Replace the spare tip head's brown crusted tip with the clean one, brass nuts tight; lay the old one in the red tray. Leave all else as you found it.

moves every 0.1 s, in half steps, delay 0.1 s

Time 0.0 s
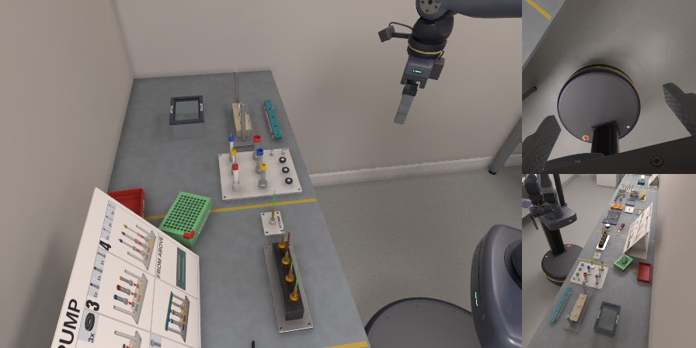C545 R583611414500600500542501591110e629519350

hold
B501498502
B504493506
B508486513
R500500503 B512478520
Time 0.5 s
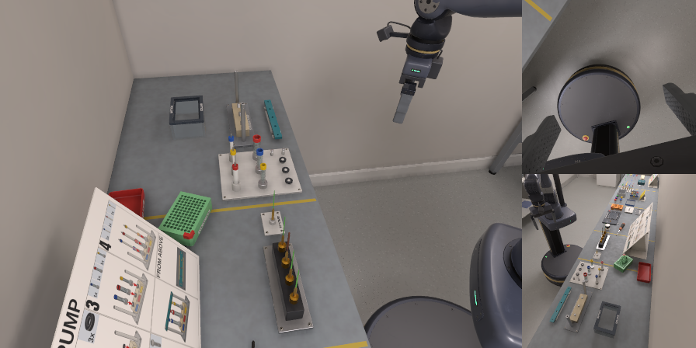C545 R581611415500600500541500591110e628519351

B515471525
B518465531
B522460537
B526455542
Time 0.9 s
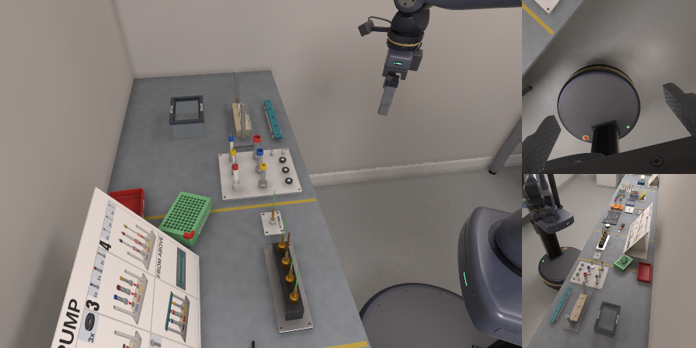C545 R573611423500600500533500594110e625519363

B529450546
B530447548
B532443552
B534441554
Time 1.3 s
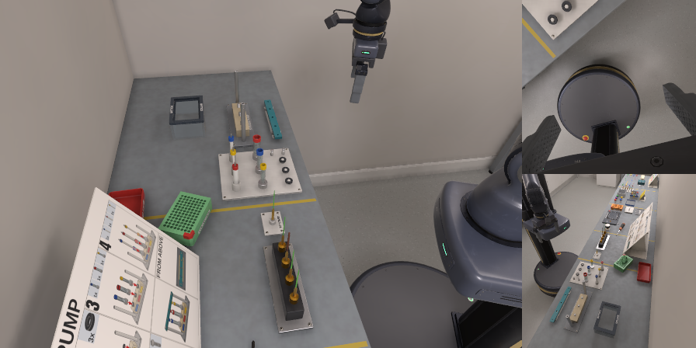C545 R557611436500600500519501598110e618519382

B536439556
B536438557
B535439556
B534440555
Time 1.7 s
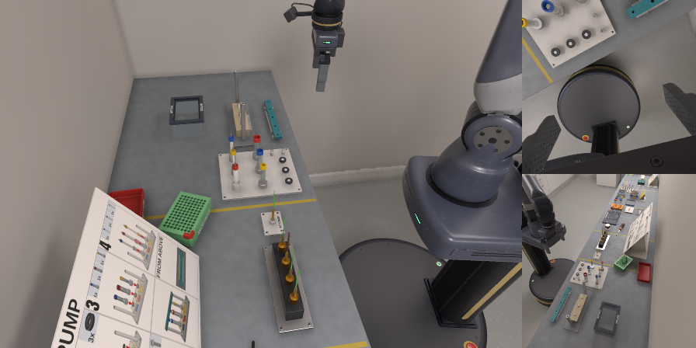C545 R535611448500600499502501600110e604519405

B534442554
B531446550
B530447548
B527451544
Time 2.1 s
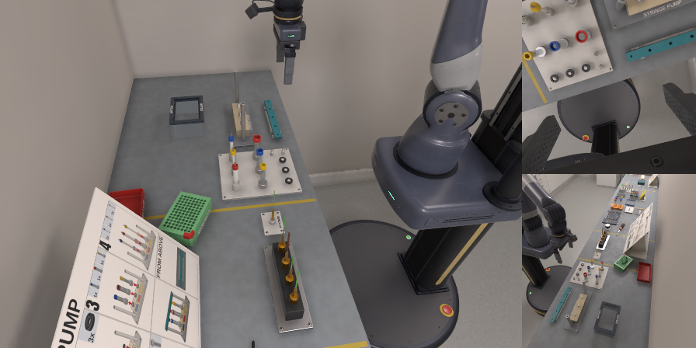C545 R513611456500600499486501599110e588519425

B524457539
B521462535
B517470528
B514476522
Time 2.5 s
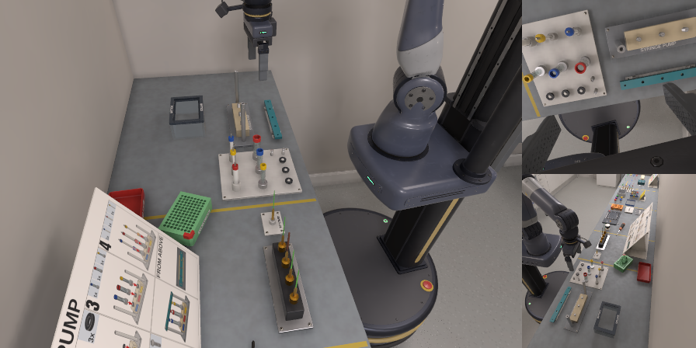C545 R498611459500600499476501597110e574519438

B510482517
B505489510
hold
hold
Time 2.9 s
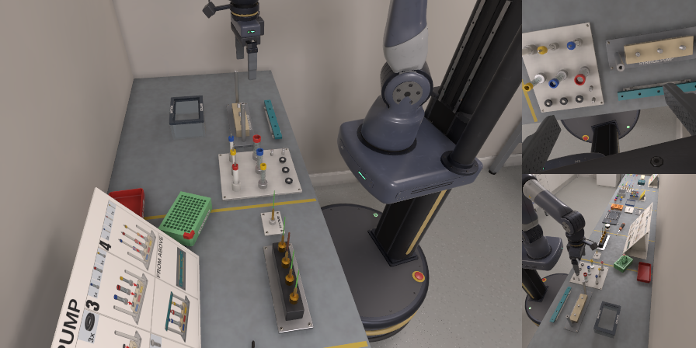C545 R491611460500600499471501596110e568519443

hold
hold
hold
R505500491500502503460
R507502481499502506460
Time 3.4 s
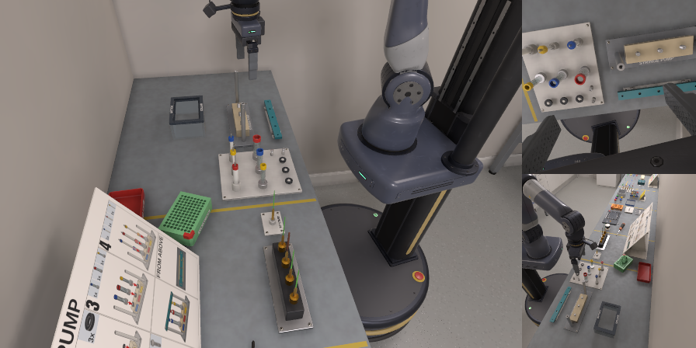C545 R491611460500600499471501596110e568519443

R508504475499502506460
R508504475499502506460
R511504470499502506460
R514504457499504511460
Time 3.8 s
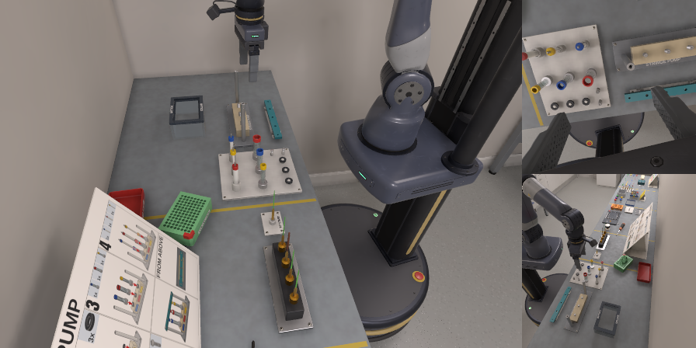C545 R492612456497600499473500596087e571518441

R521510431498508517460
R530512402498510523460
R535514388498512525500
R537514381497512528500
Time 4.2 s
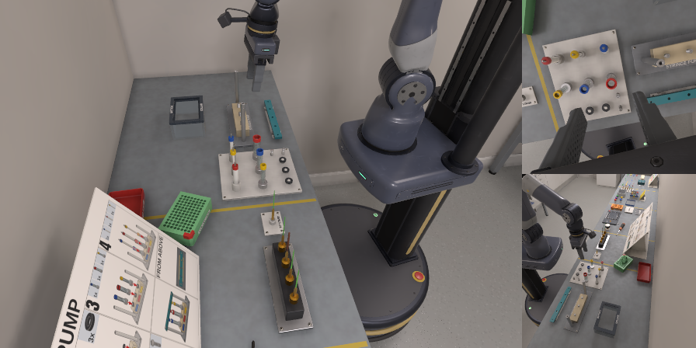C545 R496614440484599500478497597046e582517438

R535514383496512529500
R537514378496512529500
R535514383496512529500
R533512387496512529500
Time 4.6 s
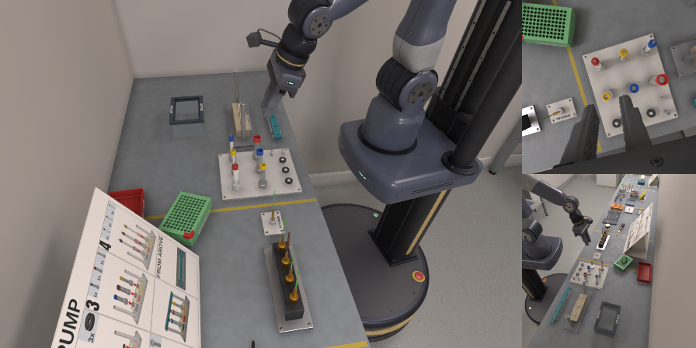C545 R503617417466594501487494599024e592516438

R534512384496512527500
R535512383496512527500
R535512380496512529500
R534510381496512529500
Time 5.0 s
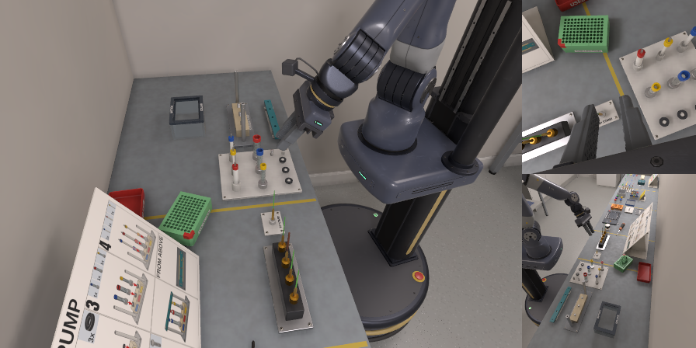C545 R512620388445583505499494600024e588516434

R534510378496512529500
R535510383497512528500
R534508394496510527500
R530508410495508522500
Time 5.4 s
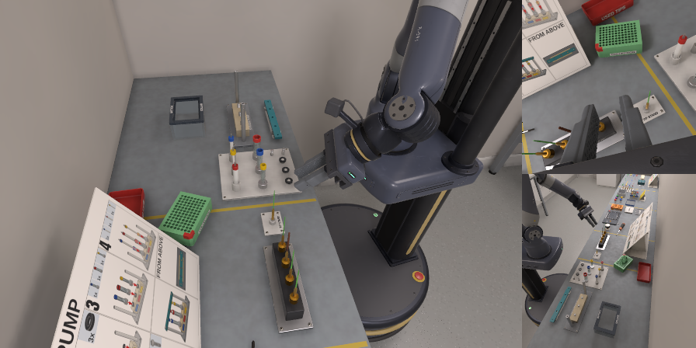C545 R520623362429570510509496599024e582520412

R518504443497506513500
R508502472498504507500
R504500486498502504500
R504500486500500503500
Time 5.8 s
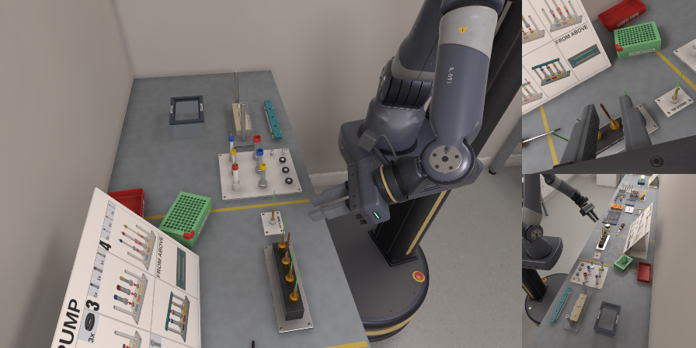C545 R524624348422561512515499599024e583526398

R506500485500500503500
R504500486498502504500
R504500486498502504500
R505500488501502504500
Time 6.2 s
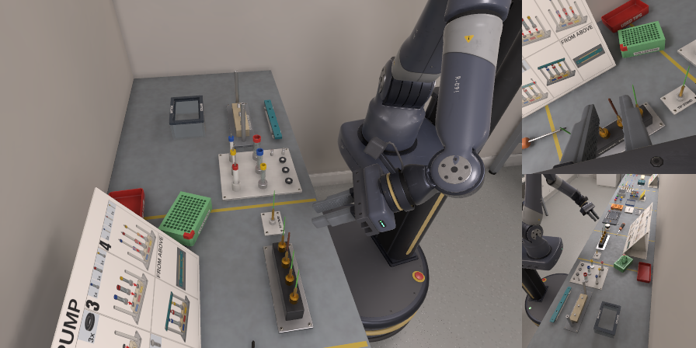C545 R525624344420559513516500599024e583528394

R504500492
hold
hold
hold
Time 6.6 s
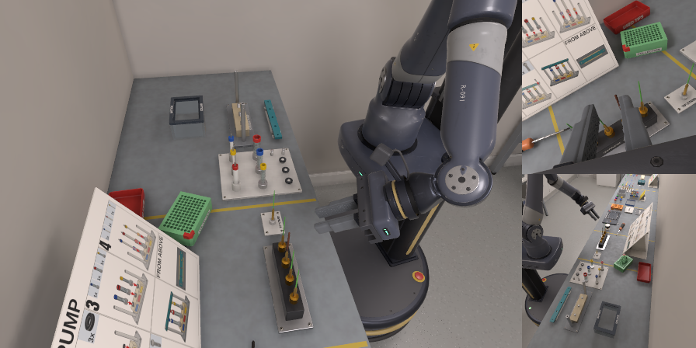C545 R526625342419557514517500599024e584529392

hold
hold
R499498506
hold
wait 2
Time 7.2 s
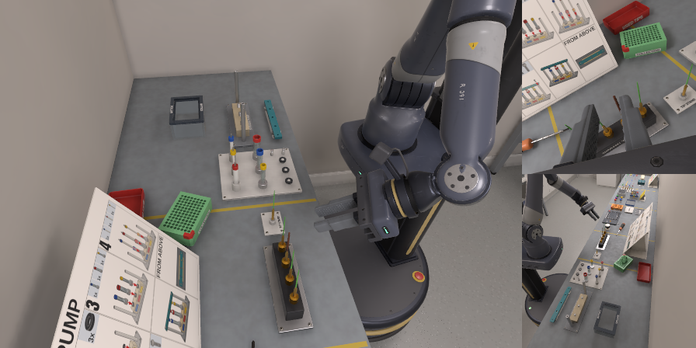C545 R526624342419557514517500599024e584529392

R500502500
R500510503e500510500
R500522503e500524503
R500534503e500536503
R500544500e500544497
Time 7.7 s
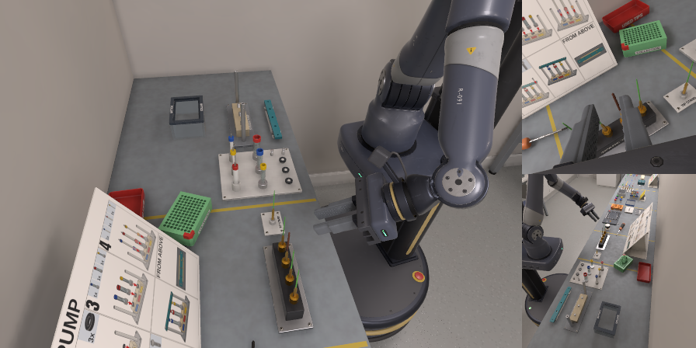C545 R526627342419557514517500599024e584531392

R500554500e498548491
R500550503e499546496
R500542503e500542500
R500538503e500540503
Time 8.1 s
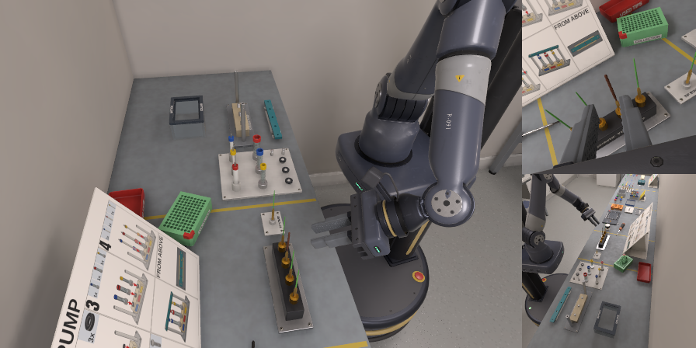C545 R526637342419557514517499599024e583541391

R500538500e501540502
R501542502e500542500
R500540503e500542500
R500540503e500542500
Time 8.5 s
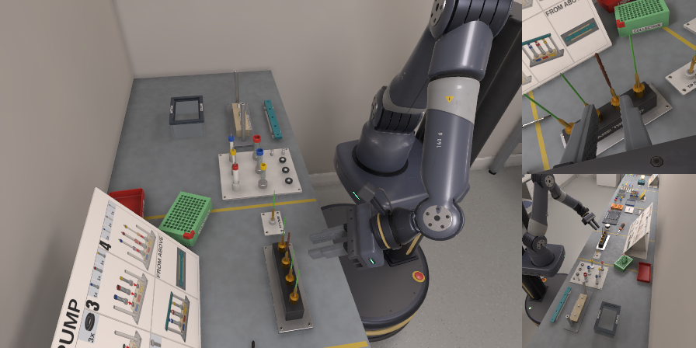C545 R526647342419557514517500599024e583551391

R498540501e500542500
R500540500e500540500
R500538503e501540502
R500534503e501538504
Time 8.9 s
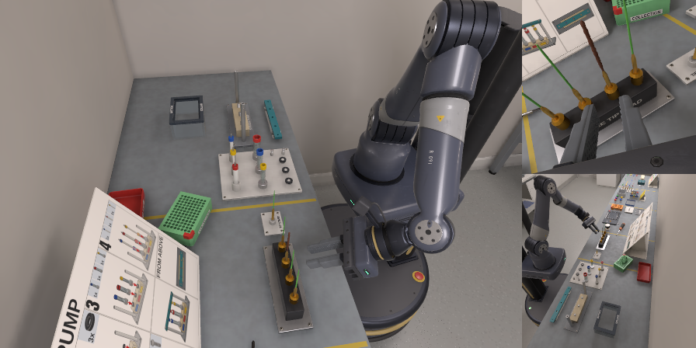C545 R526656342419557514517500599024e583560391

R500524503e502534509
R500512500
hold
hold
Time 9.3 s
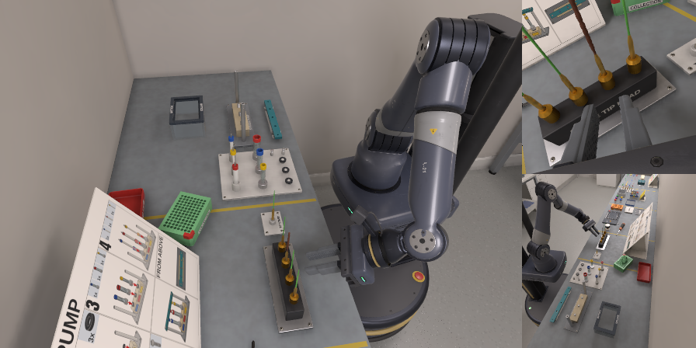C545 R526662342419557514517500599024e584566392

hold
R500500503
hold
R487504506499500506500
R469512510500500510500
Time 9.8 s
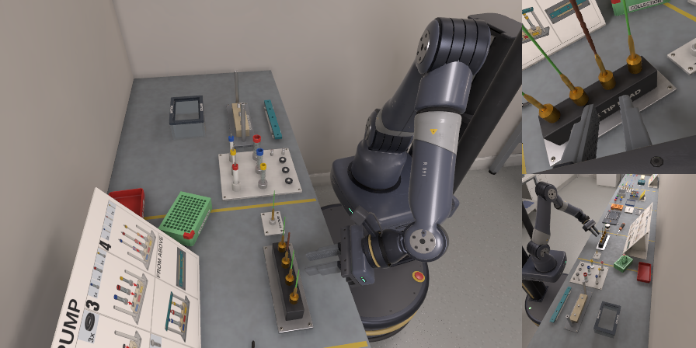C545 R526662342419557514517500599024e584566392

R459514510502500512500
R459510510500500510500
R461506509
R465502508
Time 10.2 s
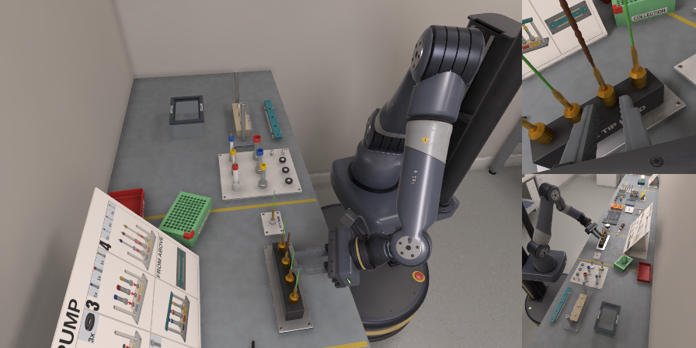C545 R518665344415551515517500599024e580569389

R478500505
hold
hold
R500500503500500500476
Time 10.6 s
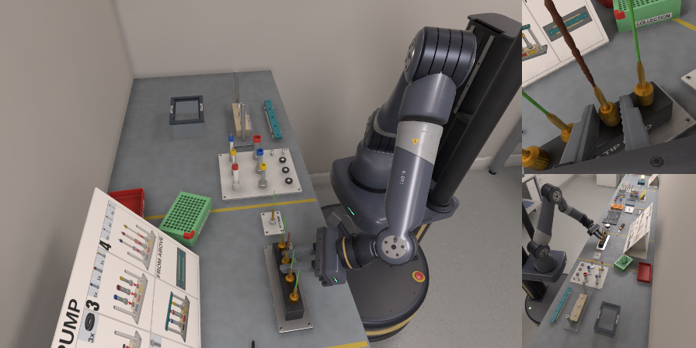C545 R513665345415550514517500599024e578569389

R500500503
hold
hold
hold
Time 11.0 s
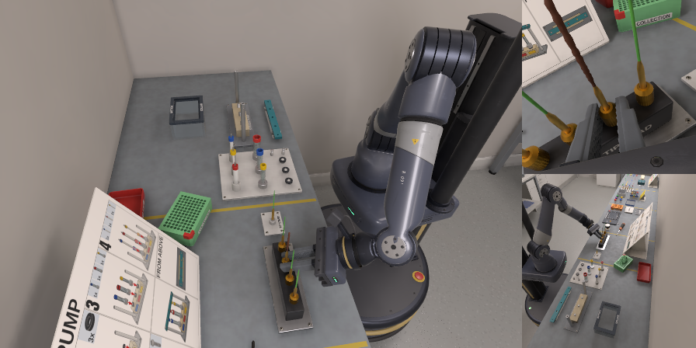C545 R513665345415550514517500599017e578569389

R501498502500490500500
R500498500500474500500
R500498500500464500500
R500500500500462500500
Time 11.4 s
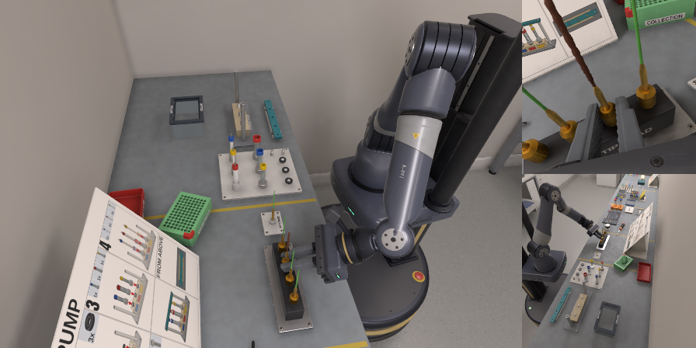C545 R513665345414550507508500600017e578568391

R500500500500464500500
R502500499500464500500
R502500499500464500500
R502500499500464500500
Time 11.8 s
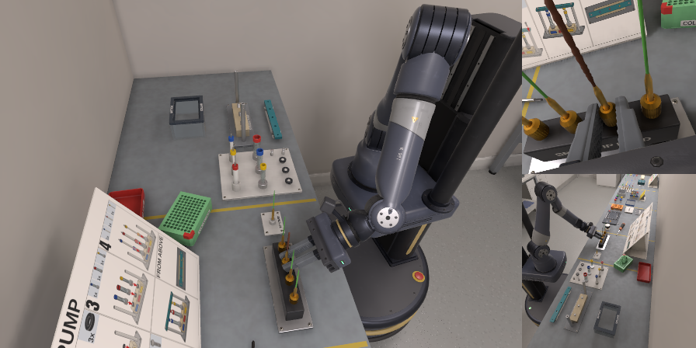C545 R513665344416550479476500597017e578564398

R502500499500464500500
R502500499500464500500
R503500500500476500500
R503500500500490500510
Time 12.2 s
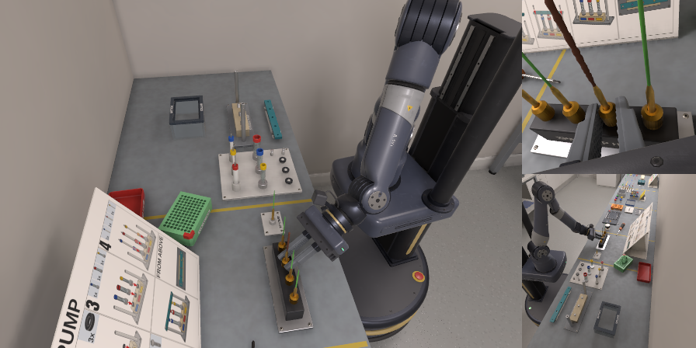C545 R513665344424550457451500587017e576561405

R501500502500498500505
hold
R500498503500508503500
R503498503498518507500
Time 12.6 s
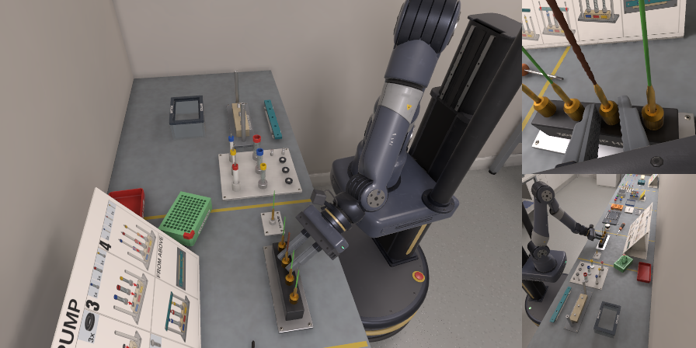C545 R513665344425550456450500587022e575561406

R504500502496524508500
R503498503495528509500
R504498505495530512500
R505498503495532512500
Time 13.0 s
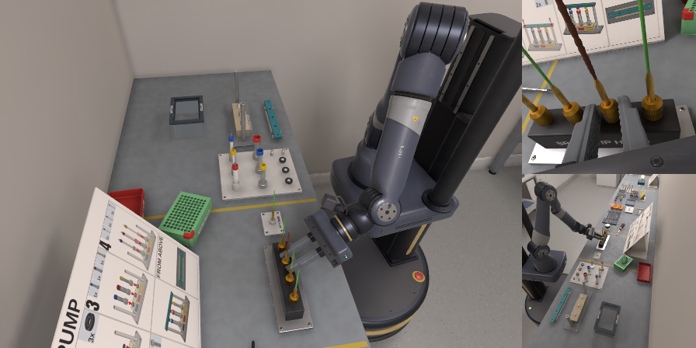C545 R514665344415543470467500594022e577563400

R505500503496528511500
R504500505498520507497
R503498500498512504500
R501498492
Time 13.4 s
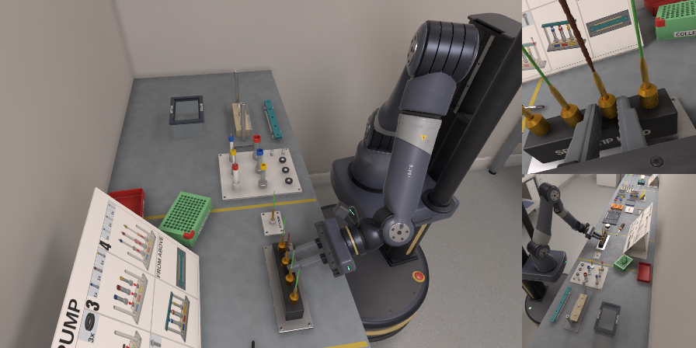C545 R515665345408537486485500599019e579567391

R469498484
R425498479
R426498489
R464498507498496501500
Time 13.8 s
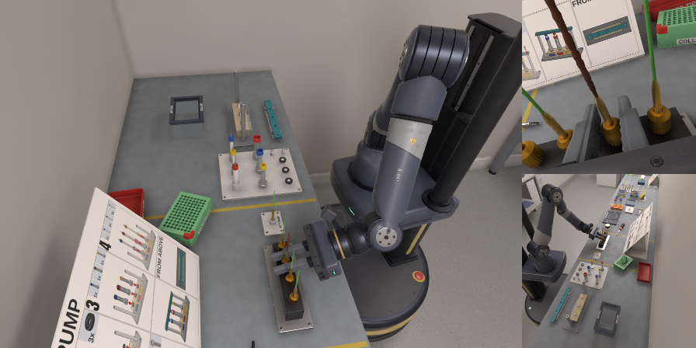C545 R505665343408536488487500599020e575569390

R522498521
R573500525
R574500514
R536500493
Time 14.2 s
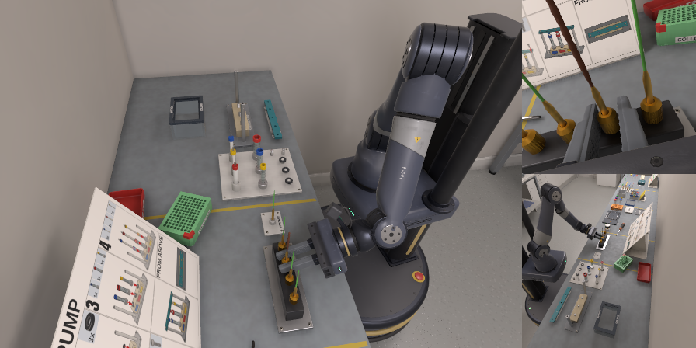C545 R513665345408536486485500599020e577568390

R476500481
R427498478
R426498489
R462498508
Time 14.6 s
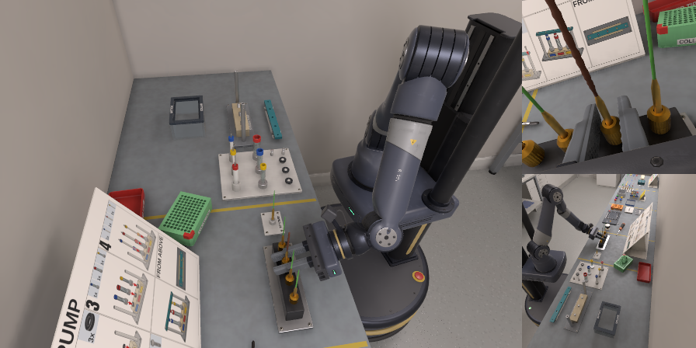C545 R505665343407536488487500599020e575569389

R522498521
R574498524
R572500515
R537500495
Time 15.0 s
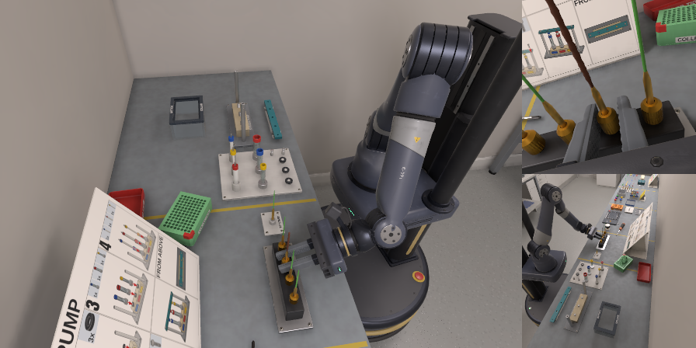C545 R513665345408536486485500599020e577568390

R478500482
R427498478
R429498489
R465498508
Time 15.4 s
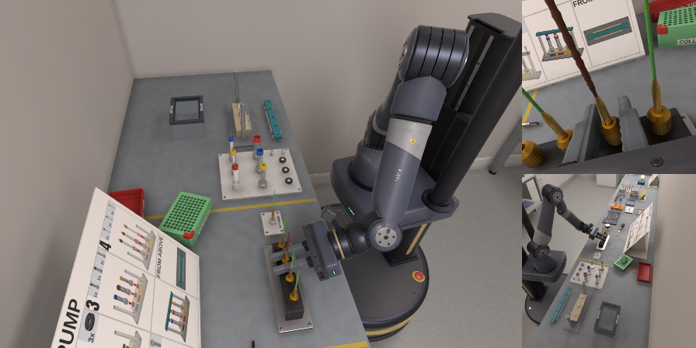C545 R508665344408536488487500599021e575569389

R522498521
R573498525
R571500514
R537500495
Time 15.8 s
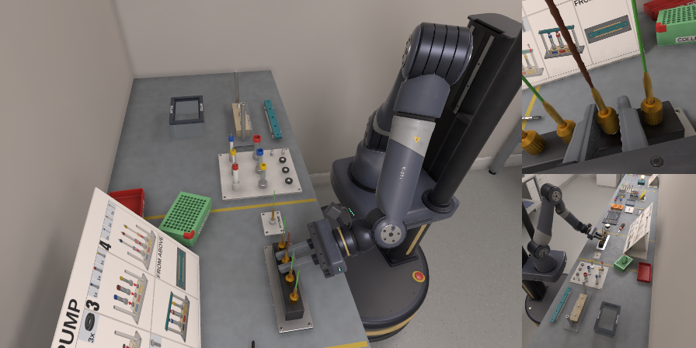C545 R513665345408536486485500599020e577568391

R478500482
R427498478
R426498489
R465498508
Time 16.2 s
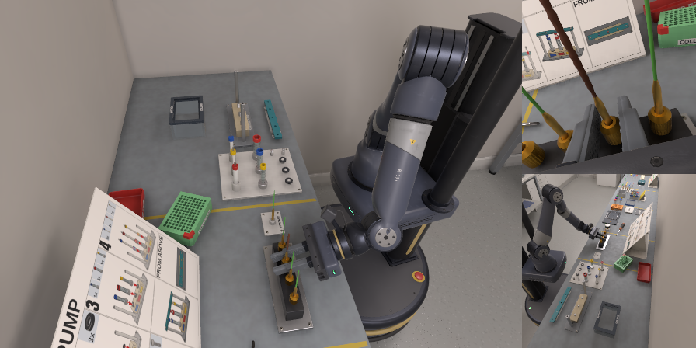C545 R505665343408536487487500599020e575569389

R525498521
R574500524
R569500518
R532498504500500500504
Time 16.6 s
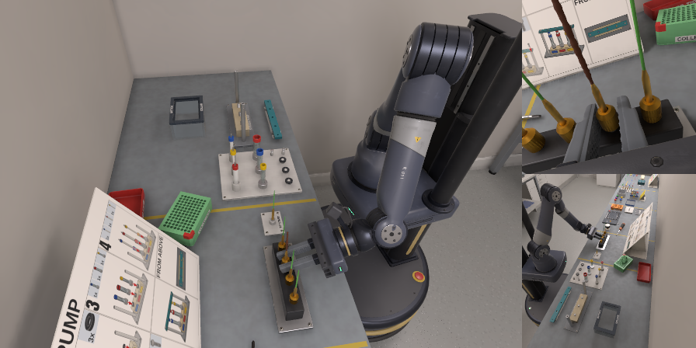C545 R511665345408536486485500599020e577568391

R504500499501502492500
R496500498505502481500
R492498499507500474500
R491498502504500471500
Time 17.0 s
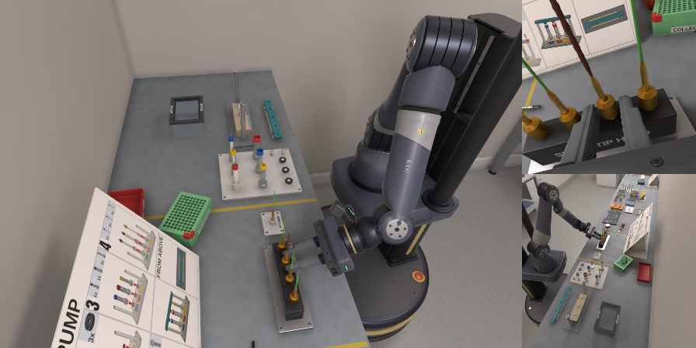C545 R514665345411544487486500599024e579566393

R493496501503500472500
R494496499504500476500
R497498500503500485500
R498498501
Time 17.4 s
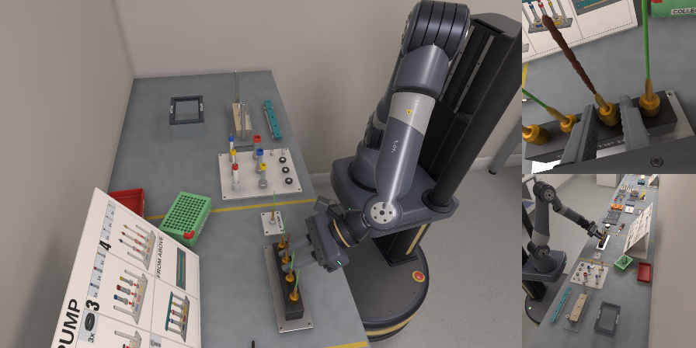C545 R513664344421561489486500599024e578562401

hold
hold
R501498502500500500476
hold
hold
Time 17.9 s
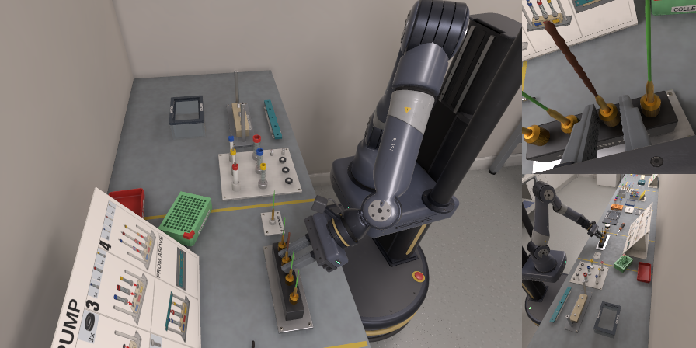C545 R513664344422562489486500599020e578562402

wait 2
R500498503
R500494503500498500500
R500488503
R500484503
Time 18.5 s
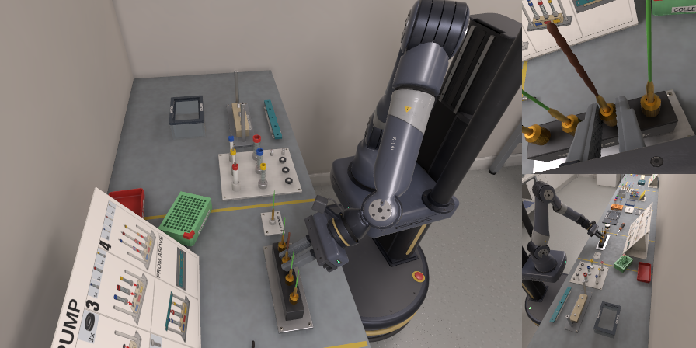C545 R513664344422562488485500599017e578562402

R500472503
R500458503
R500444503
R500434503
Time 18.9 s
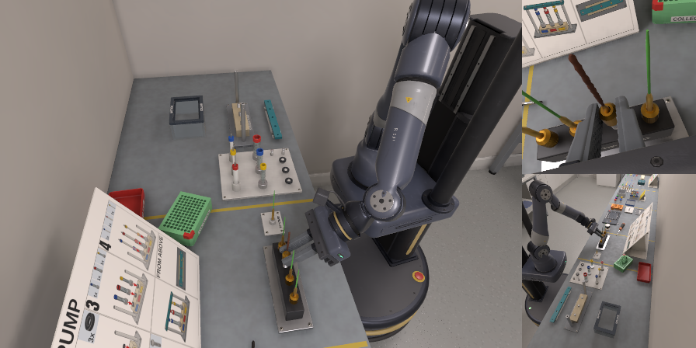C545 R513658345422562488485500599017e580560407

R500422503
R500410503
R497410515
R496424532
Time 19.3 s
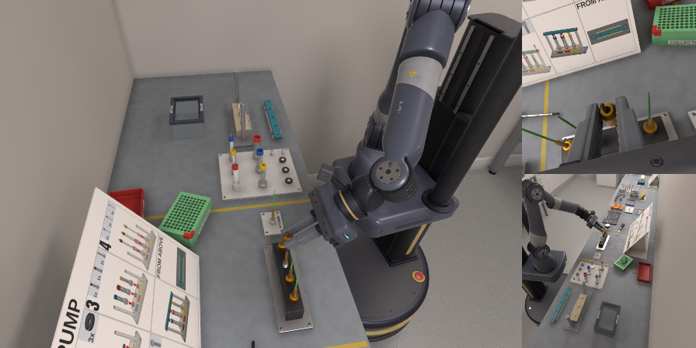C545 R513641345422562488485500599017e583556417

R490460557
R486498587
R482524603
R483530605
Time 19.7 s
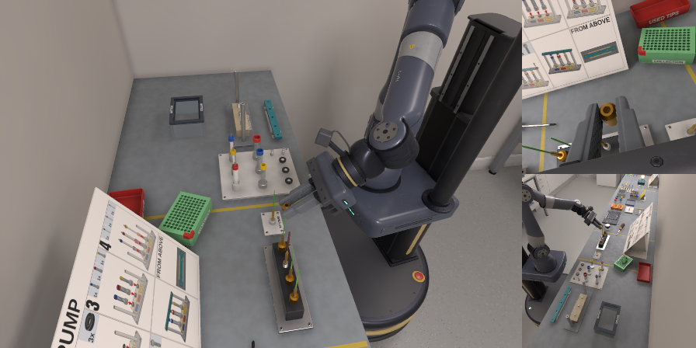C545 R511632356422562488484500599017e588554431

R485532595
R486534587
R490536563
R497534531
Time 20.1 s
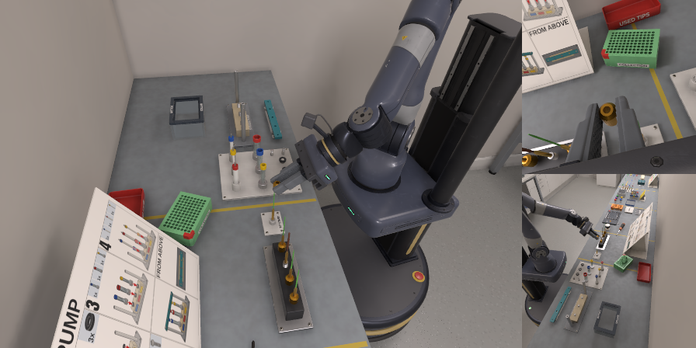C545 R508639378422562487484501599017e594554442

R500524510
R500510503
hold
hold
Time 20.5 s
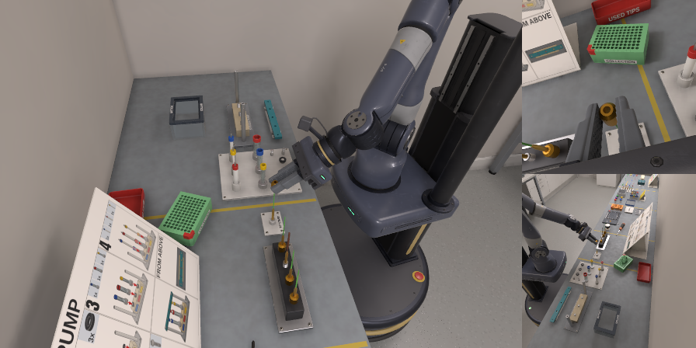C545 R507644382422562488485500599017e593554441

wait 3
R499500498
hold
hold
R500510500501500502500
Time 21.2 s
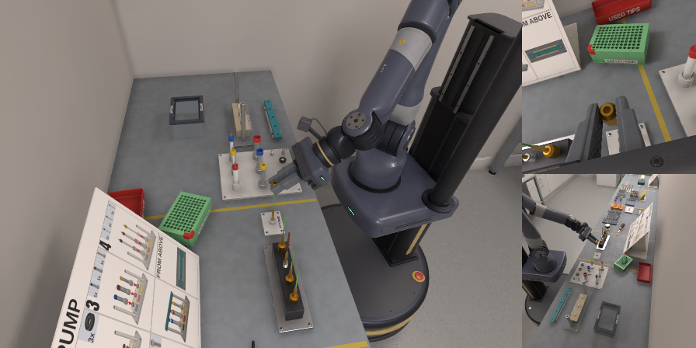C545 R507645381422562488485500599017e593554440

R500524500
R500534500
R500540500
R500552500
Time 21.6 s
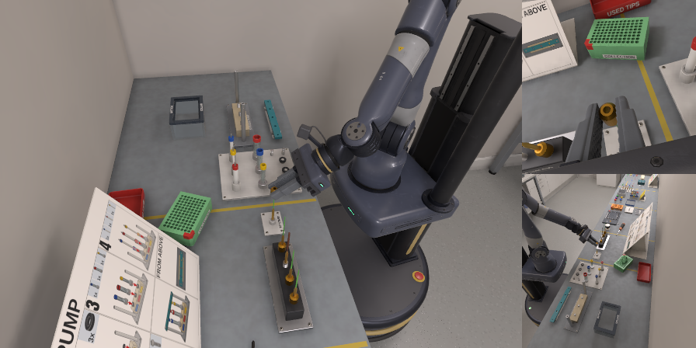C545 R507650381422561488485500599017e590554436

R501564502
R500564500
R500556500
R498544501
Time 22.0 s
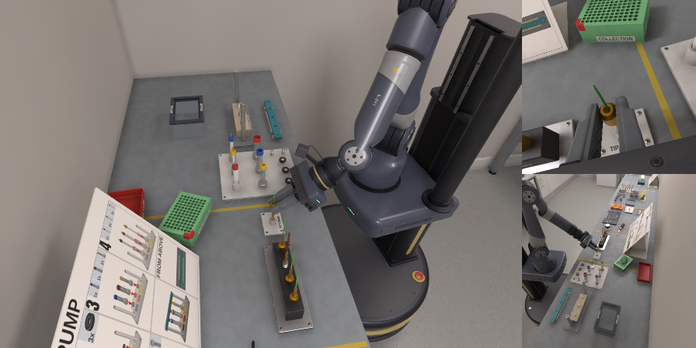C545 R507662381422561489485499599017e582555425

R500536503
R501532502
R501528502
R500516500
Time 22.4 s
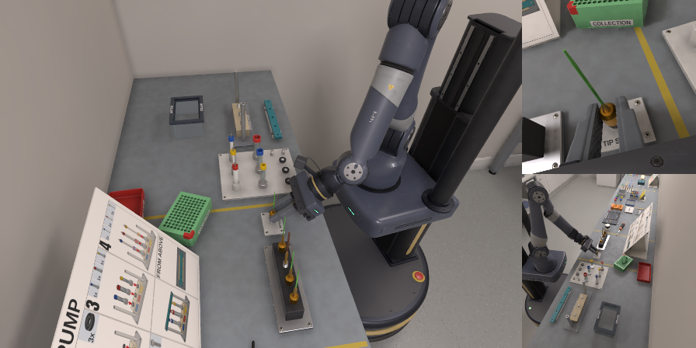C545 R507672381422561489485499599017e575558416

hold
hold
hold
hold
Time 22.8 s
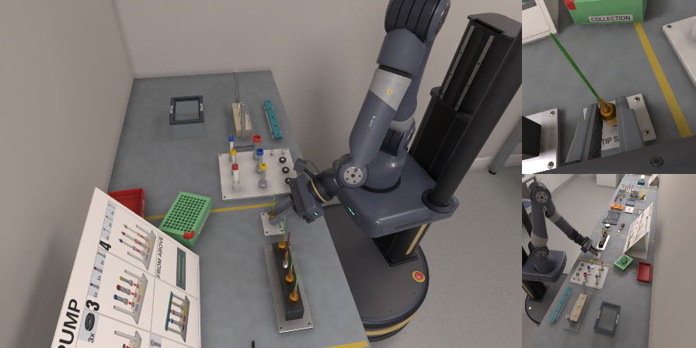C545 R507673381422561489485499599017e573559414

hold
R498498501498500501510
R498500501498500501508
R501500502
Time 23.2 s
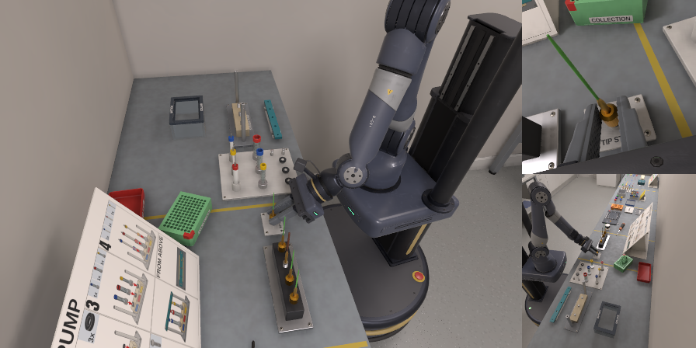C545 R507673381422561488485500599024e573559414

hold
R504498502
R518496506
R536492506500500500493
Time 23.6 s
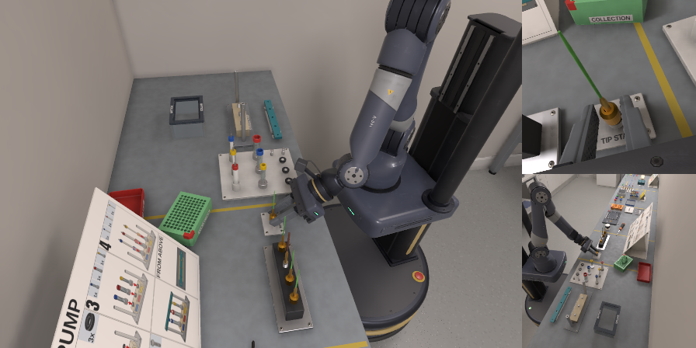C545 R508673381422561488485500599025e573558414

R547482497500500503500
R549472480498500507500
R537466451497500515500
R523468421497500521500
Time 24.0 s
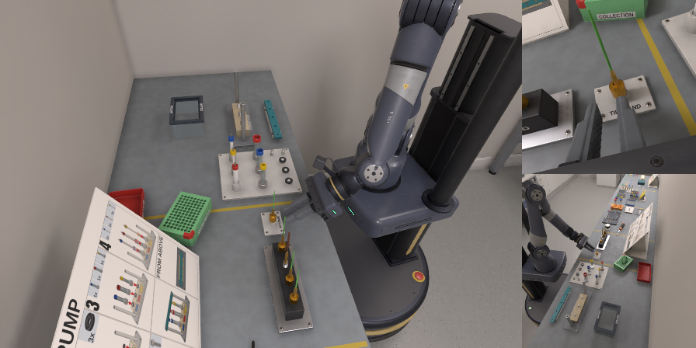C545 R518668378419558488485500599018e580557417

R518470402495500525500
R516470401495500528500
R513468403496500527500
R505472412495500522500
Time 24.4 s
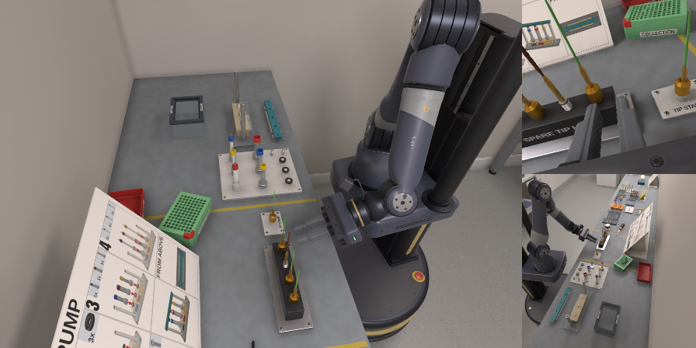C545 R521662358410541487485499599018e583561404

R486482436496500517500
R465494461498500510500
R459498482
R465498492
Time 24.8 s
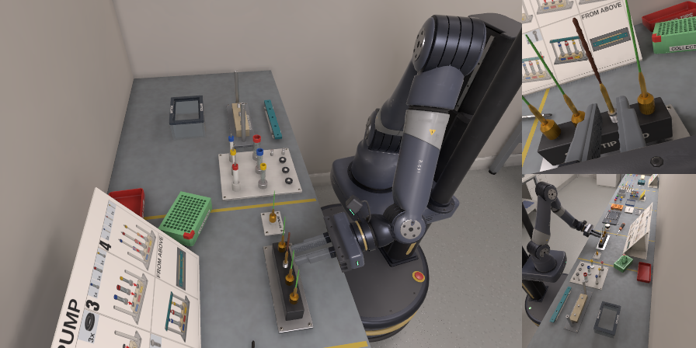C545 R518659345406531487486500599018e582566393

R480498498
hold
hold
hold
hold
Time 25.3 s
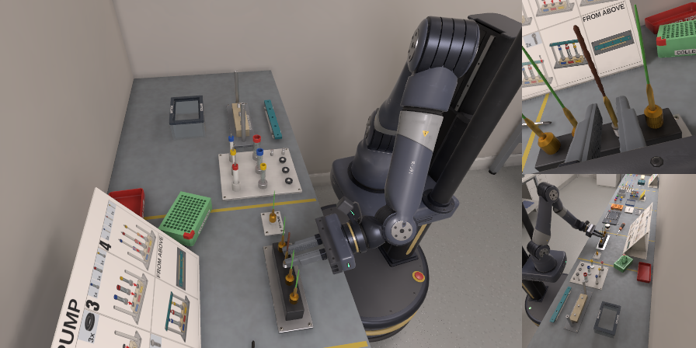C545 R513659344406531486486500599018e580566393

R501500504
hold
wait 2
R500498503500500500482
hold
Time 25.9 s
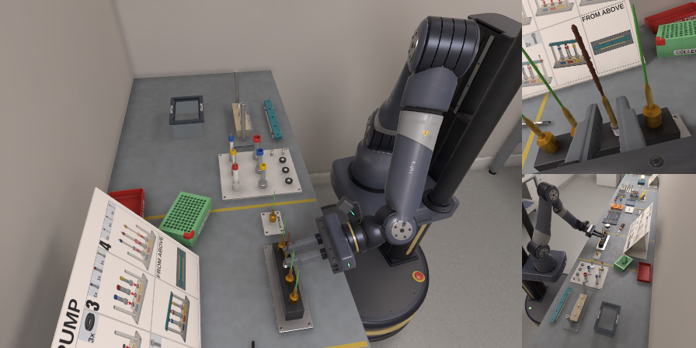C545 R514659345406531486486500599018e580566393

hold
hold
hold
hold
R500490500
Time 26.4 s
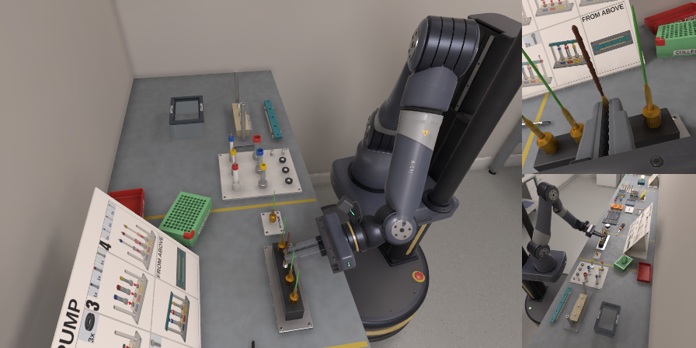C545 R514659345406531486486500599005e580566393

R500476503
R507456505
R521438506
R535432520493504495500
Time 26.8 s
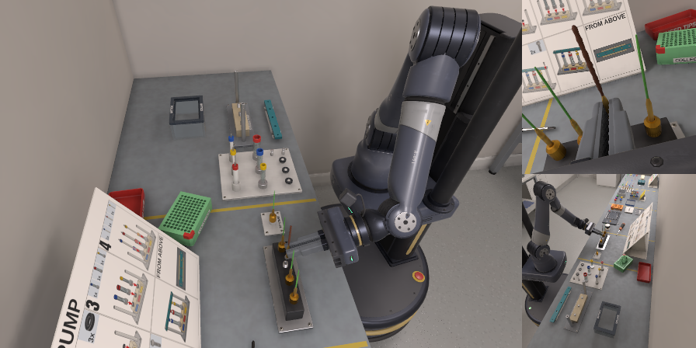C545 R515652345406531486486500599005e581564397

R545436545483510486500
R526450569472518476500
R483468587466524468500
R442486590462526464500
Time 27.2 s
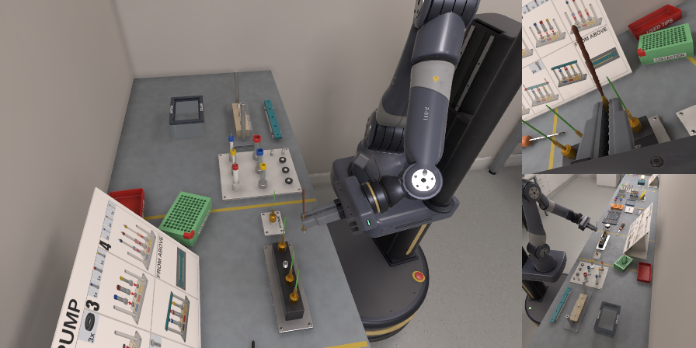C545 R521640356410541489496516599005e587556418

R415496586462526464500
R398502574463524465500
R389508561466524468500
R383512547466524468500
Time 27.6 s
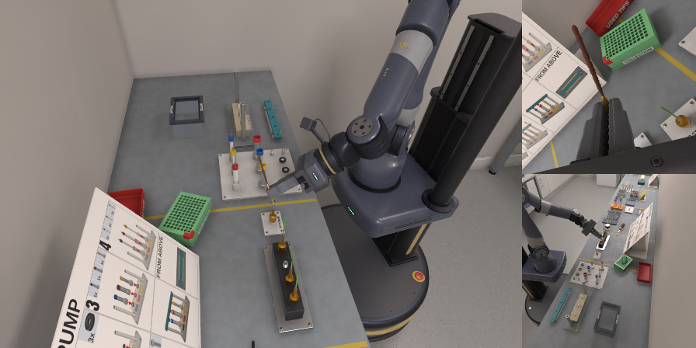C545 R502639373421561491522541588005e589554435

R379516536466522468500
R375518525466522468500
R375520515466524468500
R373522507467522470500
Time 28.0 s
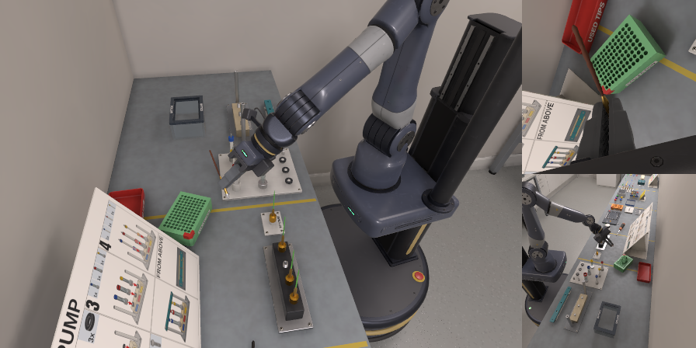C545 R479642380434574486545553572005e579555429

R369524502466522468500
R374524498466522468500
R376524494466522468500
R375524490466522471500
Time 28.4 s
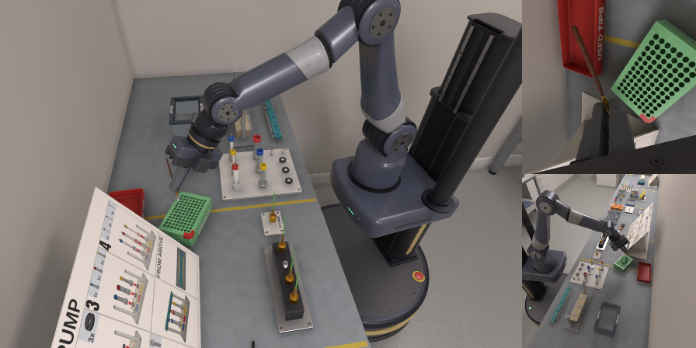C545 R448647381451584475571555545005e554563423

R372524487464522470500
R385530486467520473500
R405540488474516478500
R434544490483512486500
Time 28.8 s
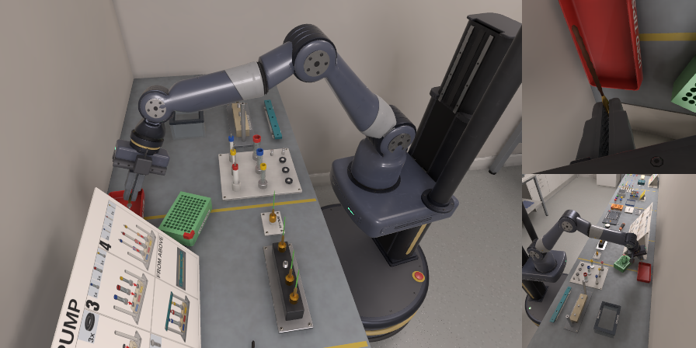C545 R422654379464585460587546520005e527582421

R468540496492506494500
R493524498497502500500
hold
hold
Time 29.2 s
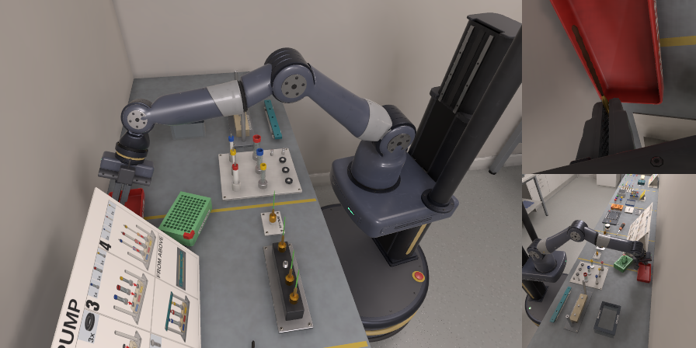C545 R415662378467584457590542514005e516595421

R501498502
hold
R500510503
R497532503
R497550503499500498500
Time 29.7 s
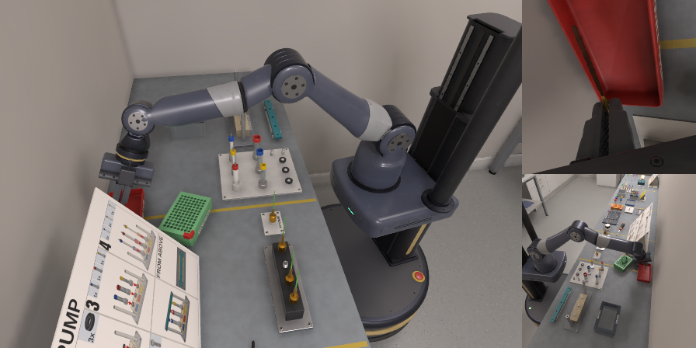C545 R415663378467584457589543514005e516595421

R498554501
R500546503
R501534502
R501520502
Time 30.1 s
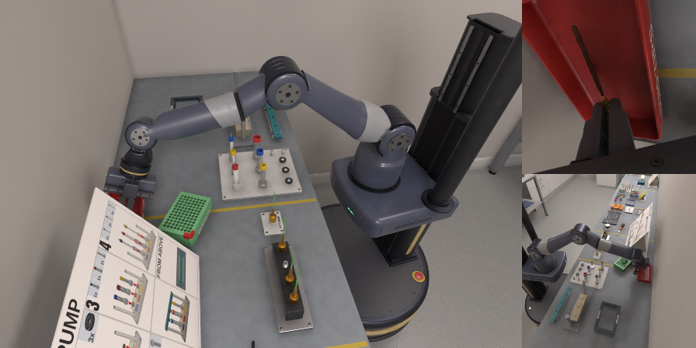C545 R414674379467584456590542514005e514600420

hold
hold
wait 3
R502496499
hold
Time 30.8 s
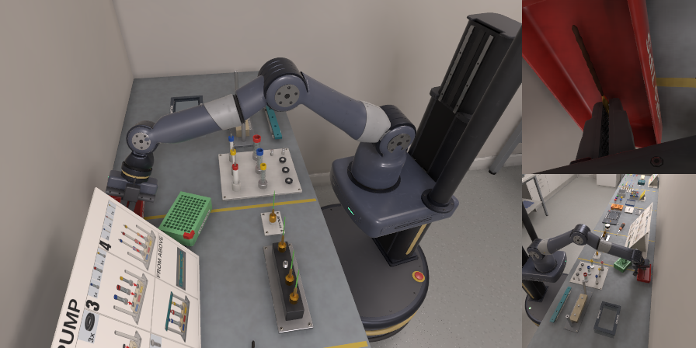C545 R414676379467584456590542514005e513601420

hold
hold
R501498502500500500510
R501498502500500500508
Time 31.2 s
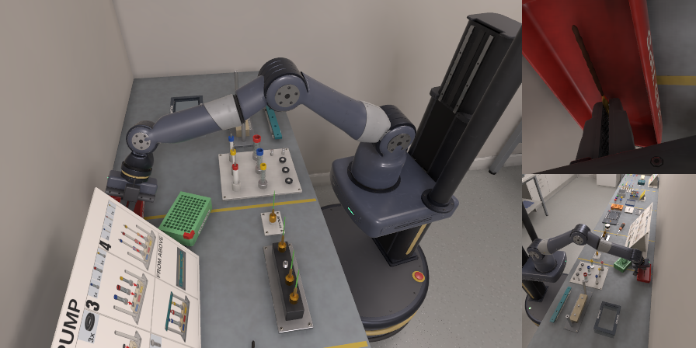C545 R414676378467584456590542514005e513601420

hold
hold
hold
hold
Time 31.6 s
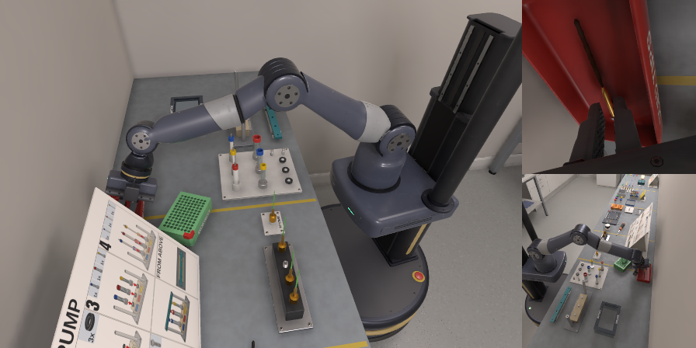C545 R414676378467584457590542514013e513601420

R503476500
R503450500500500500506
R501420502501498502500
R503402503505496506500
R517386504516488513500
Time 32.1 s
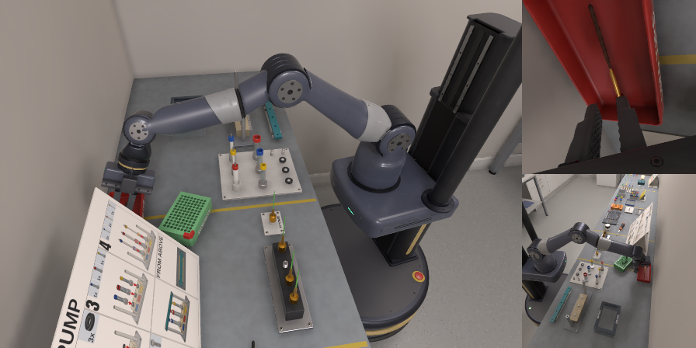C545 R414667378467584457590542514019e515597421

R534382506525478521500
R563396507533474527500
R590418508534472529500
R611436509534472529500
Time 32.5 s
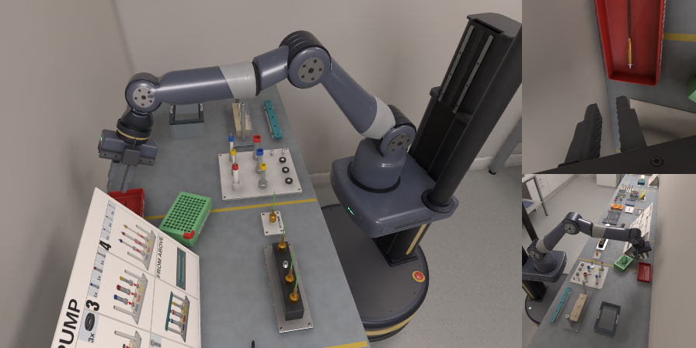C545 R419645379462585464582549530019e527582420

R621456511532474526500
R624472509530476524500
R627482509529476523500
R628490511528478521500
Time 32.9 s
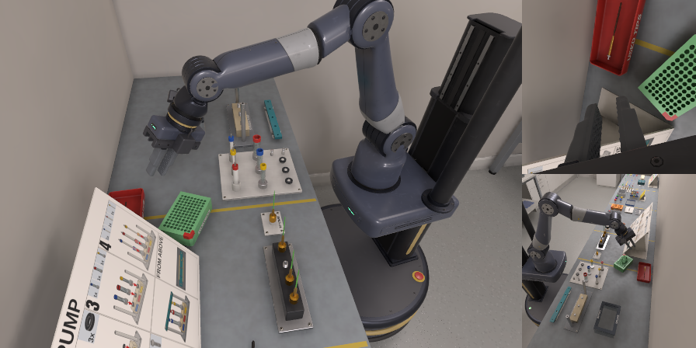C545 R446632380448583478559553561019e554563423

R627498509525478521500
R629504508526478522500
R627508509528478521500
R621516508528478521500
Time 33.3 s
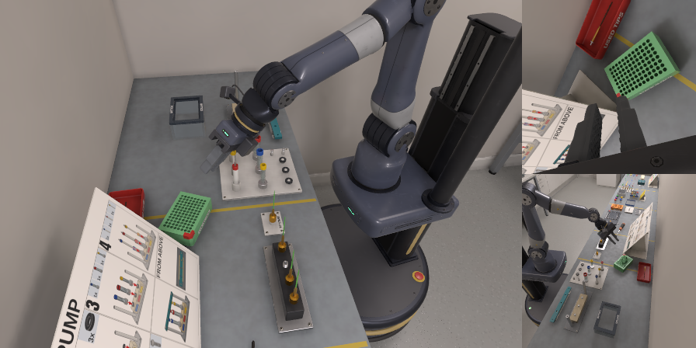C545 R475631381437576485538547580019e580555431

R623528507530476524500
R614544506532474526500
R604558507535474526500
R588580505536474527500
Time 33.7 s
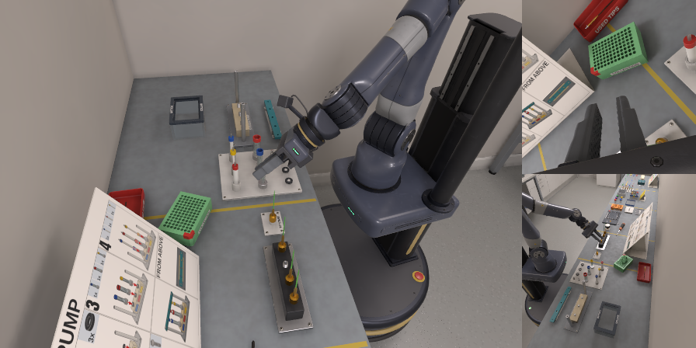C545 R498635382428568488517534592019e595554442

R567594502534472529500
R537602498529474525500
R507596496521480519500
R482574494513488510500
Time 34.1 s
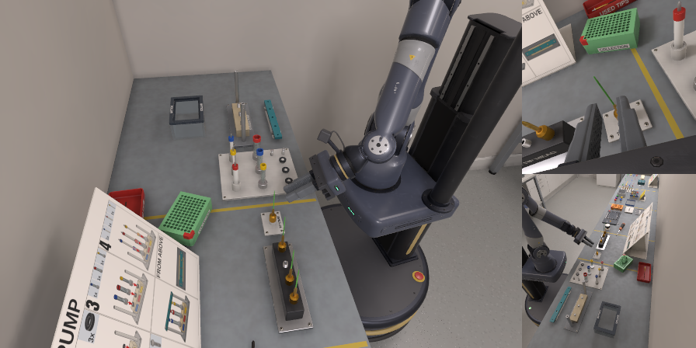C545 R516653383417555489493509599019e588554432

R462544492505494503500
R458516493
R465504495
R480498498
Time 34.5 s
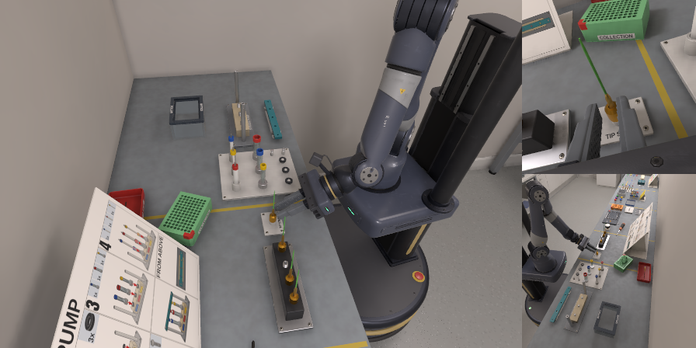C545 R510667382415550487485500599019e576558414

hold
hold
hold
hold
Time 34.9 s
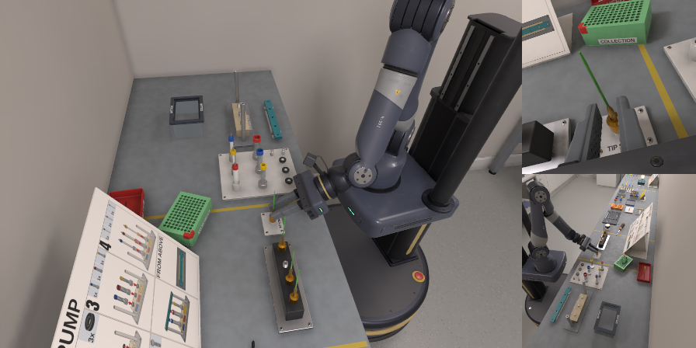C545 R508667381415550487485500599019e575558414

hold
hold
R498500501
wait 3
R501500502500500500482
hold
hold
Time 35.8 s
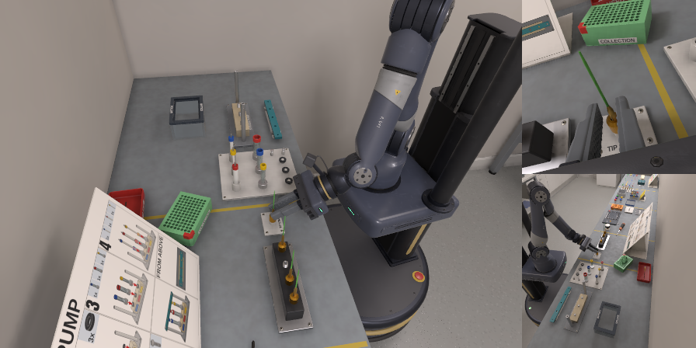C545 R508667381415550487485500599013e575558414

hold
hold
hold
R500492500
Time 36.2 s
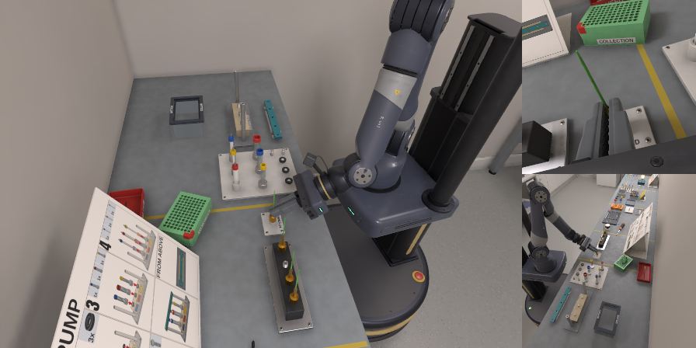C545 R508667382415550487485499599005e575558414

R498480501
R498462501498500501500
R501448502
R514446489
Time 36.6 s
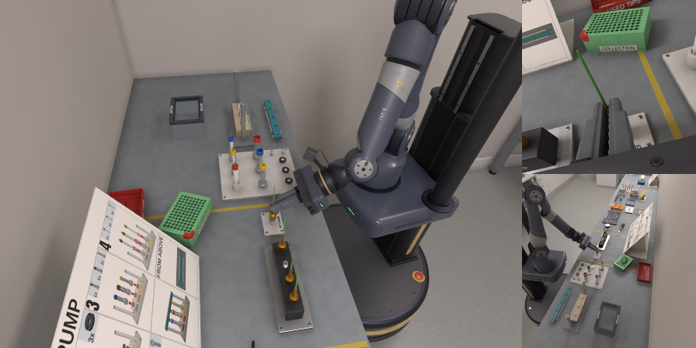C545 R507662382414550487485500599004e578557419

R532452466
R544466443
R545478426
R538488417
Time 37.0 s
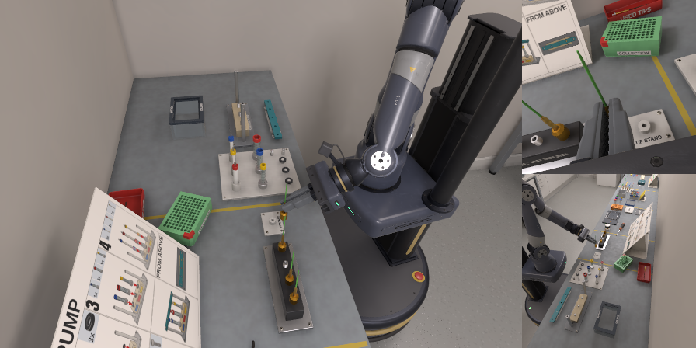C545 R513653374414550487485500599004e586554426

R532492411
R525494411
R518496412
R498500432
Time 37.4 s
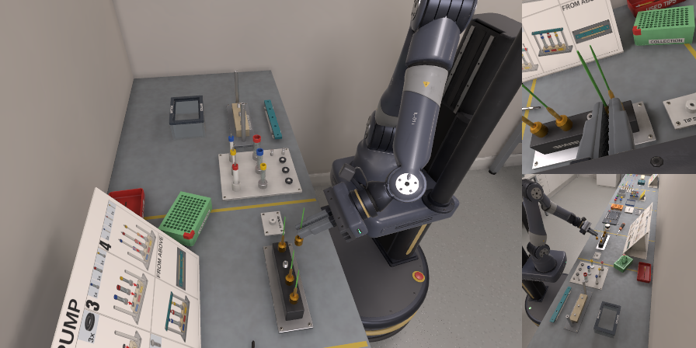C545 R521651353414550487485500599004e585557415

R474504462498500501500
R459506488
R462506495
R472502497500500500500
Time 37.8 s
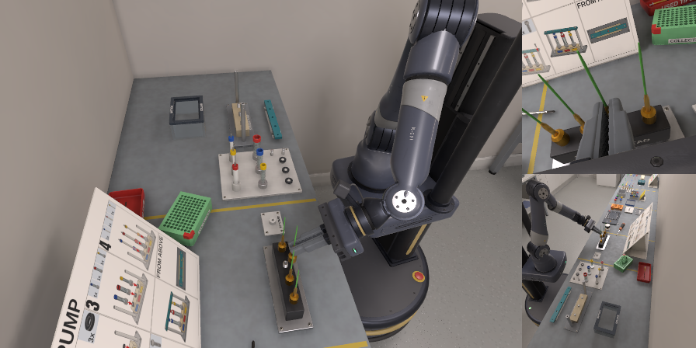C545 R515653345414550487485500599004e583559407

hold
hold
hold
hold
R500504503
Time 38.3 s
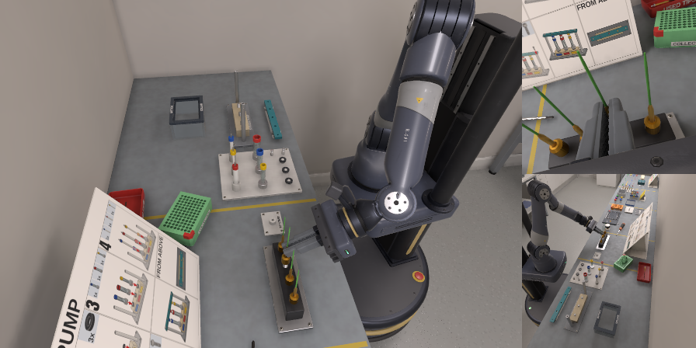C545 R513653344414550487485500599004e581560406

R503510503
R503512503
R500512503
R500512503
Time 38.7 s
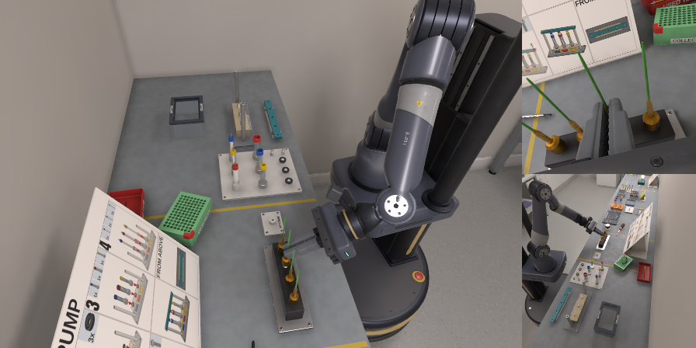C545 R513655345414550487485500599004e581560405

R500512503
hold
hold
R500502503500500500518
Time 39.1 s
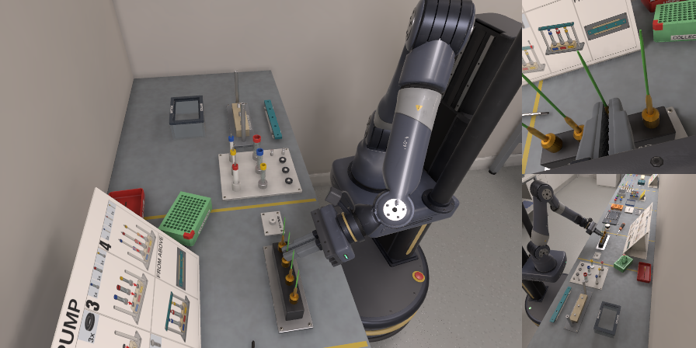C545 R513657345414549487485500599004e580561403

hold
hold
hold
R501500502
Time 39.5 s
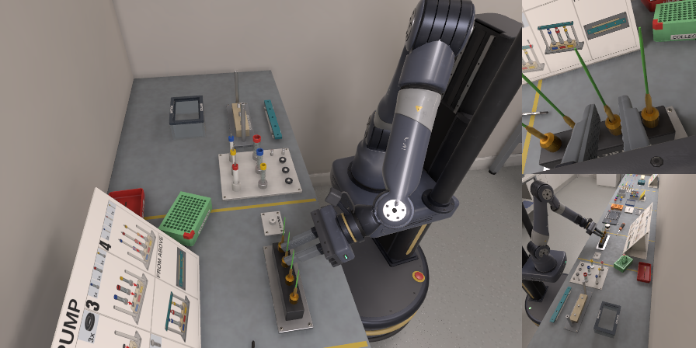C545 R513657345414549487485500599022e580561403

R504514502498500507500
R507528502496500517500
R508534501497500521500
R508530501497498518496
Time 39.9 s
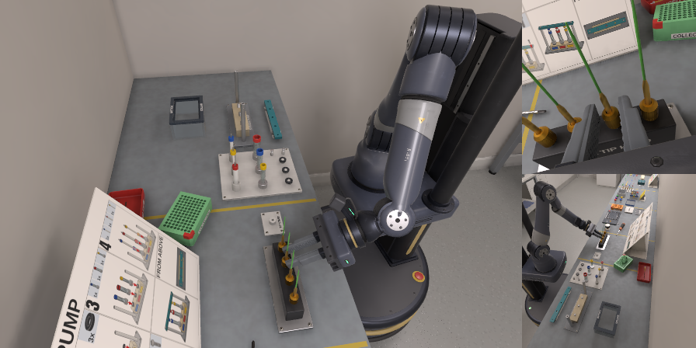C545 R514661345410542487486500599022e580563398

R504518507498498510500
R490504513498500504500
R453498506
R417500496
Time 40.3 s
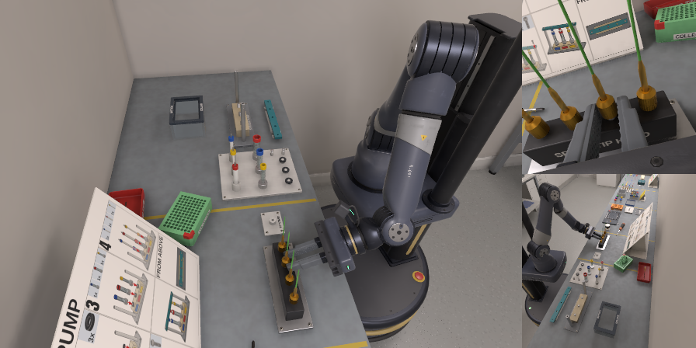C545 R514665345408536485484500599020e579567391

R436500488
R484500484
R545498494
R580498506
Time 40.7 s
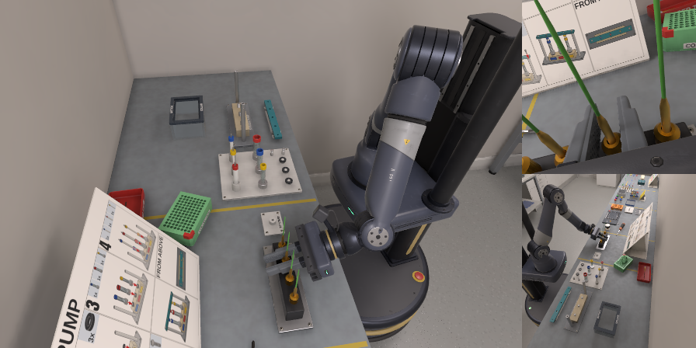C545 R505665343408536486486500599021e573569390

R562498516500500500500
R518498519
R456498510
R418498498
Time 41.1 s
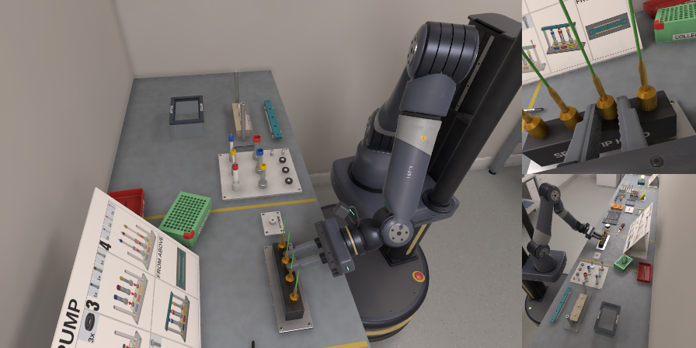C545 R514665345408536485484500599020e579568391

R436498488
R484498484
R543498493
R582500505
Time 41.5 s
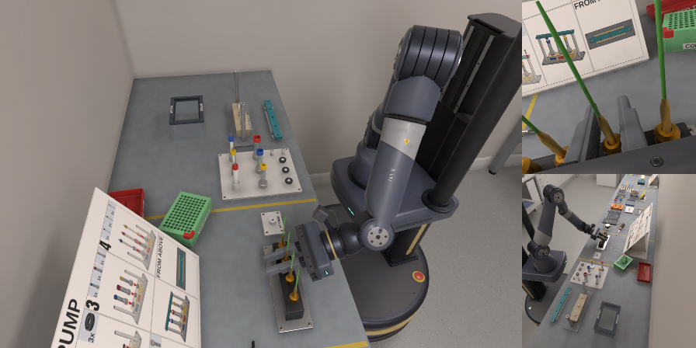C545 R505665343408536487486500599021e573569390

R564498514
R521498519
R479498512
R455498506
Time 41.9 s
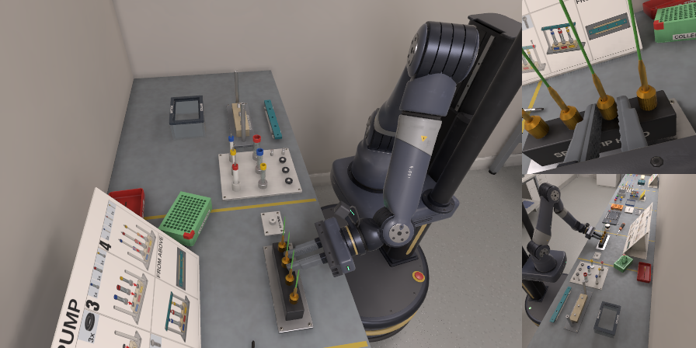C545 R514665345408536485484500599020e579568391

R443498503
R445500499
R465500492
R491500486
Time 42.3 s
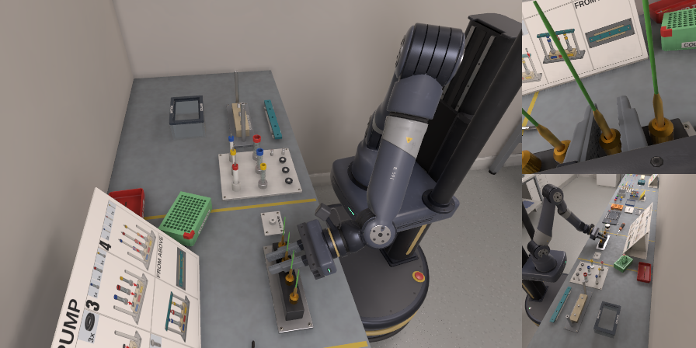C545 R504665344408536486485500599019e574569391

R522498489
R546498499
R558498501
R555498504
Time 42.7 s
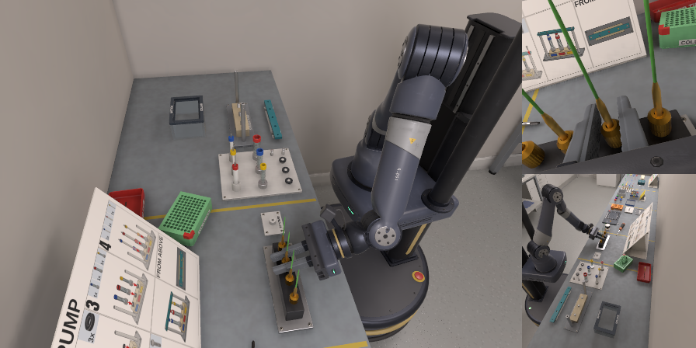C545 R509665344408536487486500599020e575569390

R535498510
R508498516
R479498512
R454498504
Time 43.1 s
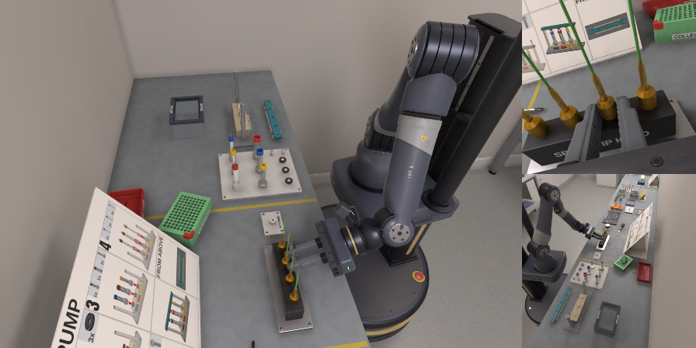C545 R514665345408536486485500599020e579568391

R442500502
R443500500
R462500492
R490500485
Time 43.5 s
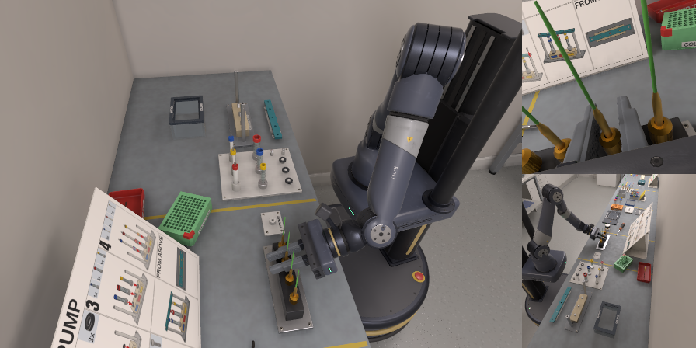C545 R504665343408536485485500599019e574568391

R522498489
R546498499
R558498501
R559500503
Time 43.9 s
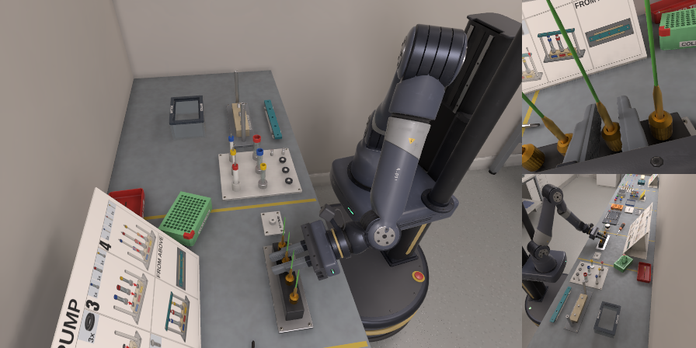C545 R508665344408536487486500599020e575569390

R541498505
R518498506499498498504
R505498503499490496500
R497498503501482492500
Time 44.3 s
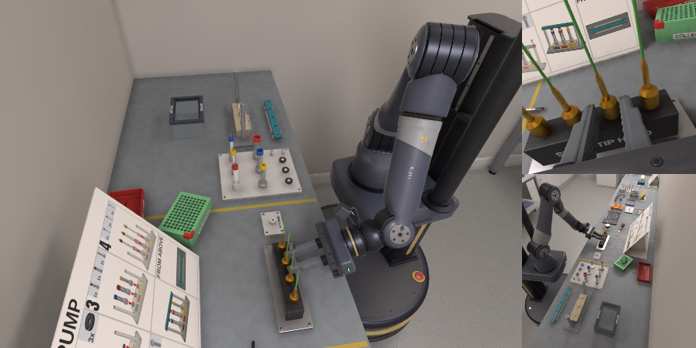C545 R515665344408536485484500599024e579568390

R494498502504476489500
R494500499504472489500
R494500499504472489500
R494500499505474488500
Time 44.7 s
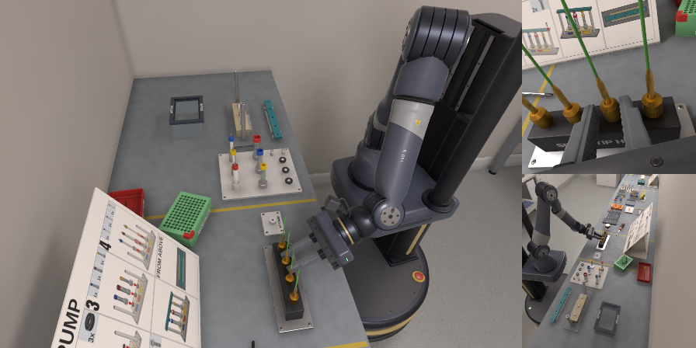C545 R514665344415544470466500594024e578564398

R497498500504478489500
R498498501502484493500
R500498503500492497500
hold
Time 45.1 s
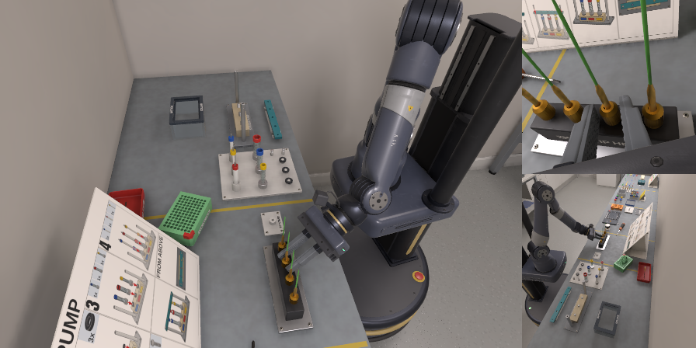C545 R513665344424550459453500588024e576561405

hold
R498500501
R498500501500498500500
hold
hold
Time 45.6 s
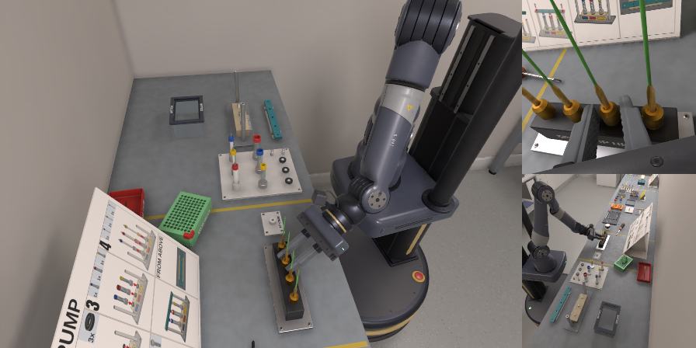C545 R513665344424550458452500588024e576561405

hold
R498498501500500500476
hold
hold
hold
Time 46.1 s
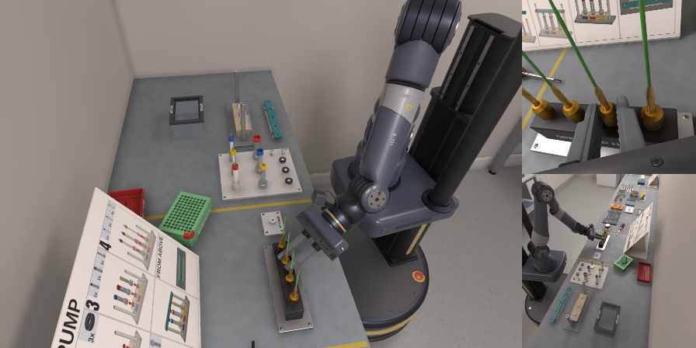C545 R513665344424550458452500588018e576561406

R498498501500510500500
R497498503500526500500
R498498504500536500500
R498498504498538501500
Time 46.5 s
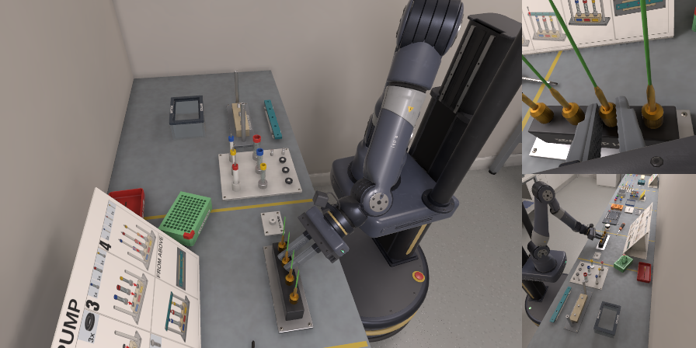C545 R513665344421550465459500591017e577561404

R498498504498538501500
R499498506498540501500
R501498504499540498500
R498498504499540498500
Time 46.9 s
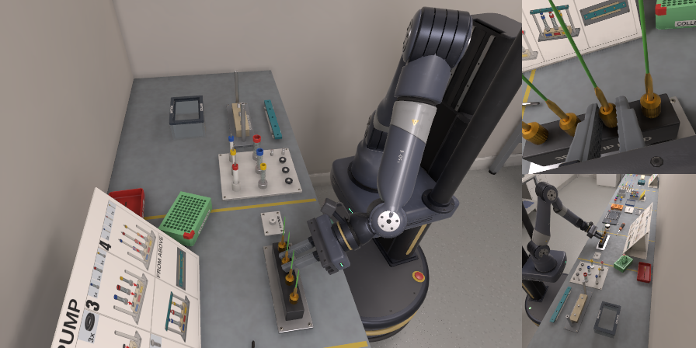C545 R513665345414550489487500599017e578565396

R498498504498540501500
R498498504498538501500
R498498504498530501500
hold
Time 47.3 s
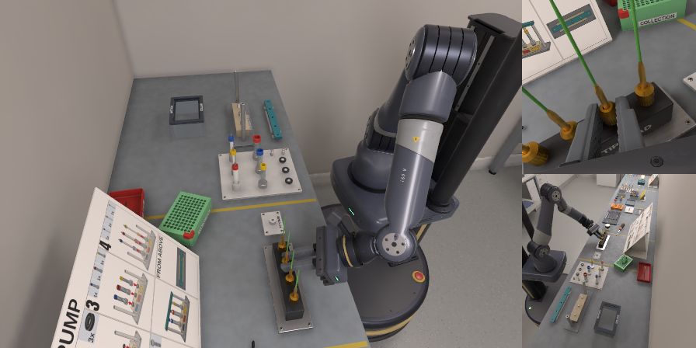C545 R513665345415551515517499599017e578569389

R495498504498504501500
hold
hold
R497498503500502500510
R497498503500502500508
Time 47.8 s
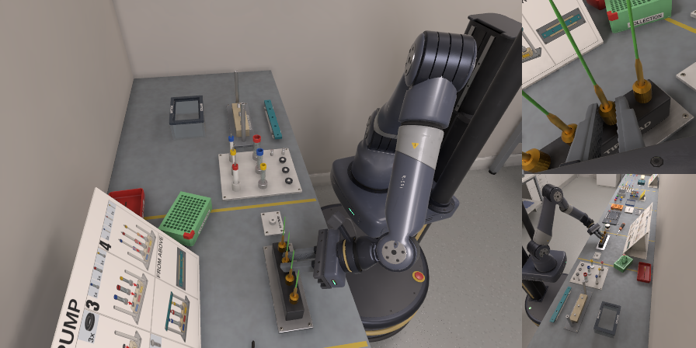C545 R513665345416551520523500597017e578570387

hold
hold
hold
hold
R519496497498498501515
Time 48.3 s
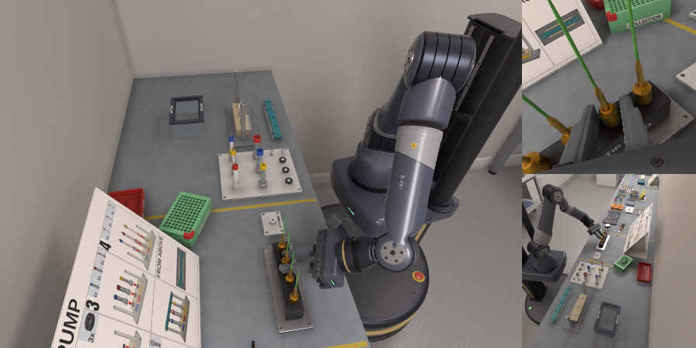C545 R513665345416551521524500597025e577570387

R540492492
R561478489499492498500
R568464485498488494500
R575456484499484493500
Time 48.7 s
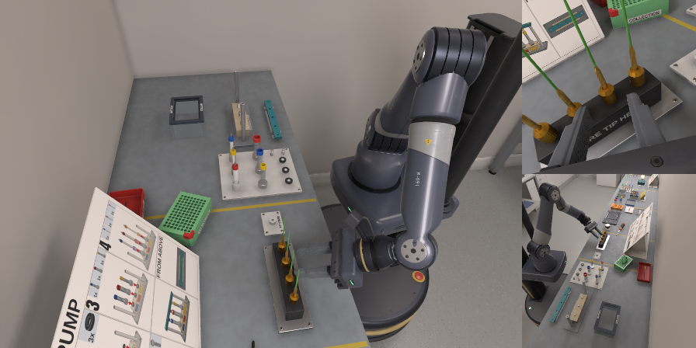C545 R523662343416551516519500598040e582569388

R569458487499484493500
R551470489499490496500
R532480494499494496500
R514492498
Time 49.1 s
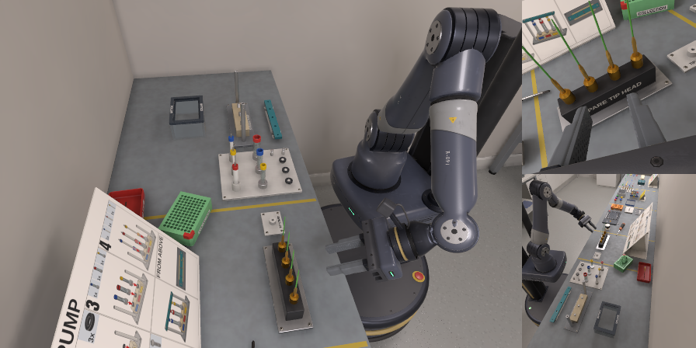C545 R535654340417555509510500599040e589563397

hold
hold
R498498501
hold
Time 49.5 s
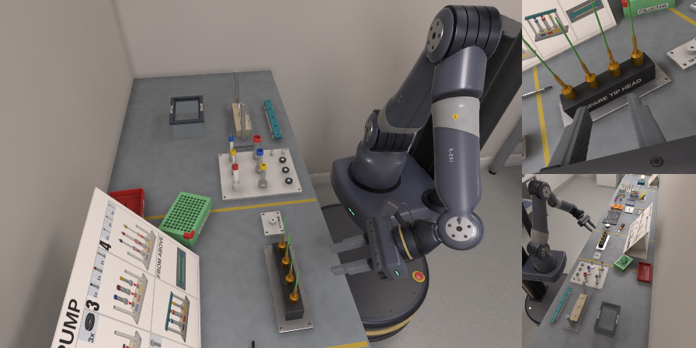C545 R537654339417556508509500600040e589563398

hold
hold
hold
hold
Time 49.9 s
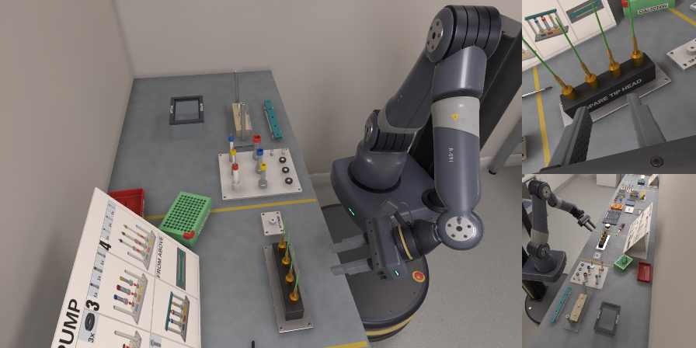C545 R537653339417556508509500600040e589563398

hold
hold
hold
hold
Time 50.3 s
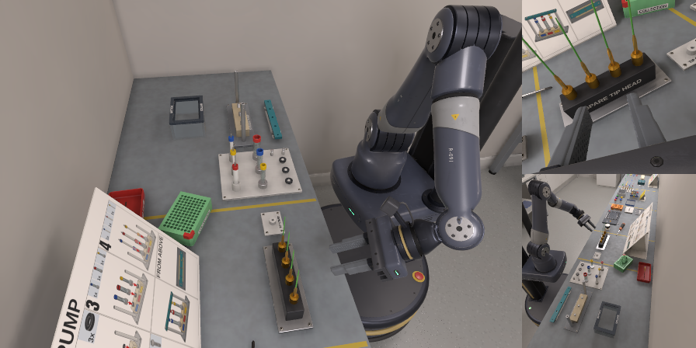C545 R537653339417556508509500600040e589563398

done
